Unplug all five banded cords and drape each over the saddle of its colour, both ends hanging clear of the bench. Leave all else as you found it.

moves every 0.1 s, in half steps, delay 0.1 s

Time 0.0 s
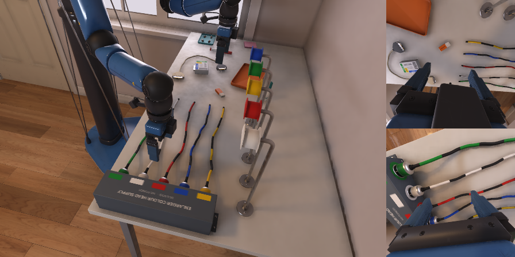C544 R485642375500600500531500595094e433587436 L538614476500600500469500405094e482579528

hold
B501497498
B504488493
B508476487
B512465480
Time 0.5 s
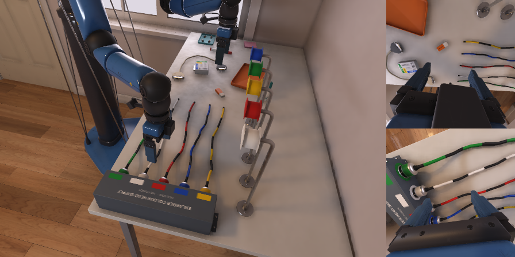C544 R482641370499600499533501594094e431587430 L537613469500600499467499406094e483579521

B515456475
B518449471
B519443468
B519441466
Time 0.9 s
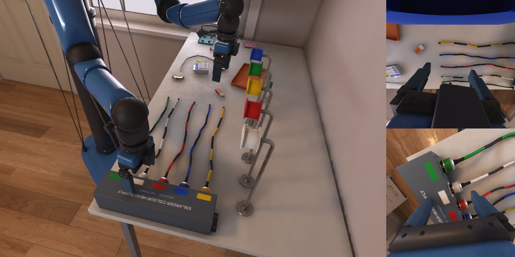C544 R468642339499600500541500591094e424587405 L532614433500600500458500409094e483579491

R498498502 L498498502 B519441466
B518444467
B517449470
B515456475
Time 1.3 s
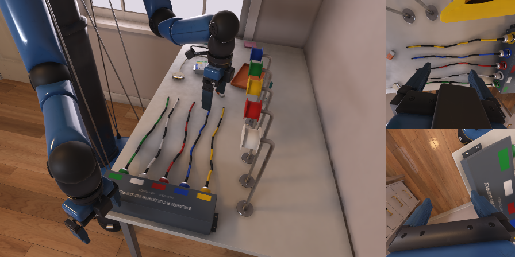C544 R449642308500600501550500586094e412587379 L522614395500600500450500414094e479579458

B512464480
B508475485
B505487492
hold
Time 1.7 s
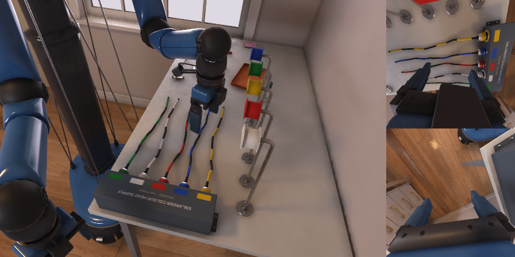C544 R439643293500600501554499584094e405587366 L516614377500600501446501416094e476579443

hold
hold
hold
hold
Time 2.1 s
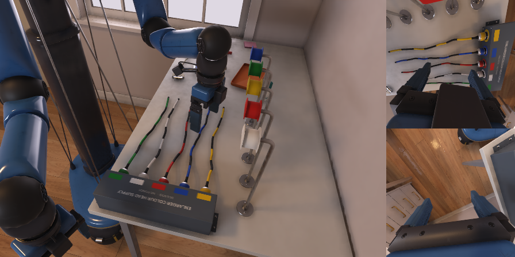C544 R440642295500600500554500584094e405587366 L517614379500600500446500416094e476579443

hold
hold
hold
hold
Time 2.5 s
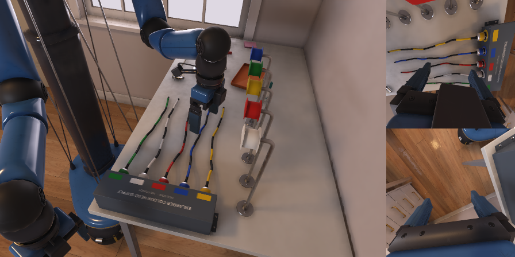C544 R440642294500600500554500584094e405588366 L517614378500600500446500416094e476579443

hold
R508500504500494500460 L500504502500504500460
R516500510500488500460 L500508502500508500460
R530498520500478500460 L502512504500510500460
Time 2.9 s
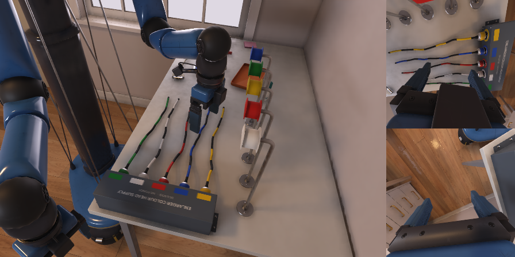C544 R442642296500600500550500586089e406588367 L517614378500600500443500418094e476579443

R544496528500470498463 L504514508500514500500
R552496532498466498500 L504518510500518500500
R552496534498464500500 L504522512500520500460
R552498534500464500500 L506524512500522500460
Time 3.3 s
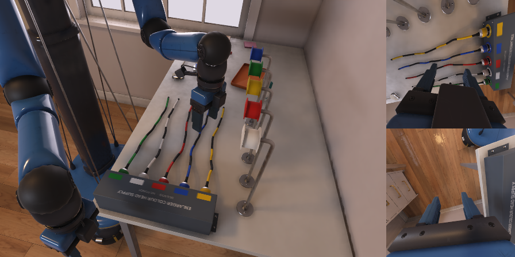C544 R452641302500600499527501596052e408588369 L518619380500600500433500426054e476580445

R552498534500464498500 L506524510500524500500
R552498534500462498500 L504524510500524500500
R554498534500462498500 L504526512500524500500
R554496532500464498500 L506526514500522500500
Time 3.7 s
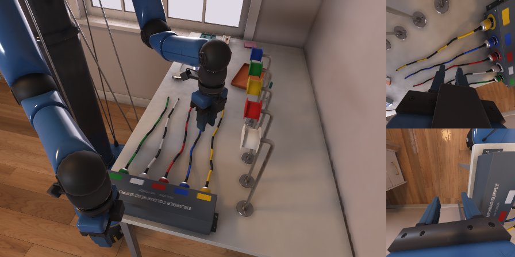C544 R464641310501600499498501600052e412588371 L519624383500600500420500439026e475581448

R552496532500464498500 L506524512498522500500
R554496534500464500500 L506524512498524500500
R554496534498464500500 L504526512500524500500
R552498534498462498500 L504526512500524498500
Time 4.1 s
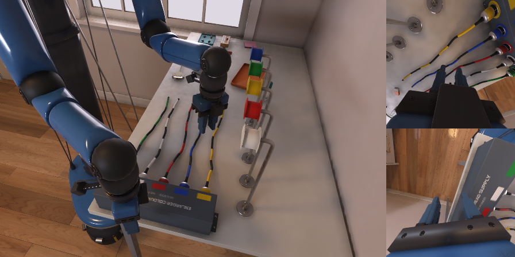C544 R476640317501600499471501596052e416587372 L520630385499600500411499455026e475583450

R552498532500462498500 L506524512500524498500
R552496532500464498500 L506524512500524500500
R552496534500464498500 L506524512500522500500
R554496534498464498500 L504526512500522500500
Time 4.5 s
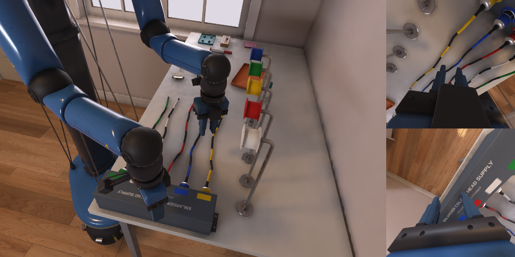C544 R488640325503600499445502583052e421585372 L521636388500600500404500472026e474584452

R554496534498464500500 L504526512500524500500
R552496534498464500500 L508528512500524500500
R552498534500464498500 L510530512500524500500
R552500534500464498500 L512532510500524500500
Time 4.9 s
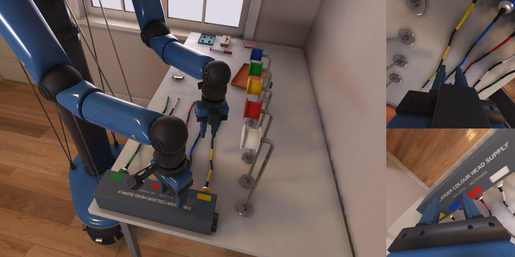C544 R500639332503600499424503564052e428583373 L523642391500600500400500490026e474584454

R554502532498462498500 L512534508500522500500
R554506532498462498500 L516536508500522498500
R552508534498464500500 L520538508500522498500
R550510532498466500500 L518536506500518500500
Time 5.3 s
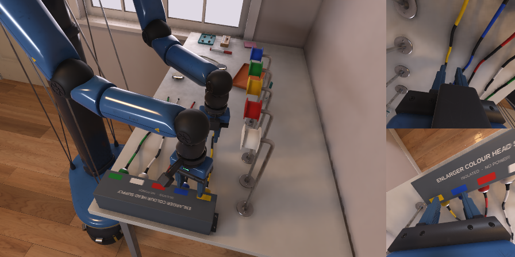C544 R511641340504600499408504540052e436579374 L527651392500600500400500508026e476584454

R546510530498468498500 L514530506500514500500
R534506522498476498500 L512524504500512500500
R522502514500484498500 L508516502498510500500
R510500506 L504508502
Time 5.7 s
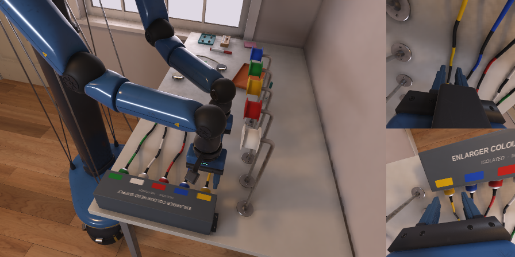C544 R519643345505600499403505522052e442575374 L530656393500600500402500517026e478583453

R502500502
hold
hold
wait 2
R500504500
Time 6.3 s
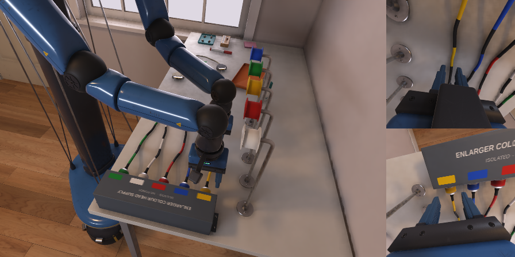C544 R520643345505600499402505521052e442575374 L530657393500600500402500518026e478583453

R500508500 L498498500502500500500
R500516498
R498522498
R498528498
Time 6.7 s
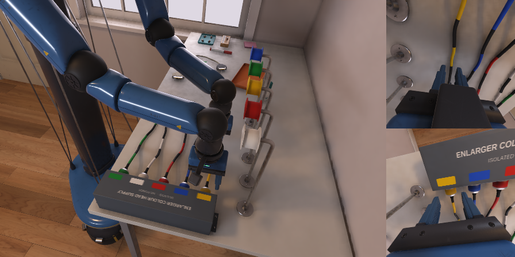C544 R520646345505600499402505521052e443575374 L529657393500600500402500518026e478583453

R500532498
R502532496 L500500500
R502532494
R500528494
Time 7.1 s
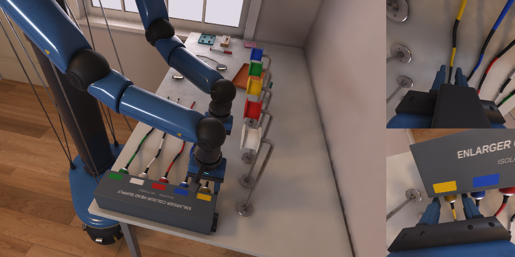C544 R520654344505600499402505521052e445572373 L529657393500600500402500518026e478583452

R500522496500500500482
R500516498
R498510498
hold
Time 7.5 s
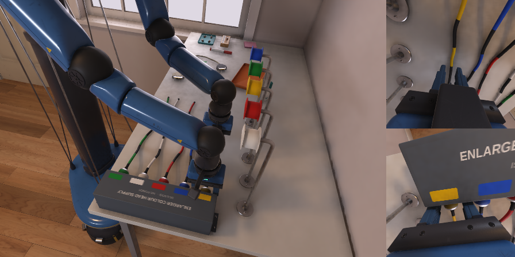C544 R520658343505600499402505521035e447571371 L529657393500600500402500518026e478583452

hold
R500500502498500500466
hold
hold
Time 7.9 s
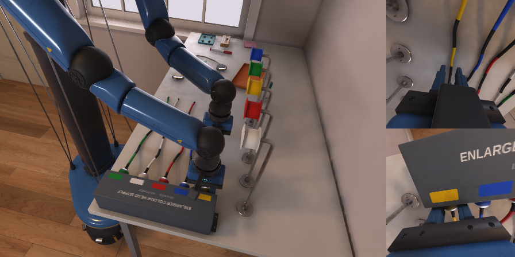C544 R520658343505600498402505521030e447571372 L529657393500600500402500518026e478582452

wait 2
R498500510500492500500
R498500516500488500500
R504500520502504500500
R510500522502518500500
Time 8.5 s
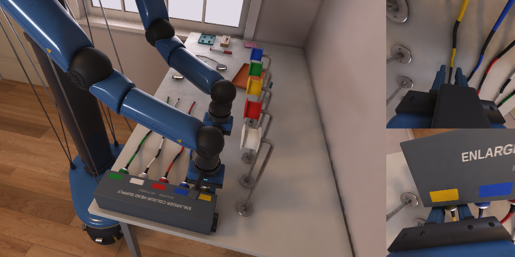C544 R520658343505600498402506518030e447571372 L529657393500600501402500518026e478583452

R504500522502502500500
R498500524502482500500
R502500522504496500500
R508498522504516500500
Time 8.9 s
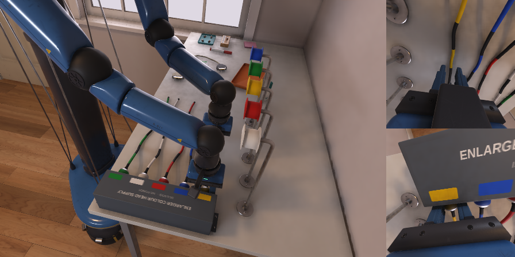C544 R520658343505600497402506519030e447571373 L529657393500600501402500518026e478583452

R504500524504502500500
R498500524502482500500
R504500524504496500500
R510498522506516500500
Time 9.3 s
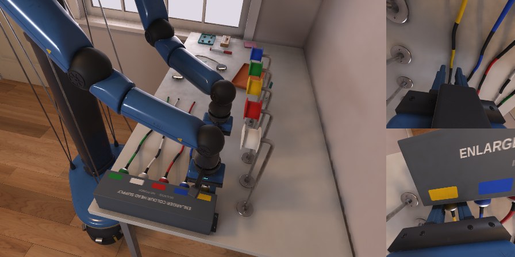C544 R520658344505600497402506518030e447571373 L529657393500600501402500518026e478582452

R506500524504502500500
R498500522502482500500
R502500510500496500500
R506500500502518500500
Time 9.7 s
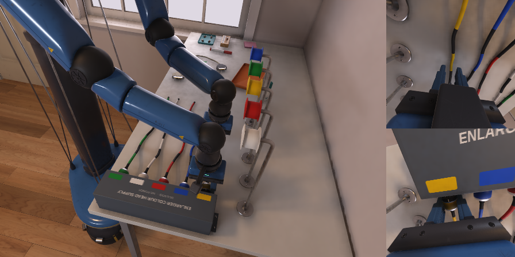C544 R521658348505600499402505518030e447572374 L530657394500600500402500517026e478583453

R504498500502510500500
R498498504500494500500 L498500498
R498498504498492500500
L498498502
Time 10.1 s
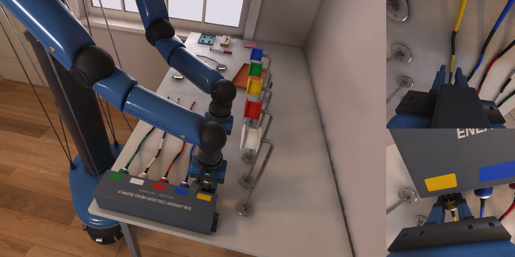C544 R521658348505600499403505522030e447571374 L529657393500600501402500518026e478583453

hold
hold
R498500500
R498500500
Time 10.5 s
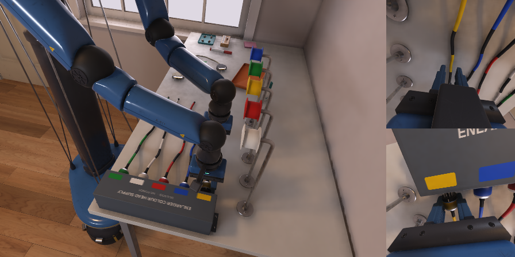C544 R521658348505600498402505521030e447571374 L529657394500600500402500518026e478583453

R500502506 L500506504
R502502512 L500514510500498498500
R502506514 L500522516500496498500
R502512512 L500524516500496500500
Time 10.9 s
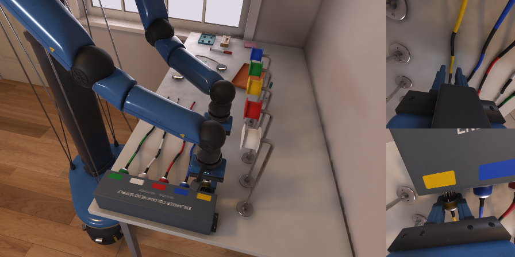C544 R521658349505600498402505521030e447571375 L529659395500600501401500517026e478583454

R502518510 L500522510
R502518506500500500510 L500518504500500500488
R502516504500500500506 L500512500
R500514502 L500508500
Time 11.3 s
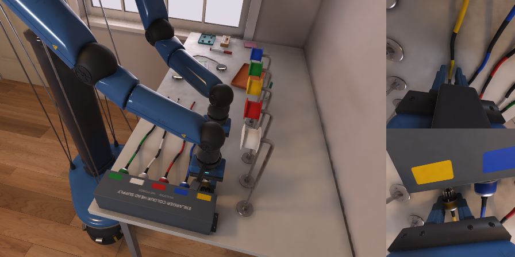C544 R522662351505600498402505521030e450569375 L529664397500600501401500515023e478583454

L500504500
R500500500
hold
R500500500500500500506 L500500500500500500486
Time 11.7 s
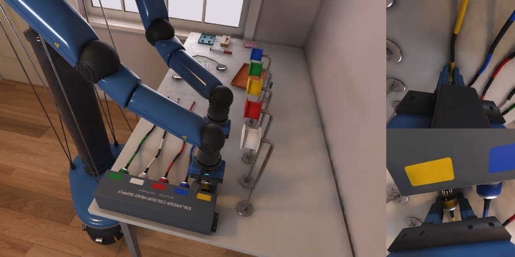C544 R522664351505600498402505521036e451568374 L529664397500600501401500515014e478583454

hold
L500500500
hold
hold
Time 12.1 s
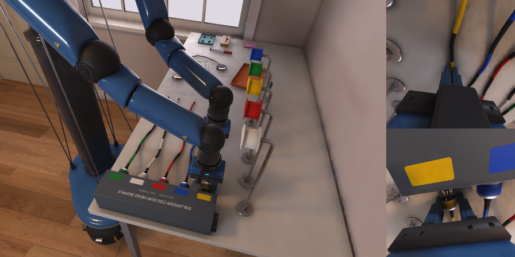C544 R522664351505600498402505521036e451568374 L529664397500600501401500515007e478583454

hold
R500498500500500500510 L500498500
R500492500 L498492500
R498484498 L498482498
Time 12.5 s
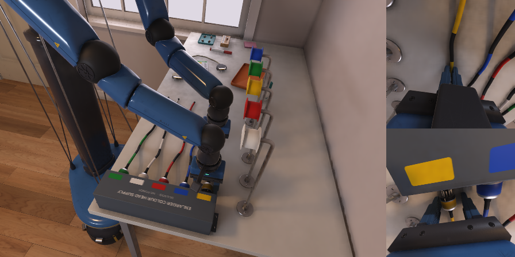C544 R522663351505600498402505521052e451569374 L529664397500600501401500515007e478583454

R498470496 L498466498
R496456494 L494452498500502500500
R494444494 L492436498500504498500
R490440494 L492422498500504496500
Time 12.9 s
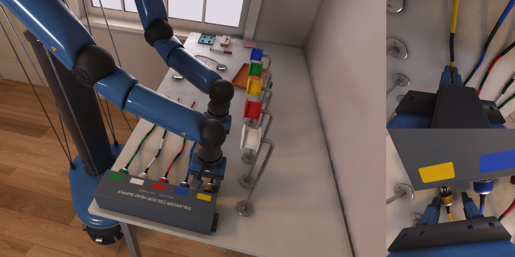C544 R521656350505600498402505521052e445574376 L529656396501600500401501516007e475585456

R484446494 L492410498498502494500
R476456494502500502500 L490402498498504492500
R462472494502500504500 L490398500498504488500
R450486496502500506500 L492400500498504484500
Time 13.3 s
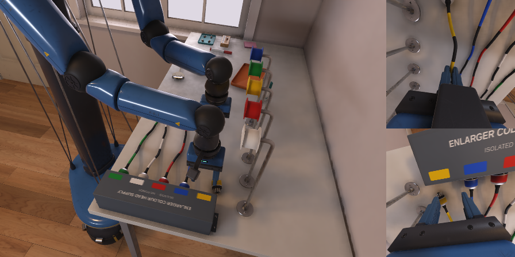C544 R517645349504600499402504521052e438578377 L527635396507600498402507519007e472586458

R448496496500500506500 L494402500496502480500
R452500498500500504500 L496404498496502476500
R464500500502500504500 L500406494496502472500
R478500500 L504406490494500470500
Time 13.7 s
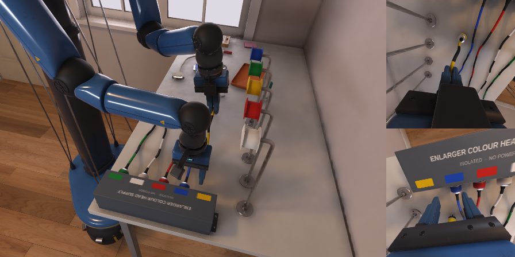C544 R506644348501600500402501521052e431583378 L526613396524597495405524521007e469587458

R490502498 L510406488494500470500
L516408484494500472500
R500500500 L520416482494500474500
L520424482494500476500
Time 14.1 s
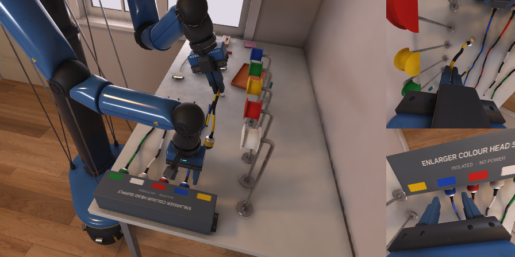C544 R504644348500600500402500521052e430583378 L528593393544589491413545519007e469586454

L518438482496500482500
L518450486498500486500
L514466490498500490500
L508480492498500494500
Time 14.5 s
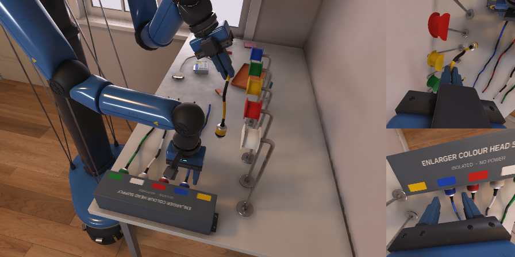C544 R504644348500600500402500521052e430583378 L532580389556582489420557518007e470583449

L504490496
hold
hold
hold
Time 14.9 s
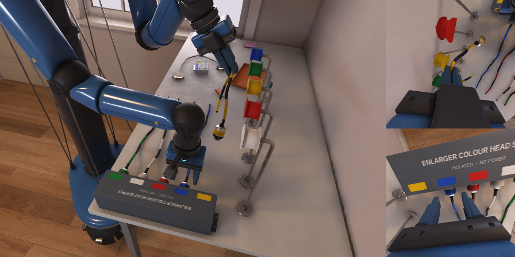C544 R504644348500600500402500521052e430583378 L533578388557581488420558517007e471583448

hold
hold
hold
hold
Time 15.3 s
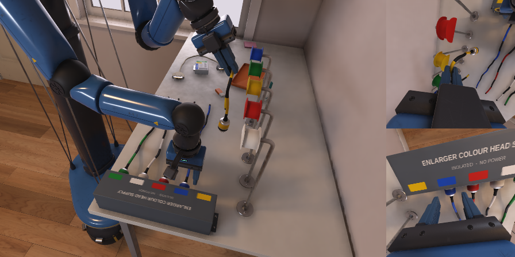C544 R504644348500600500402500521052e430583378 L533578388557581488420558517007e471583448

hold
R500504500 L504498500
R500510500 L510498498500502502500
R500520500 L520500496500502504500
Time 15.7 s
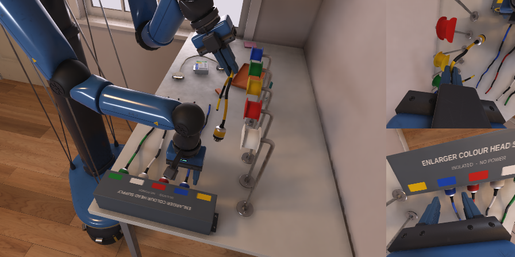C544 R504645348500600500402500521052e430583378 L534578388557582488420558518007e471583448

R500528500 L530500494500500506500
R500534498 L538500494500500508500
R500538496 L542500492502500508500
R498536494 L540500492502500508500
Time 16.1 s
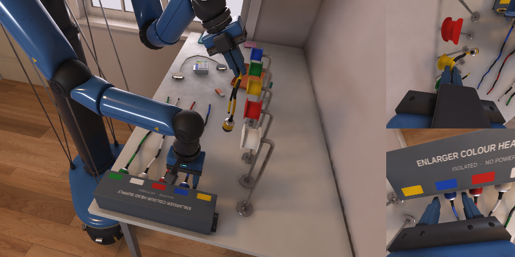C544 R504651348500600500402500521052e431582378 L541579387552585488417553518007e477579445

R498528496 L536502494502500508500
R498518498 L528504498
R498510498498500500482 L520508502500500502510
R500504498 L510506504500500502507
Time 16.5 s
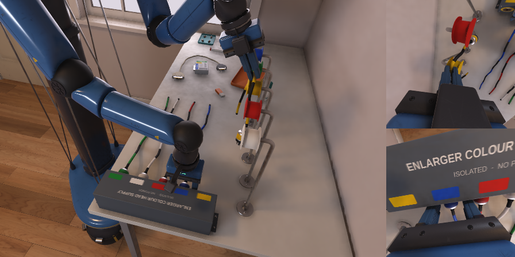C544 R504657347500600500402500521052e432582377 L548580386548587489415549519007e482577443

L502504504
L500502502
hold
hold
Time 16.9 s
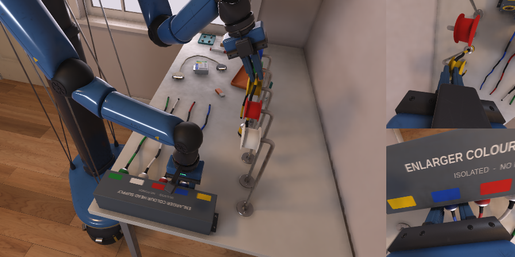C544 R504658347500600499402500521034e432582377 L549581386547587490415548519017e482577443

R498500500500500500466
hold
L498500500500500500505
hold
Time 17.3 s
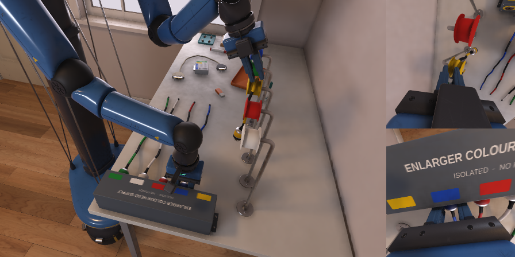C544 R504658347500600499402500521030e432582377 L549581386547587489415549519014e482577443

hold
hold
R500500502500498500500
R498500508500492500500 L498494502
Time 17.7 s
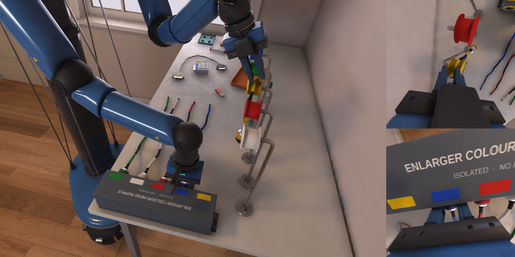C544 R504658347500600499402500521030e432582377 L549581386548587489415549519019e482577443

R498500514500488498500 L498486502500500498500
R504500518502504500500 L488478504498500494500
R510500520502518500500 L476476508496500490500
R504500520502502498500 L458480516496500488500
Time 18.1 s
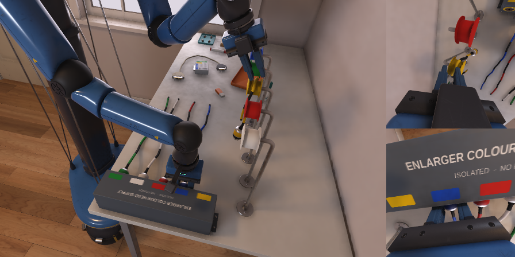C544 R504658347499600499403500523030e432582377 L547578386550586489416551519019e480578443

R498500520504482500500 L440490520498500488507
R502500520504496500500 L428510524498500492500
R508500518502516498500 L426530526
R504500520502502500500 L436552524502500508500
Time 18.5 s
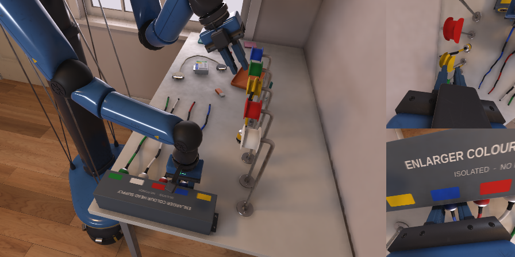C544 R504658347500600498402500522030e432582378 L533578389556582487420558518019e469584450

R498498522504482500500 L450572520504500518500
R504498522504496498500 L464588516506500526500
R510498520504516500500 L472596516506498530500
R506498522504502500500 L474600516506498532500
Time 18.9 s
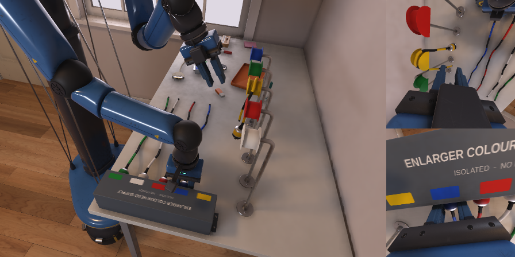C544 R504658347500600498402500522030e432582378 L523595392544589490413545520026e465588458

R498500522502482498500 L474600514506500532500
R500500516502488500500 L478600512506498530500
R504500506500506500500 L480602508506498530500
R504500500500510500500 L482602504504498528500
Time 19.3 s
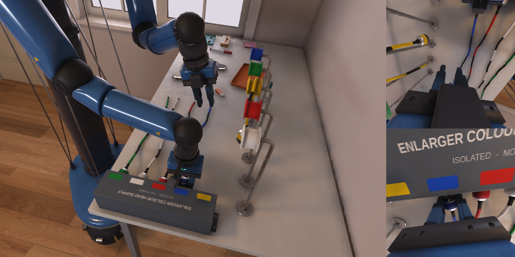C544 R505657351500600500402500518030e432582379 L518618396522597496405522519026e465589462

L482602504504496526500
R500498500 L482600506504498522500
L484598506502498516500
L486588508502498510500
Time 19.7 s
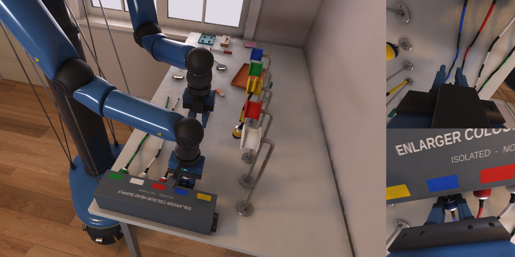C544 R505658351500600500402500521030e432582379 L514641396503600499402504518026e466589462

L490574506
L492552502
L494532502
L498514500
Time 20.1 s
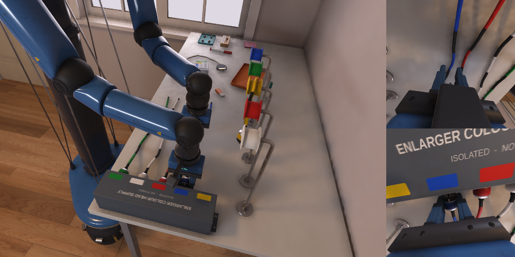C544 R505658351500600500402500521030e432582379 L512655397500600500402500518026e466589462

L500504500
hold
hold
hold
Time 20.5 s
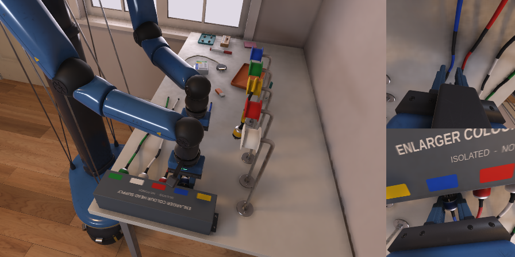C544 R505658351500600500402500521030e432582379 L511657397501600500402501518026e466589462

hold
hold
R502500506 L498506506
R502500512 L498514510
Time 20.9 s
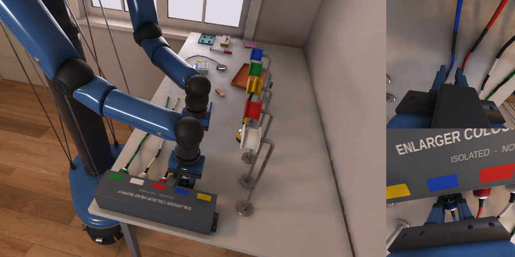C544 R505658351500600500402500521030e432582379 L511657397501600500402501518026e466589463

R502504516 L500522514
R502510518 L500524516
R502518512 L500522512
R500524506500500500510 L500518504500500500488
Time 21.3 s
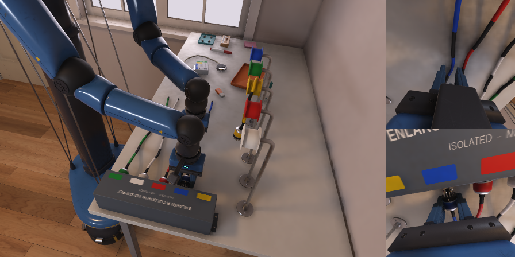C544 R506659354500600500402500521030e432582380 L511662400500600500402500518026e465589464

R502522502500500500506 L500514500
R502514500 L500508500
R500506500 L500504500
hold
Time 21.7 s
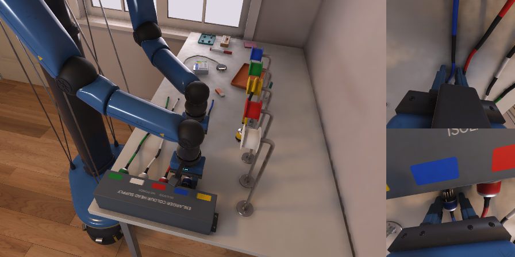C544 R506664355500600500402500521036e433582380 L511664401500600500402500518020e465589464

hold
R500500500500500500506 L500500500500500500486
hold
hold
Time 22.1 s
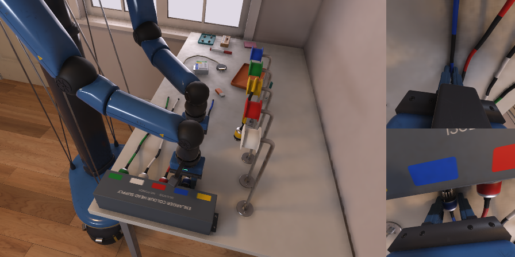C544 R506664355500600500402500521036e433582380 L511664401500600500402500518007e465589464

hold
hold
hold
R500498500500500500509
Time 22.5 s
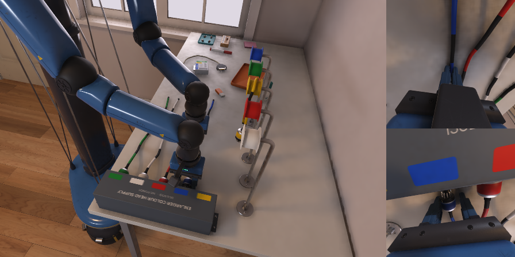C544 R506664355500600500402500521042e433582380 L511664401500600500402500518007e465589464

R500492500 L502492500
R500482498 L502482498
R500468496 L500470498
R498454494 L500456496
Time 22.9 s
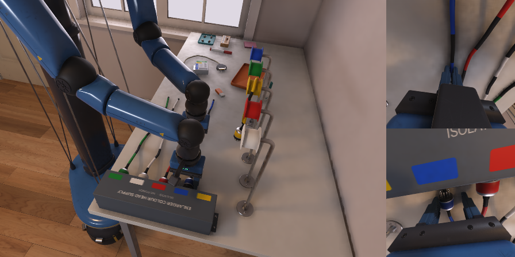C544 R506661355500600500402500521051e432582380 L512662400500600500402500518007e465589464

R496444492 L502440498500502500500
R494440492 L506428500500502498500
R486446492 L512418504498502494500
R476458494 L516412510498502492500
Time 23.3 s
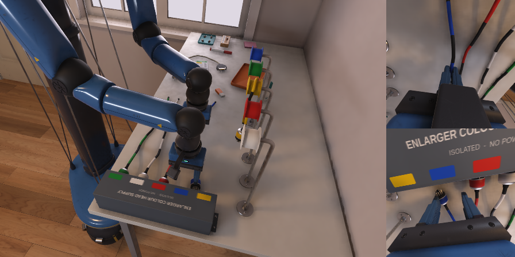C544 R505649353500600499402500521051e429584380 L513648400502600499402502519007e464590465

R460474496 L518410516500502490500
R448486496 L520410520498504488500
R446496498 L524412524496502484500
R450500498 L528414528496500480500
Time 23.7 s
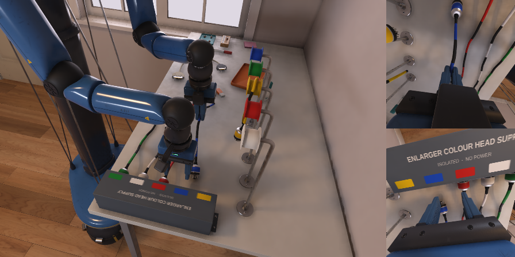C544 R495643352500600500402500521051e420588382 L517628404511599497403511521007e464590467

R464502498 L528416530496500476500
R478502500 L530416532496502474500
R490500500 L532420536496500472500
L534424540494500472500
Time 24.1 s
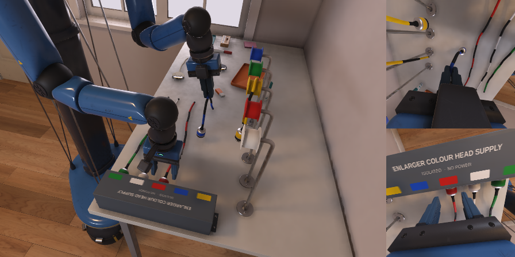C544 R488644352500600500402500521051e415589384 L524609411529595493407530521007e462591470

L536428544494500474500
L538430548496500476500
L542434554496500478500
L542442556496500482500
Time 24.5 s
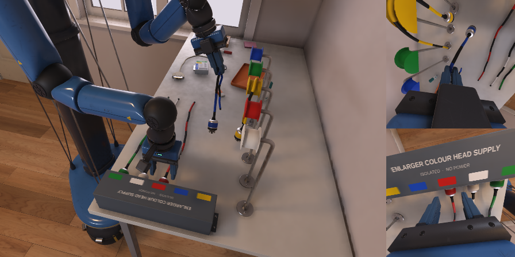C544 R488644351500600500402500521051e415589384 L532593421547588489414548519007e462591473

L542450556498498484500
L540454552498498486500
L532462542498500490500
L524472534500500492500
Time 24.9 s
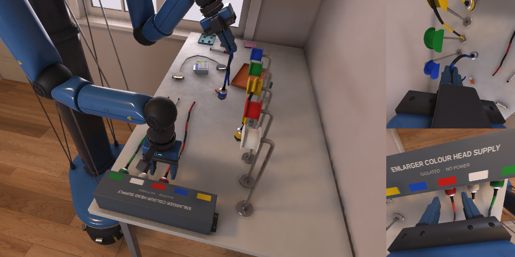C544 R488644351500600500402500521051e415589384 L541582433556582487420557518007e464591474

L516480524
L510486514498500496500
L506494506
hold
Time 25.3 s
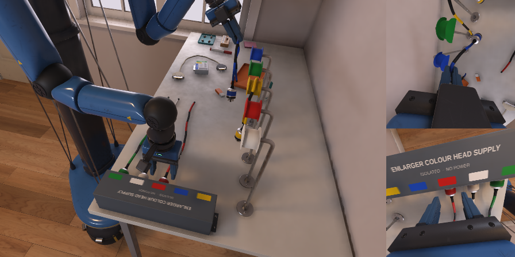C544 R488644351500600500402500521051e415589384 L544578437559580486422560517007e465591475

hold
hold
hold
L498498500
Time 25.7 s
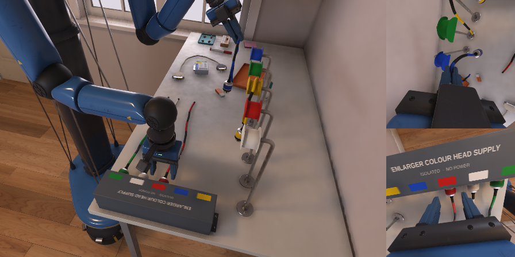C544 R488644351500600500402500521051e415589384 L544578438559580486422561517007e465591475

hold
hold
hold
hold
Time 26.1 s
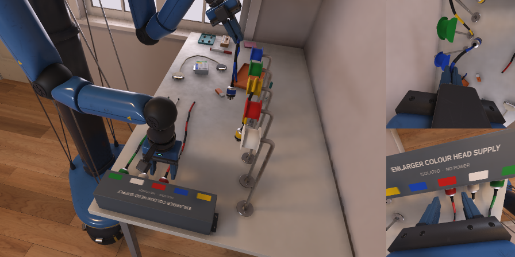C544 R488644351500600500402500521051e415589384 L544578438559580486422560517007e465591475

hold
hold
hold
hold
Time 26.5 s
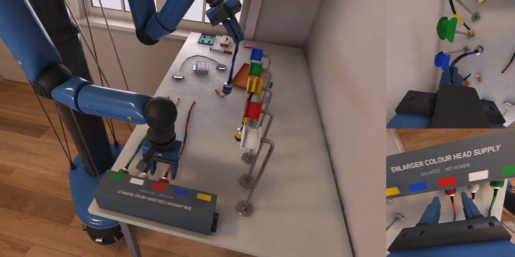C544 R488644351500600500402500521051e415589384 L544578438559580486422560517007e465591475

R498504500 L504500498
R498512500502500498500 L510500496502498502500
R500522500 L520498496
R500528498 L530498494502500504500
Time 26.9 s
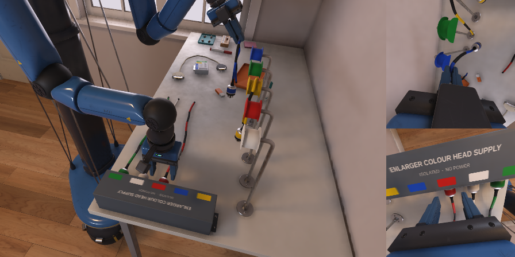C544 R488646351500600500402500521051e415589384 L546578437558580488422560517007e467591473

R500534496 L538500492500500504500
R500538496 L540500490500500504500
R500534496 L540502492500500504500
R498528496 L536502494500500504500
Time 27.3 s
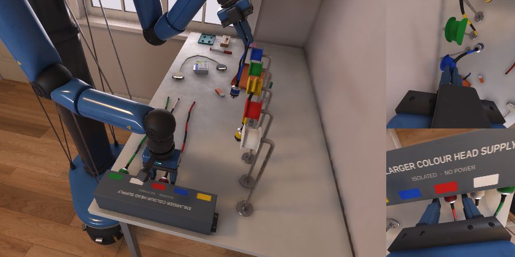C544 R488654351500600501402500521051e415589383 L554579435556582488420557517007e475588470

R498520498 L528504498
R498512498500500500483 L520508502502500502510
L510508502500500500507
L502506502500500500500
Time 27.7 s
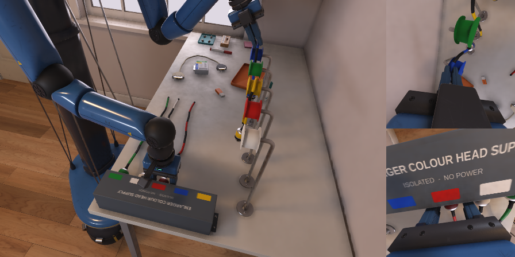C544 R488658350500600501402500521051e416589383 L560580435554584489418555518007e478587469

hold
hold
R500500500500500500465 L500498500500500500511
hold
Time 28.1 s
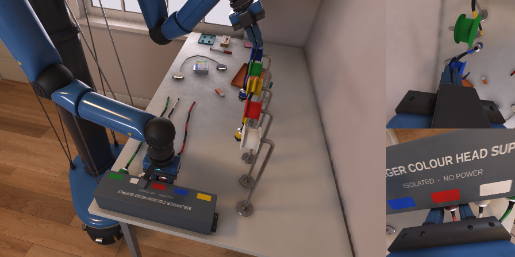C544 R488658350500600501402500521032e416589383 L560581435554584489418555518007e478587469

hold
hold
R500500502500498500500
R498500508500492500500 L498494500500500498500
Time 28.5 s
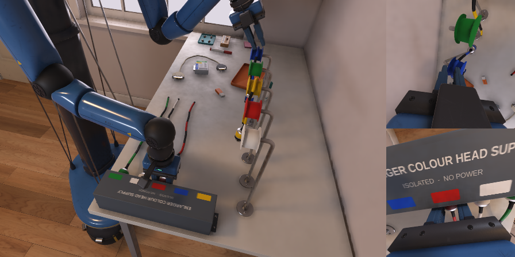C544 R488658350500600501402500521030e416589383 L560581435554584489418555518018e478587469

R498500514500488500500 L496486500498500496500
R504500518500504500500 L488480500498500494500
R510500520502518500500 L476478502498500494500
R504500520502502500500 L456480500498500494500
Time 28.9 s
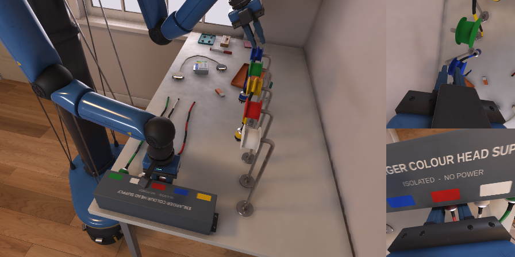C544 R488658350500600499403500522030e416589383 L558578434556582488420558518018e477588469

R498500522502482500500 L436490498498500494508
R502500520504496500500 L422508496
R508500520504516500500 L416524490500500504500
R504500520504502500500 L424544484502500510500
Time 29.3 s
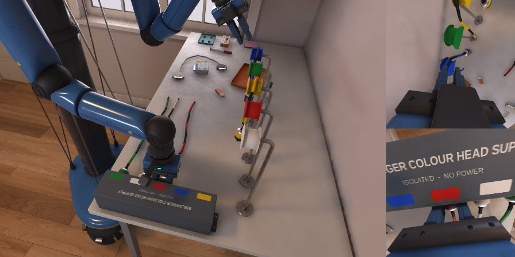C544 R488658350500600499403500522030e416589383 L543577432559580487422560517020e465591472

R498500522504482498500 L436562478504500516500
R504500522504496500500 L446576472504500522500
R510500520504516500500 L452584470504500526500
R504500522504502500500 L454588470504500528500
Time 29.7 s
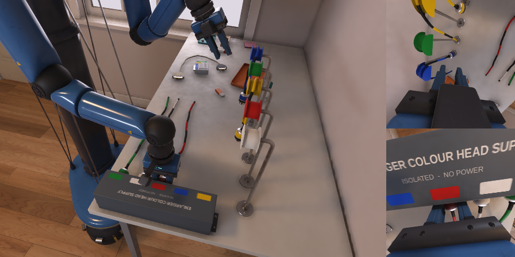C544 R488658351500600499403500522030e416589384 L529591425548587490415549519026e458592476

R498500520504480500500 L456588468506502528500
R500500512502488500500 L458588464506504526500
R504500506500508500500 L458588460506506526500
R504500502 L460588456508508526500
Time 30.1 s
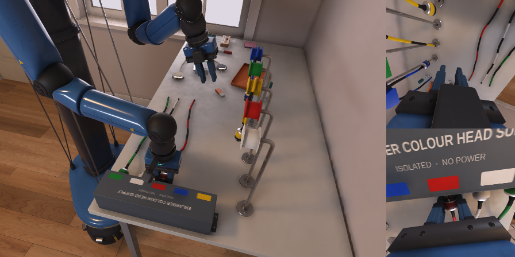C544 R489658355500600500402500518030e415589384 L520612419530595494407530522026e457592476

L462586454508510526500
L462586458506510526500
R500498500 L464588462504510524500
L466590462504508520500
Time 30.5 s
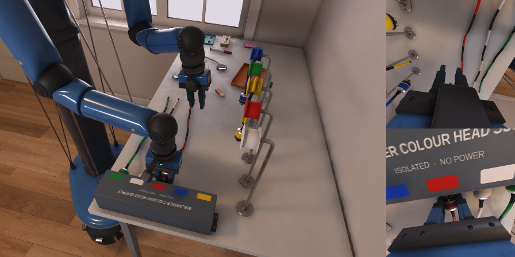C544 R489658354500600500402500521030e415589384 L511632408510600499405510530026e460591472

L468590464502506516500
L472580470500504508500
L476570476
L484550484498500500500
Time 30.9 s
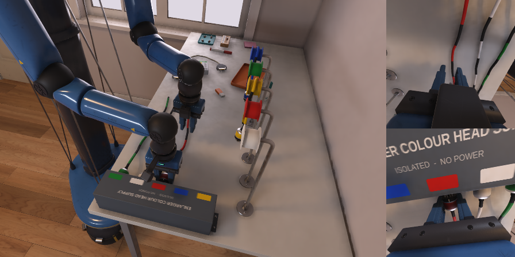C544 R489658354500600500402500521030e415589384 L504651401500600501406500534026e461591468

L492530490
L498512496
hold
hold
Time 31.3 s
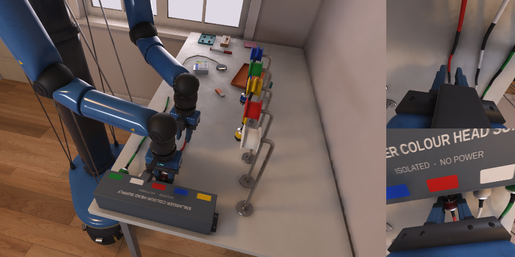C544 R489658354500600500402500521030e415589384 L502657399500600500406500534026e461591467

hold
hold
hold
R502500506 L502506504
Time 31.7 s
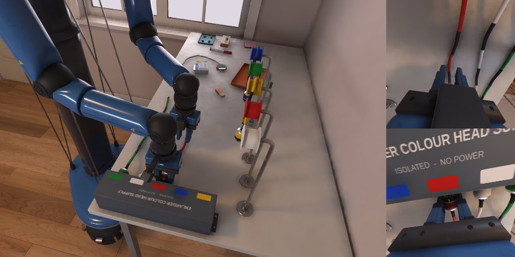C544 R489658354500600500402500521030e415589384 L503657399500600500406500534026e461591467

R502500512 L504514510500498500500
R502504516 L504522514500494500500
R502510518 L506526514500494500500
R502518512 L504524510
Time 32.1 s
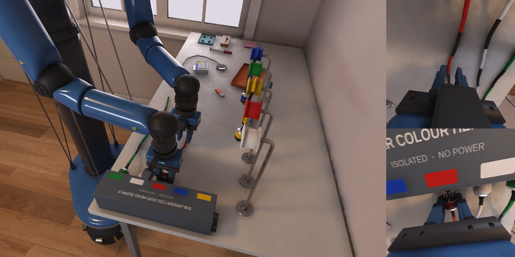C544 R489659357500600500402500521030e415589385 L503660401500600500405500531026e461591468

R502524506500500498510 L502518504500498500488
R502520502500500498506 L500512500
R500514500 L500508500500500500500
R500508500 L500504500
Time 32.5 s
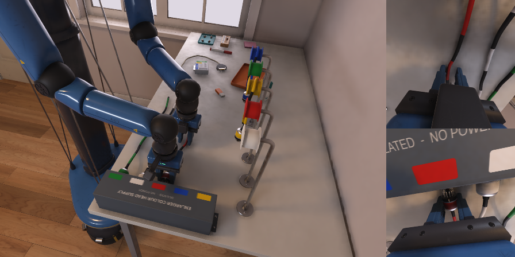C544 R490663358501600500402501521037e416589385 L504664402500600500404500530026e461591468

hold
hold
R500498500500500500506 L500500500500500500486
hold
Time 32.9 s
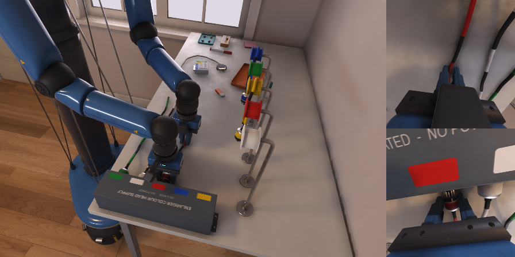C544 R490664358501600500402501521036e416589385 L504664402500600500405500530008e461591468

hold
hold
R500498500500500500509 L498498500
R500492500 L500492500
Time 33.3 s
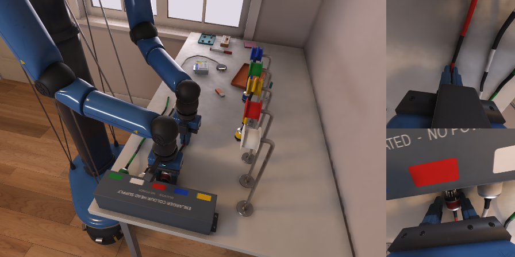C544 R490664358501600500402501521049e416589385 L504664402500600500405500530007e461591468

R498484498 L502482498
R498468496 L502468496500498500500
R498454494 L502452496
R496444492 L506436492500496498500
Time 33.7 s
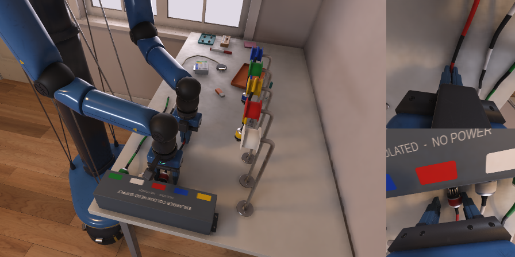C544 R490658358501600500402501521051e415590385 L504659402500600500404500529007e461591468

R494440492 L510424490500494496500
R486446492 L512412488498494494500
R474458494 L516406484498496492500
R460474496 L520402482498496488500
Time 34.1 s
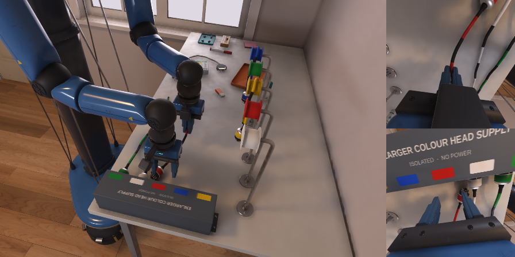C544 R487646356501600500402501521051e412590386 L507641399504600499403504525007e462590467

R450488496 L524402478498494484500
R446496496 L524406474496496482500
R450500498 L526406472494496478500
R464502500 L526408468494498474500
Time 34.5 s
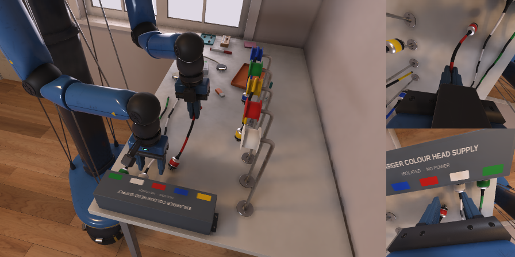C544 R477644355501600500402501521051e403592389 L512620394517599496404517522007e464589460

R478502500 L526412462494498474500
R490500500 L526414456494500474500
L528418450494500476500
L530424442496500480500
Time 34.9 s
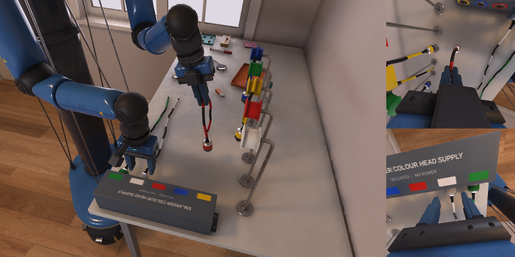C544 R472644355501600500402501521051e400592390 L518600385536593492409537520007e467585451

L530428440498500484500
L528436440498500488500
R500500500 L526446444498500492500
L522456452498500494500
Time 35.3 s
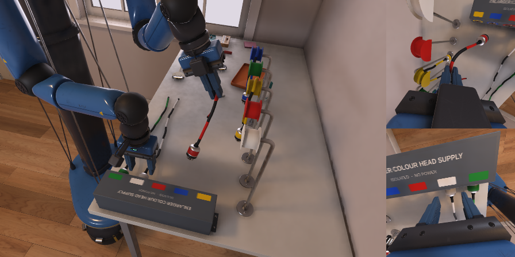C544 R472644355501600500402501521051e400592390 L524586372545589491413546519007e471577437

L518464462498500496500
L512476474
L506484484498500498500
L502492494
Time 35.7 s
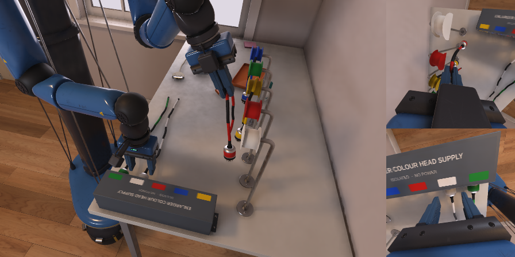C544 R472644355501600500402501521051e400592390 L528579365548587490414548518007e474572431

hold
hold
L500500500
hold
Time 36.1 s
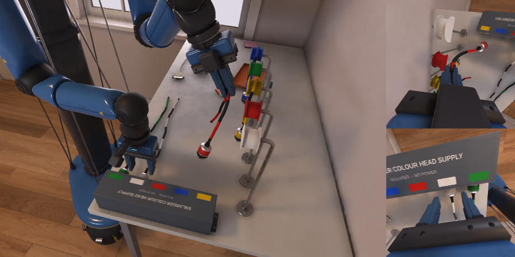C544 R472644355501600500402501521051e400592390 L528578364548587490415549518007e474572431

hold
hold
hold
hold
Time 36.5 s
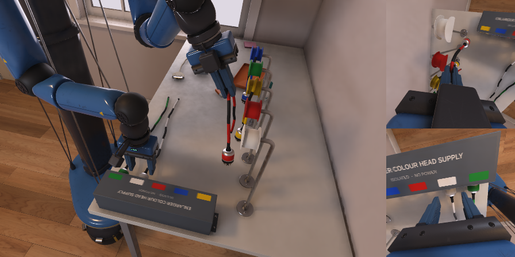C544 R472644355501600500402501521051e400592390 L528579364548587490415549518007e474572431

R500504500 L504498500500502502500
R500510500 L512498498500502504500
R500520500500502502500 L520500496500500506500
R498528498 L530500494502500508500
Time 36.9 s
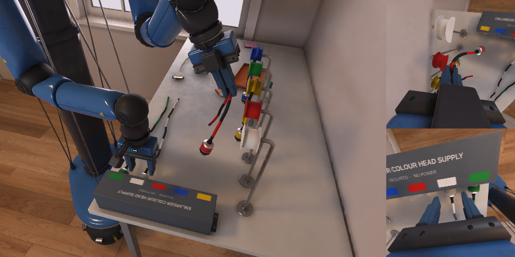C544 R472646355501600500402500521051e401592390 L530578364546588490414547519007e476570430

R498534496 L536498492502500510500
R500538496 L540498492502500512500
R500534496 L540500492502500512500
R498528496 L536502494502500510500
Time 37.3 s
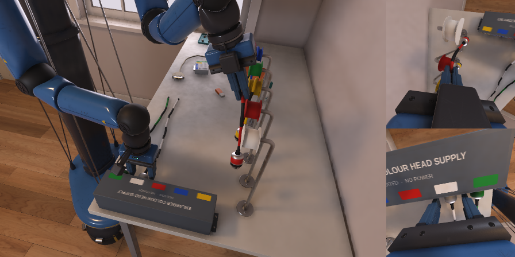C544 R472654354500600500402500521051e401592389 L538579362539592492410539520007e483564427

R498520498 L528506498502500508500
R498512498500500500483 L520508502502500506510
L510506502500502502507
R500500500 L504504504
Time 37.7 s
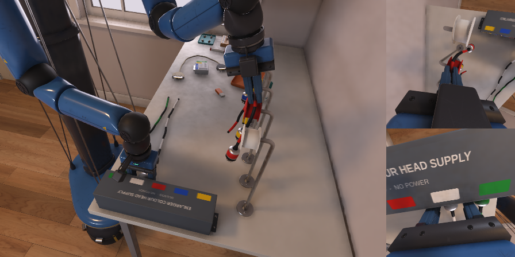C544 R472658353499600500402499521051e401592389 L544580361533594493408534520007e487562426

hold
hold
hold
R500500500500500500466 L500500500500500500504
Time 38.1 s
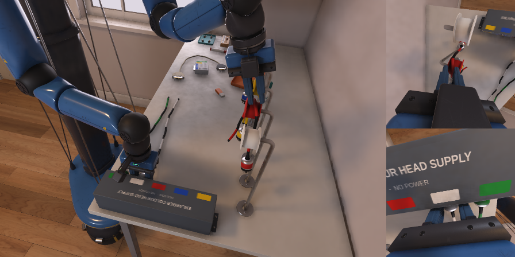C544 R472658353500600500402500521034e401592389 L544581362533594492408534521014e487562426

hold
hold
hold
R498498504500496500500 L498496500
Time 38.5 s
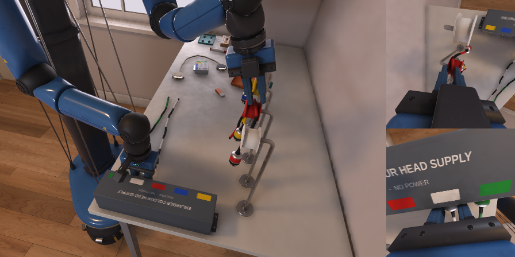C544 R472658353500600500402500521030e401592389 L544581362533594492408534521018e487562427

R498498512500488500500 L498490500500500498500
R500498516500496500500 L494482502498500496500
R508498518502516500500 L488476508498500492500
R506498520502514500500 L474478516496500486500
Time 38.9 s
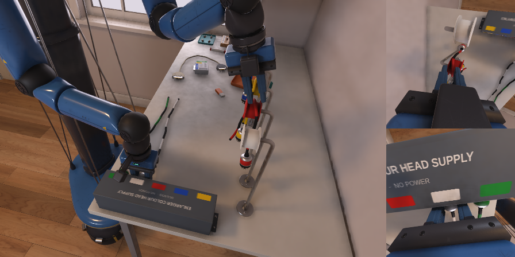C544 R472658354500600499402500521030e401592389 L543578361535593492409536521018e486563426

R500498520502488500500 L456482526496500482500
R498498522502486500500 L440494534496498480508
R506498520502510498500 L428508540494498480500
R506498520504512500500 L426524544496500486500
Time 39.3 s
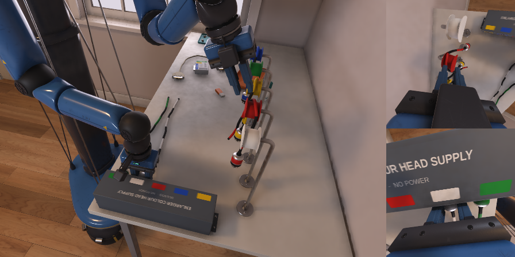C544 R472658354499600499402500521030e401592390 L532576366548587489415549519018e474573433

R500498522504488500500 L432540544
L440556544502500504500
R506498520504510500500 L448568544502500512500
L452574542504500516500
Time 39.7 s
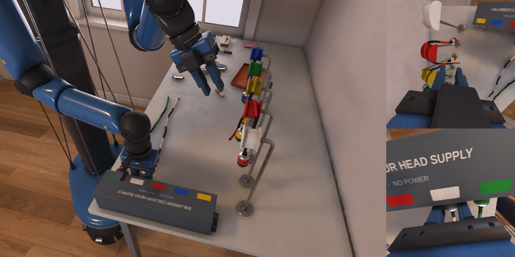C544 R472658354499600499402500520030e401592390 L517586374550586489416551519026e465582445

R500498520502490500500 L452576540504500518500
R498498516502482500500 L452578540504498520500
R502500508500498500500 L452578536504498520500
R504500502500508500500 L454580534504498522500
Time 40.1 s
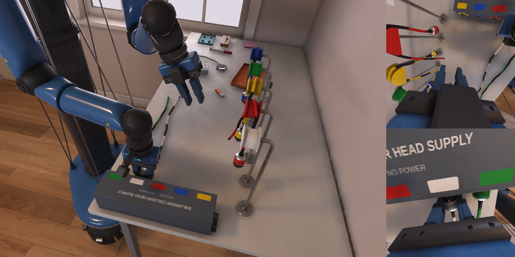C544 R473658358499600500402499517030e400592390 L507603384538592492410539519026e461588456

L456582534504498524500
R500500500500502498500 L458580534504496526500
L460580536504494526500
L460582538506494526500
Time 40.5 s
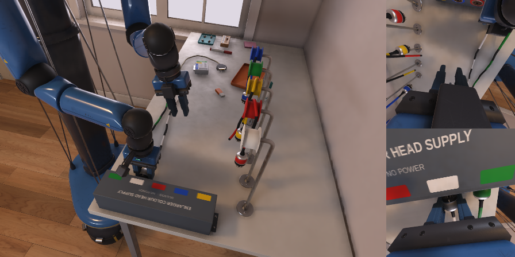C544 R473658358500600500402500521030e400592390 L497622390520598495404521518026e458590465

R500498500 L462582538506494524500
L464582534504496522500
L466584530502496516500
L468580528502498510500
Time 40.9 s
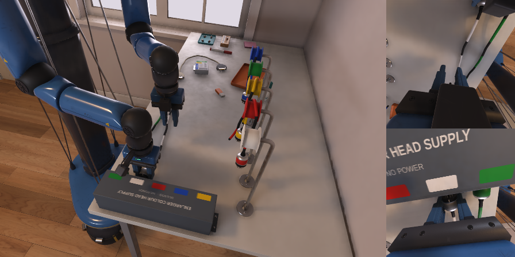C544 R473658358500600500402500521030e400592390 L489640398503600499401503514026e456592473

L472572524
L482556518500500502500
L488536512
L494518506
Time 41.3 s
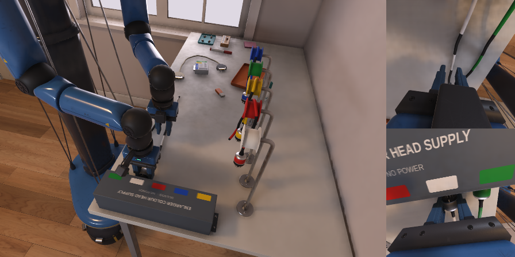C544 R473658358500600500402500521030e400592390 L484655403500600500401500514026e454592477

L498508502
hold
hold
hold
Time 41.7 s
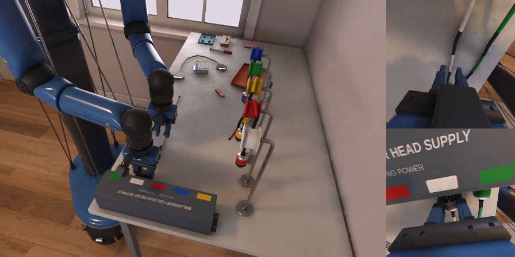C544 R473658358500600500402500521030e400592390 L483657404500600500401500514026e453592477

hold
hold
hold
R502500506 L500506504
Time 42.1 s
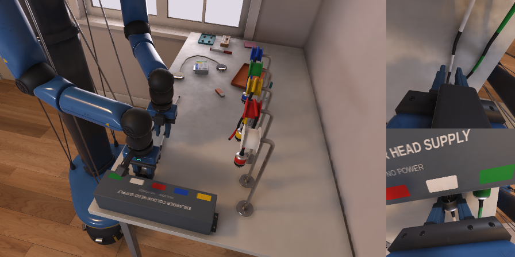C544 R473658358500600500402500521030e400592390 L483657404500600500401500514026e453592477

R502500512 L500514510
R502504516 L502522514
R504510518 L502526516500502500500
R502518512 L500522512
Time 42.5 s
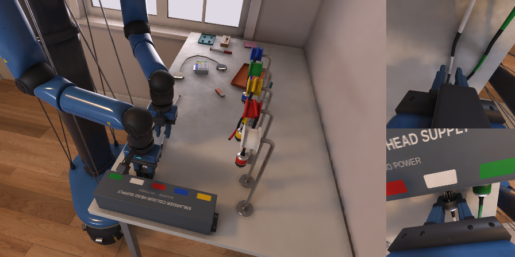C544 R474659360500600500402500521030e400592391 L483660406500600500401500514026e453593479

R500522506500500500510 L500518504498500500488
R500522502500500500506 L500514500
R502516500 L500508500
L500502500
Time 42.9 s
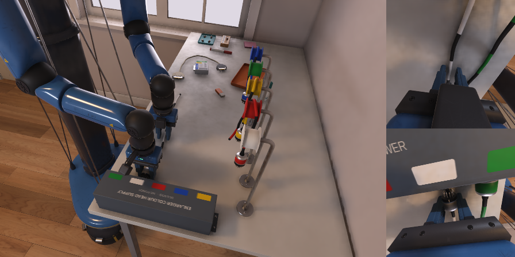C544 R474663362500600500402500521030e400592390 L483664407500600500401500514014e453593480

L500502500
R498500502500500500506 L500500500500500500486
hold
hold
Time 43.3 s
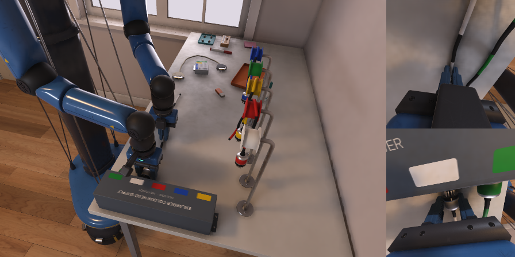C544 R474664362500600500402500521036e400592391 L484664407500600500401500514007e453593480

hold
hold
hold
R500498500500500500509 L500498500
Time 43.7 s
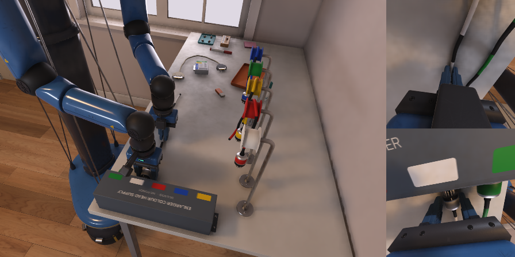C544 R474664362500600500402500521042e400592390 L484664407500600500401500514007e453593480

R500492498 L500492500
R500482498 L502482498
R498468496 L504468496500502500500
R498456494 L506454494
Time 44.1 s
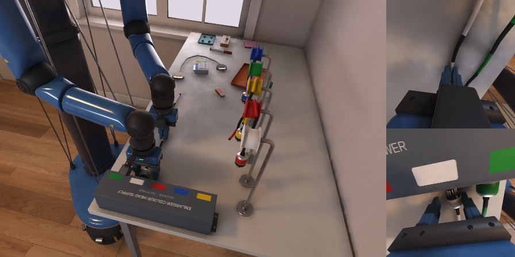C544 R474661361500600500402500521051e400592391 L484662407500600500401500515007e453593480

R498444492 L510438490500504496500
R496438492 L516426484500504494500
R486446492 L522416480500504492500
R476458492 L526410476498504490500
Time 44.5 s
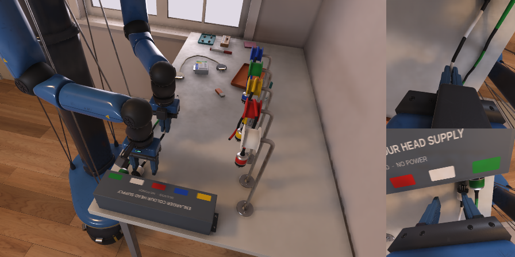C544 R473649360500600500402500521051e399592391 L487647404503600499402503517007e454592477

R460474494 L530410472498504486500
R448486498 L534412468498504484500
R446496498 L536414462496502482500
R452500498 L538418458496502480500
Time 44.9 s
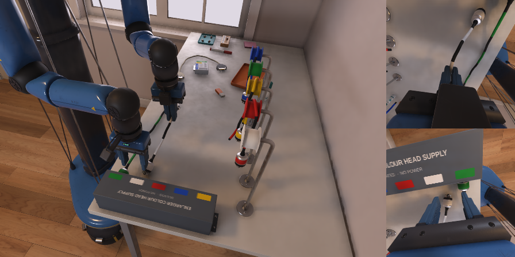C544 R464643359500600500402500521051e391593394 L494627397513599497403514520007e457591469

R464502500 L538422452496502478500
R478502500 L538422446496502476500
R490502498 L536424444496500476500
L536428440494500478500
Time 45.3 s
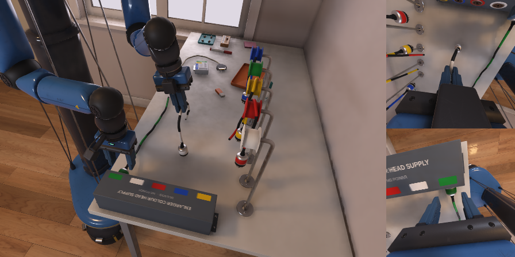C544 R457644358500600500402500521051e387592397 L502610386530595494407531521007e461588456

L534434434494500482500
L534438430496500486500
L532442426
L532446422
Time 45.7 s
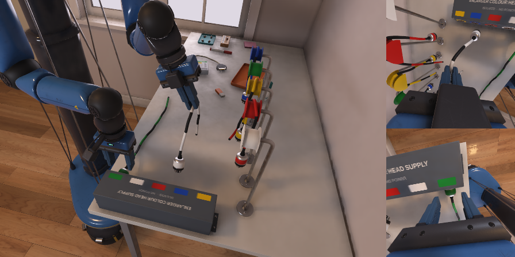C544 R457644358500600500402500521051e387592397 L510595371542591491412542519007e465580440

L534450418
L532456418500500504500
L528460422500500506500
L526464430500502506500
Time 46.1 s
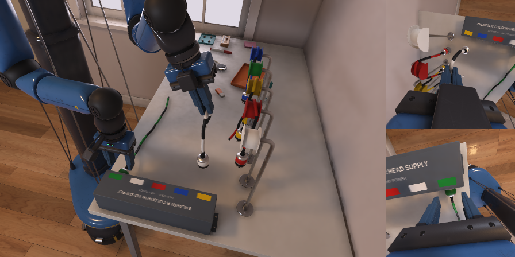C544 R457644358500600500402500521051e387592397 L517585353540591492411541519007e472566423

L522470444500502504500
R500498502 L518476456500500504500
L512484470
L506490482
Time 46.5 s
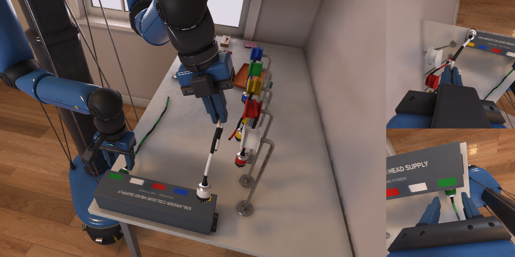C544 R457644358500600500402500521051e387592397 L522579341537593493410538520007e476555415

L502496492
L500498498
hold
hold
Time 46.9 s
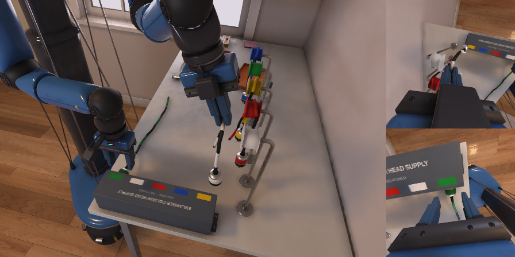C544 R457644358500600500402500521051e387592397 L523578340537593492410538520007e476554414

hold
hold
hold
hold
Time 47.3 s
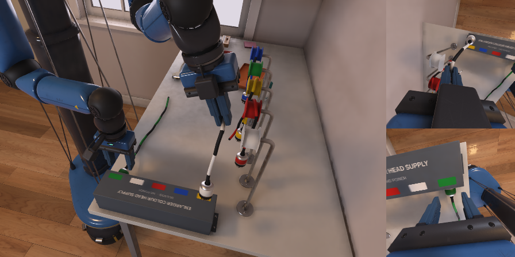C544 R457644358500600500402500521051e387592397 L523578340537593492410538520007e476554414

hold
L506498498
L514498496500500502500
L528500494
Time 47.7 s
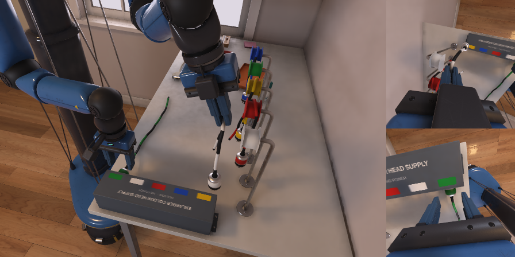C544 R457644358500600500402500521051e387592397 L524578339537593492409537520007e477553414

L540500492498500502500
L546502492500500504500
L548502492500500504500
L542504494
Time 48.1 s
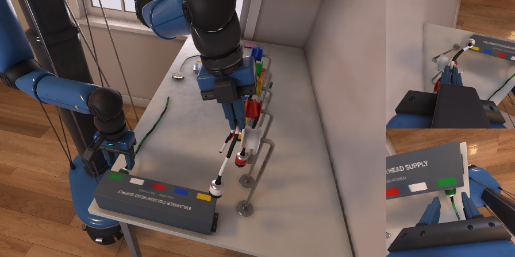C544 R457644358500600500402500521051e387592397 L533579338534594493408535520007e483547412

L530506498500500502510
L518506502500500500507
L508506502500500500511
hold
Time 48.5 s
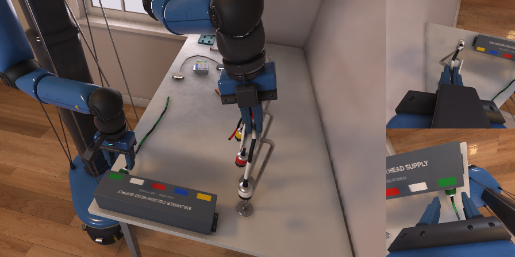C544 R457644358500600500402500521051e387593397 L539581337533594493408534520017e486544412

R498500500
R500504500 L498494502
R500510500 L498488502
R500520500 L492482506500500498500
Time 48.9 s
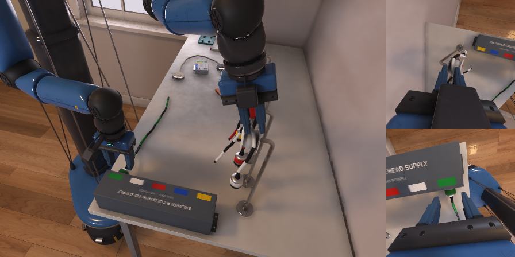C544 R457645358500600500402500521051e387592397 L539580338533594493408534520018e486544412

R498530498 L482476512498500496500
R498536498 L462480524498500494500
R498538498 L446488534498500492508
R498534496 L432502544498500490500
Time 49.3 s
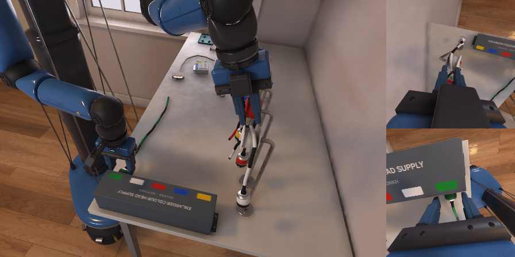C544 R456652358500600500402500521051e387592397 L533576341536593491409537520018e480553415

R500528496500500500460 L424516552500500490500
R500518498500500500460 L426534556
R500510498500500500460 L432548556
R500506498500500500460 L438558554
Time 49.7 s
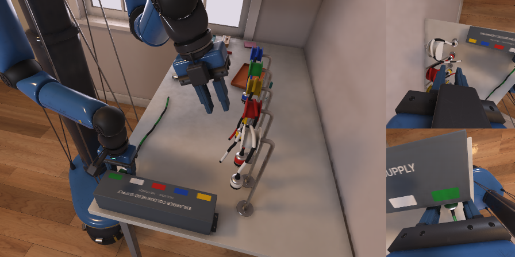C544 R456657357500600500402500521038e387593396 L517581352541591490412542519026e470569426

R500502500500500500468 L442566554502500504500
L444570554502500508500
L444568552502500508500
L446568552502500506500
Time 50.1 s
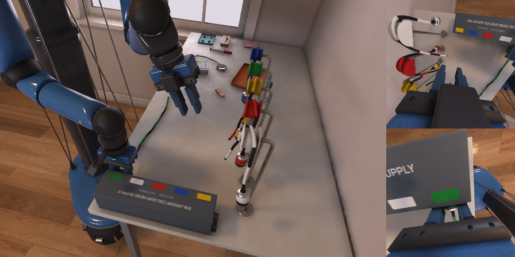C544 R456657357500600500402500521030e387593396 L504595364538592491410539520026e462580439

L446568552504500508500
R498502508500492500500 L448570554504502512500
R498502514500488500500 L450570554504504516500
R504502518502504500500 L450570554506506520500
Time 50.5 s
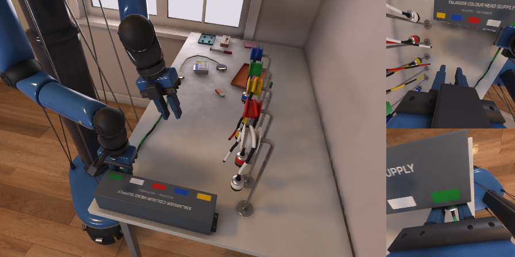C544 R456657357500600500402500518030e387593397 L492610376531595493408532522026e457587454

R508502518502518500500 L452570558508506522500
R504502520502502500500 L454572560506506522500
R498502520504482498500 L456572560506508522500
R502502520504498500500 L456572562506508522500
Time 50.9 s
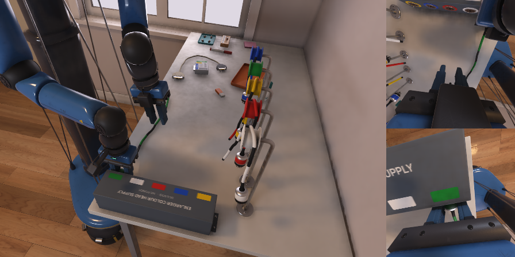C544 R456657357500600498402500521030e386592397 L480627388516599496405516527026e455591467

R508502518504518500500 L456572560504506522500
R504502520504502498500 L458574556504504516500
R498502522506482498500 L462576552502504512500
R502502520506496500500 L468572544
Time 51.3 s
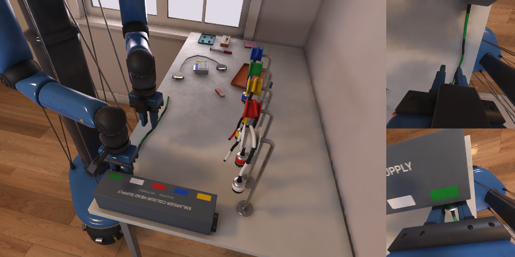C544 R456657358500600498402500521030e386592397 L471643400502600500405502532026e452593479

R508502520504516500500 L474562538
R504502520504502500500 L482544528
R496502518504480500500 L490528518
R498502510502488500500 L496512508
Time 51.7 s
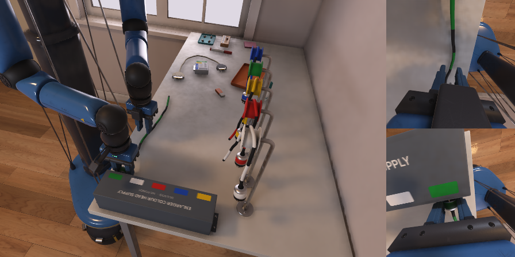C544 R457657360500600500402500520030e386592397 L466655407500600500405500532026e451593486

R504500504500506500500
R504500500500510500500
L500500498
hold
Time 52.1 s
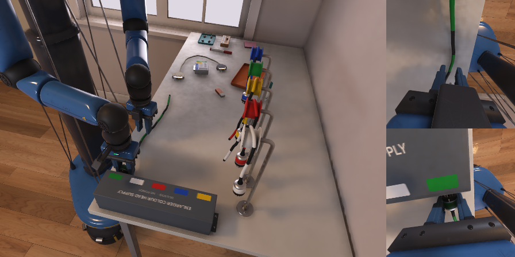C544 R457658361499600500402499522030e386592397 L465656407500600499405500532026e450593486

hold
hold
hold
hold
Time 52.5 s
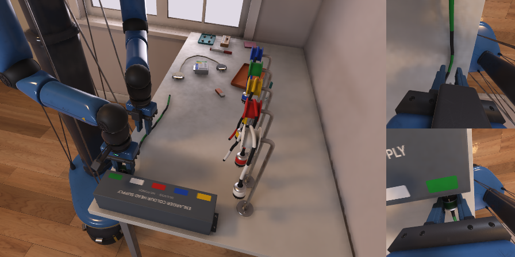C544 R457658361500600500402500522030e386592397 L465656407500600499405500532026e450593486

hold
hold
R502498508 L500506506
R504500514 L500514512500502500500
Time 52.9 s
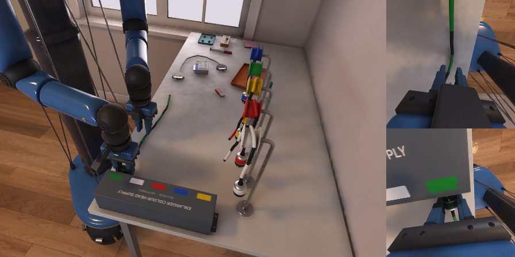C544 R457658361500600500402500522030e386592397 L465657407500600499405500533026e450593486

R504504516 L500520516
R502510516 L502524516500502500500
R500518512 L502524512
R500524506500500500510 L500520506500502500488
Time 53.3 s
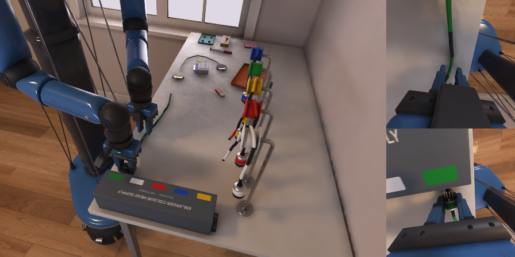C544 R458659365500600500402500522030e385592397 L466662410500600500406500534026e450593488

R502522502500500498506 L500514502
R500516502 L500510500
hold
hold
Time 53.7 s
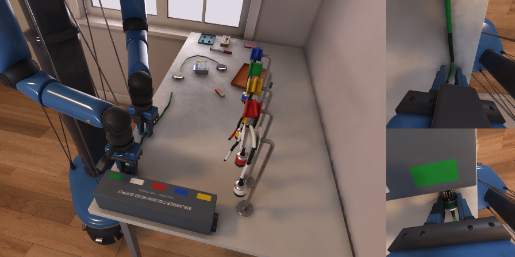C544 R458664365500600500402500522038e385592397 L466664411500600500406500535022e450593488

R500500500
R500500500500500500506 L500500500500500500486
hold
hold
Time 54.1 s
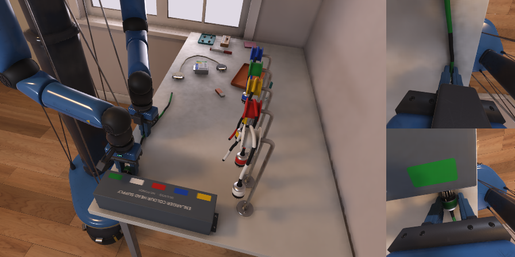C544 R458664365500600500402500521036e385592397 L466664411500600500406500535007e450593488

hold
hold
hold
R500496498500500502509 L500496498
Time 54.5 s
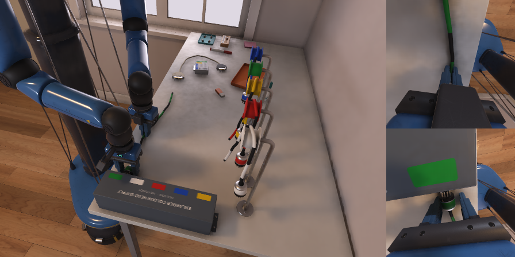C544 R458664365500600500402500521042e385592397 L466664411500600500406500535007e450593488

R500488498 L502486498500498500500
R500474498 L504474498
R498460496 L506460496500496500500
R498446494 L512444494500494498500
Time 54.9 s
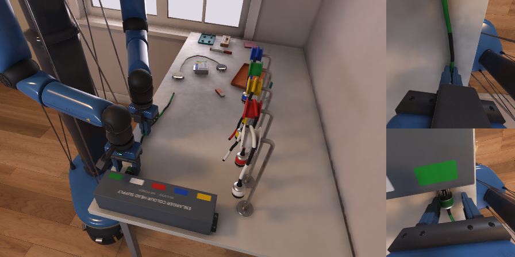C544 R458660365499600500402499521051e385592397 L466660410500600500406500534007e450593488

R498436492 L522430494500494496500
R498434490 L530420494498494492500
R498438486 L538412494498492488500
R494450476 L548410496496492484500
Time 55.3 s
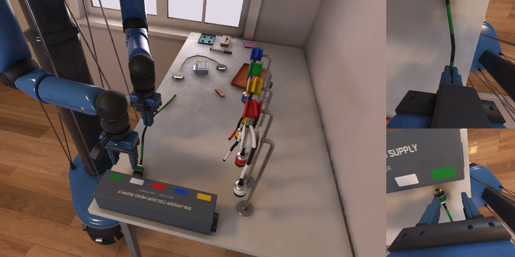C544 R457646363500600500402500522051e386592397 L472644409504600498404505529007e450593487

R492466462 L556412498496492482500
R490480454 L560416500496494478500
R490492450500500500500 L564418500494494474500
R490500458 L568418500494496474500
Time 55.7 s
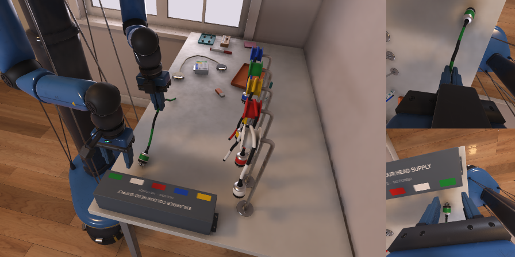C544 R456639354500600500402500522051e389593396 L484625409519598495405520523007e451593484

R494502470 L568418500494496474500
R496502484 L568420502494498472500
R498500494 L572422502494500472500
L574426504494500474500
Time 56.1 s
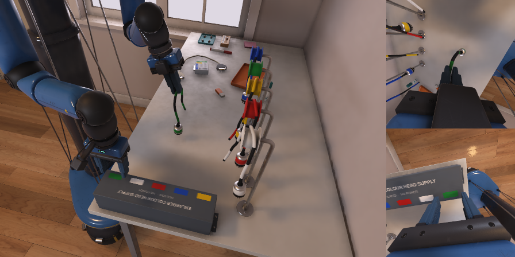C544 R454640349500600501402500522051e391593395 L500607409539592491410540520007e453593479

L578430504496500478500
L580434506496500482500
L584438508496498484500
L582444508498498488500
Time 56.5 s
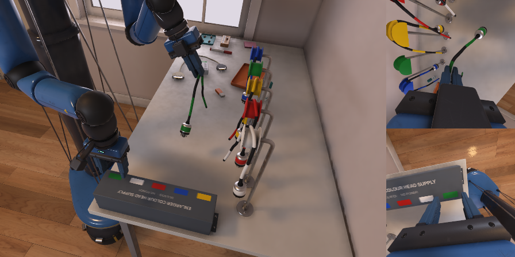C544 R454639348500600500402500522051e391593395 L517592410552585488417553518007e458592472

L578450508498500490500
L568458508
L554466508500500494500
L540474506
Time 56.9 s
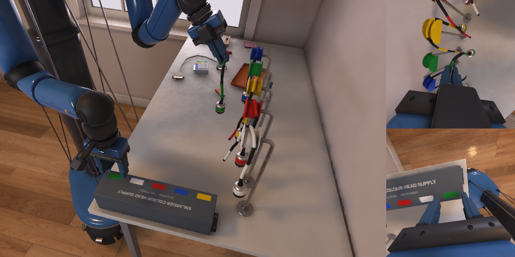C544 R455639348500600500402500522051e391593395 L534581412557581487421558517007e466589465

L526484502
L514490500498500498500
hold
L500498502
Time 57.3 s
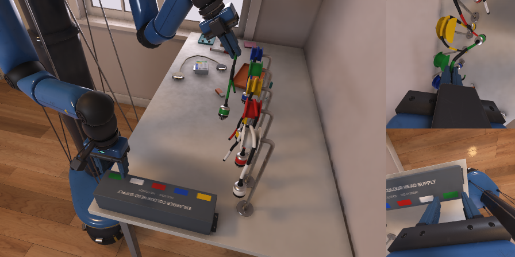C544 R454640348500600500402500522051e391593395 L539578413558580487422560517007e468589463

hold
hold
hold
hold
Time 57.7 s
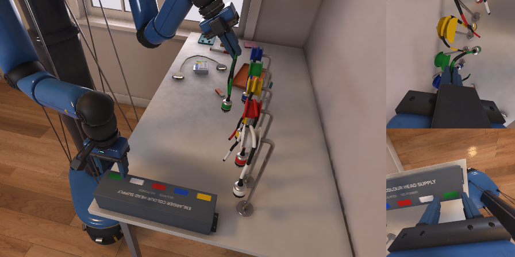C544 R454639349500600500402500522051e391593395 L539578413559580487422560517007e468589463

hold
L504500500502500500500
L510500498502498502500
L520498496
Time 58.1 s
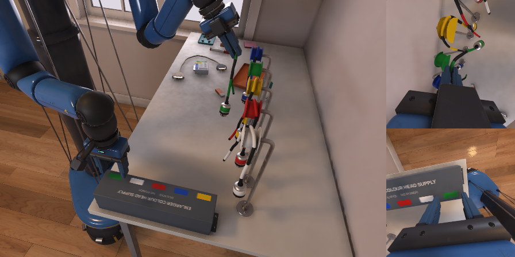C544 R454639348500600500402500522051e391593395 L540579413558580487422560517007e469588463

L530498494500500504500
L536500492502502506500
L540500490502500506500
L540500492502500506500
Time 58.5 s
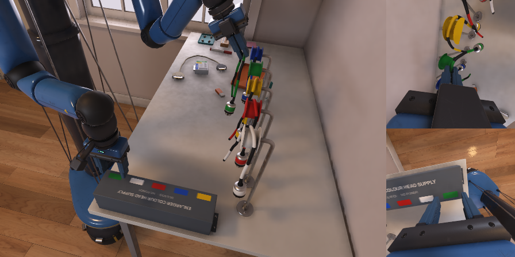C544 R454639348500600500402500522051e391593395 L547579411555582488419557518007e475586459

L536502494500500506500
L528504498500500504500
L520506502500500502510
L510508504500500500507
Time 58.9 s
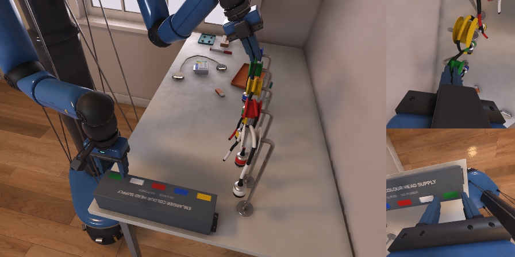C544 R455640348500600500402500522051e391593395 L554580410552585489417553518007e480583457

L502506504500500500511
hold
hold
hold
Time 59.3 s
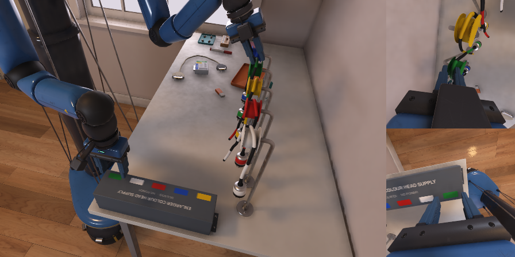C544 R454639349500600500402500522051e391593395 L555581411552585489417553518018e480584458

hold
L500494500500500498500
L498488500
L490480502498500494500
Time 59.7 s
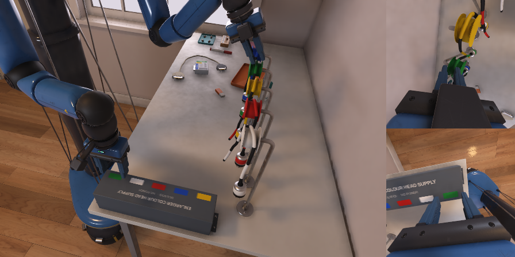C544 R454639348500600500402500522051e391593395 L555580411552584489417554518018e480584457

L478476504498500492500
L456480508498500490500
L434488510498500488540
L416500512498500490540
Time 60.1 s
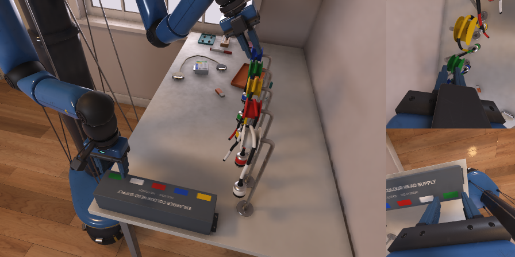C544 R455640348500600500402499522051e391593395 L548576412558581488421559517018e473587460

L406510510498500492540
L412514504498500494540
L426516500500500496540
L448514496500500498540
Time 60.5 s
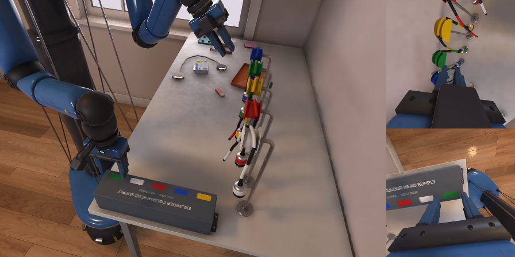C544 R454639349500600500402500522051e391593395 L528578414563577486425564516018e460591468

L468510494500500500540
L486504496500500502540
L496502500500500502540
L500500500500500500526
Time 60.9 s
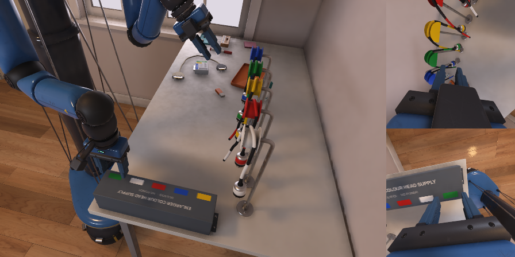C544 R454639348500600500402500522051e391593395 L522579413563577486425564516041e458591470

hold
hold
hold
hold
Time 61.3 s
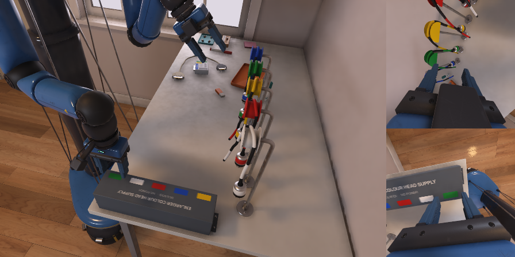C544 R454639349500600500402500522051e391593395 L522579413563576487425564516059e458591470

hold
hold
hold
hold
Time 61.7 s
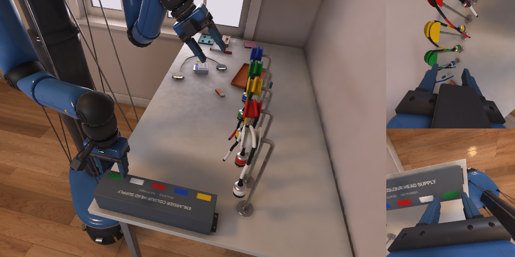C544 R454639348500600500402500522051e391593395 L522579413563576487425564516059e458591470

hold
hold
hold
hold
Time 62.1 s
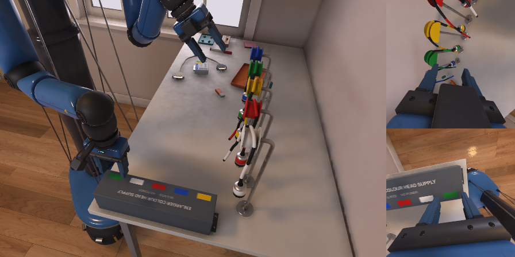C544 R454639348500600500402500522051e391593395 L522579413563576487425564516059e458591470

hold
hold
hold
hold
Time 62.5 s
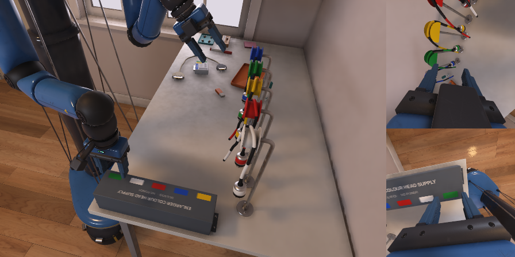C544 R454639348500600500402500522051e391593395 L522579413563576487425564516059e458591470

hold
hold
hold
hold
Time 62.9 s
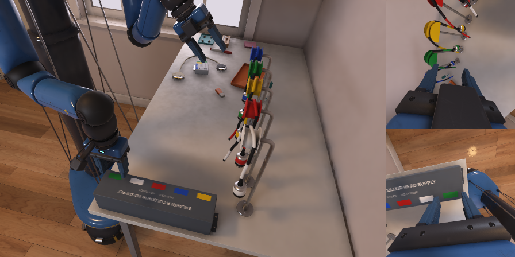C544 R454639348500600500402500522051e391593395 L522579413563576487425564516059e458591470

done
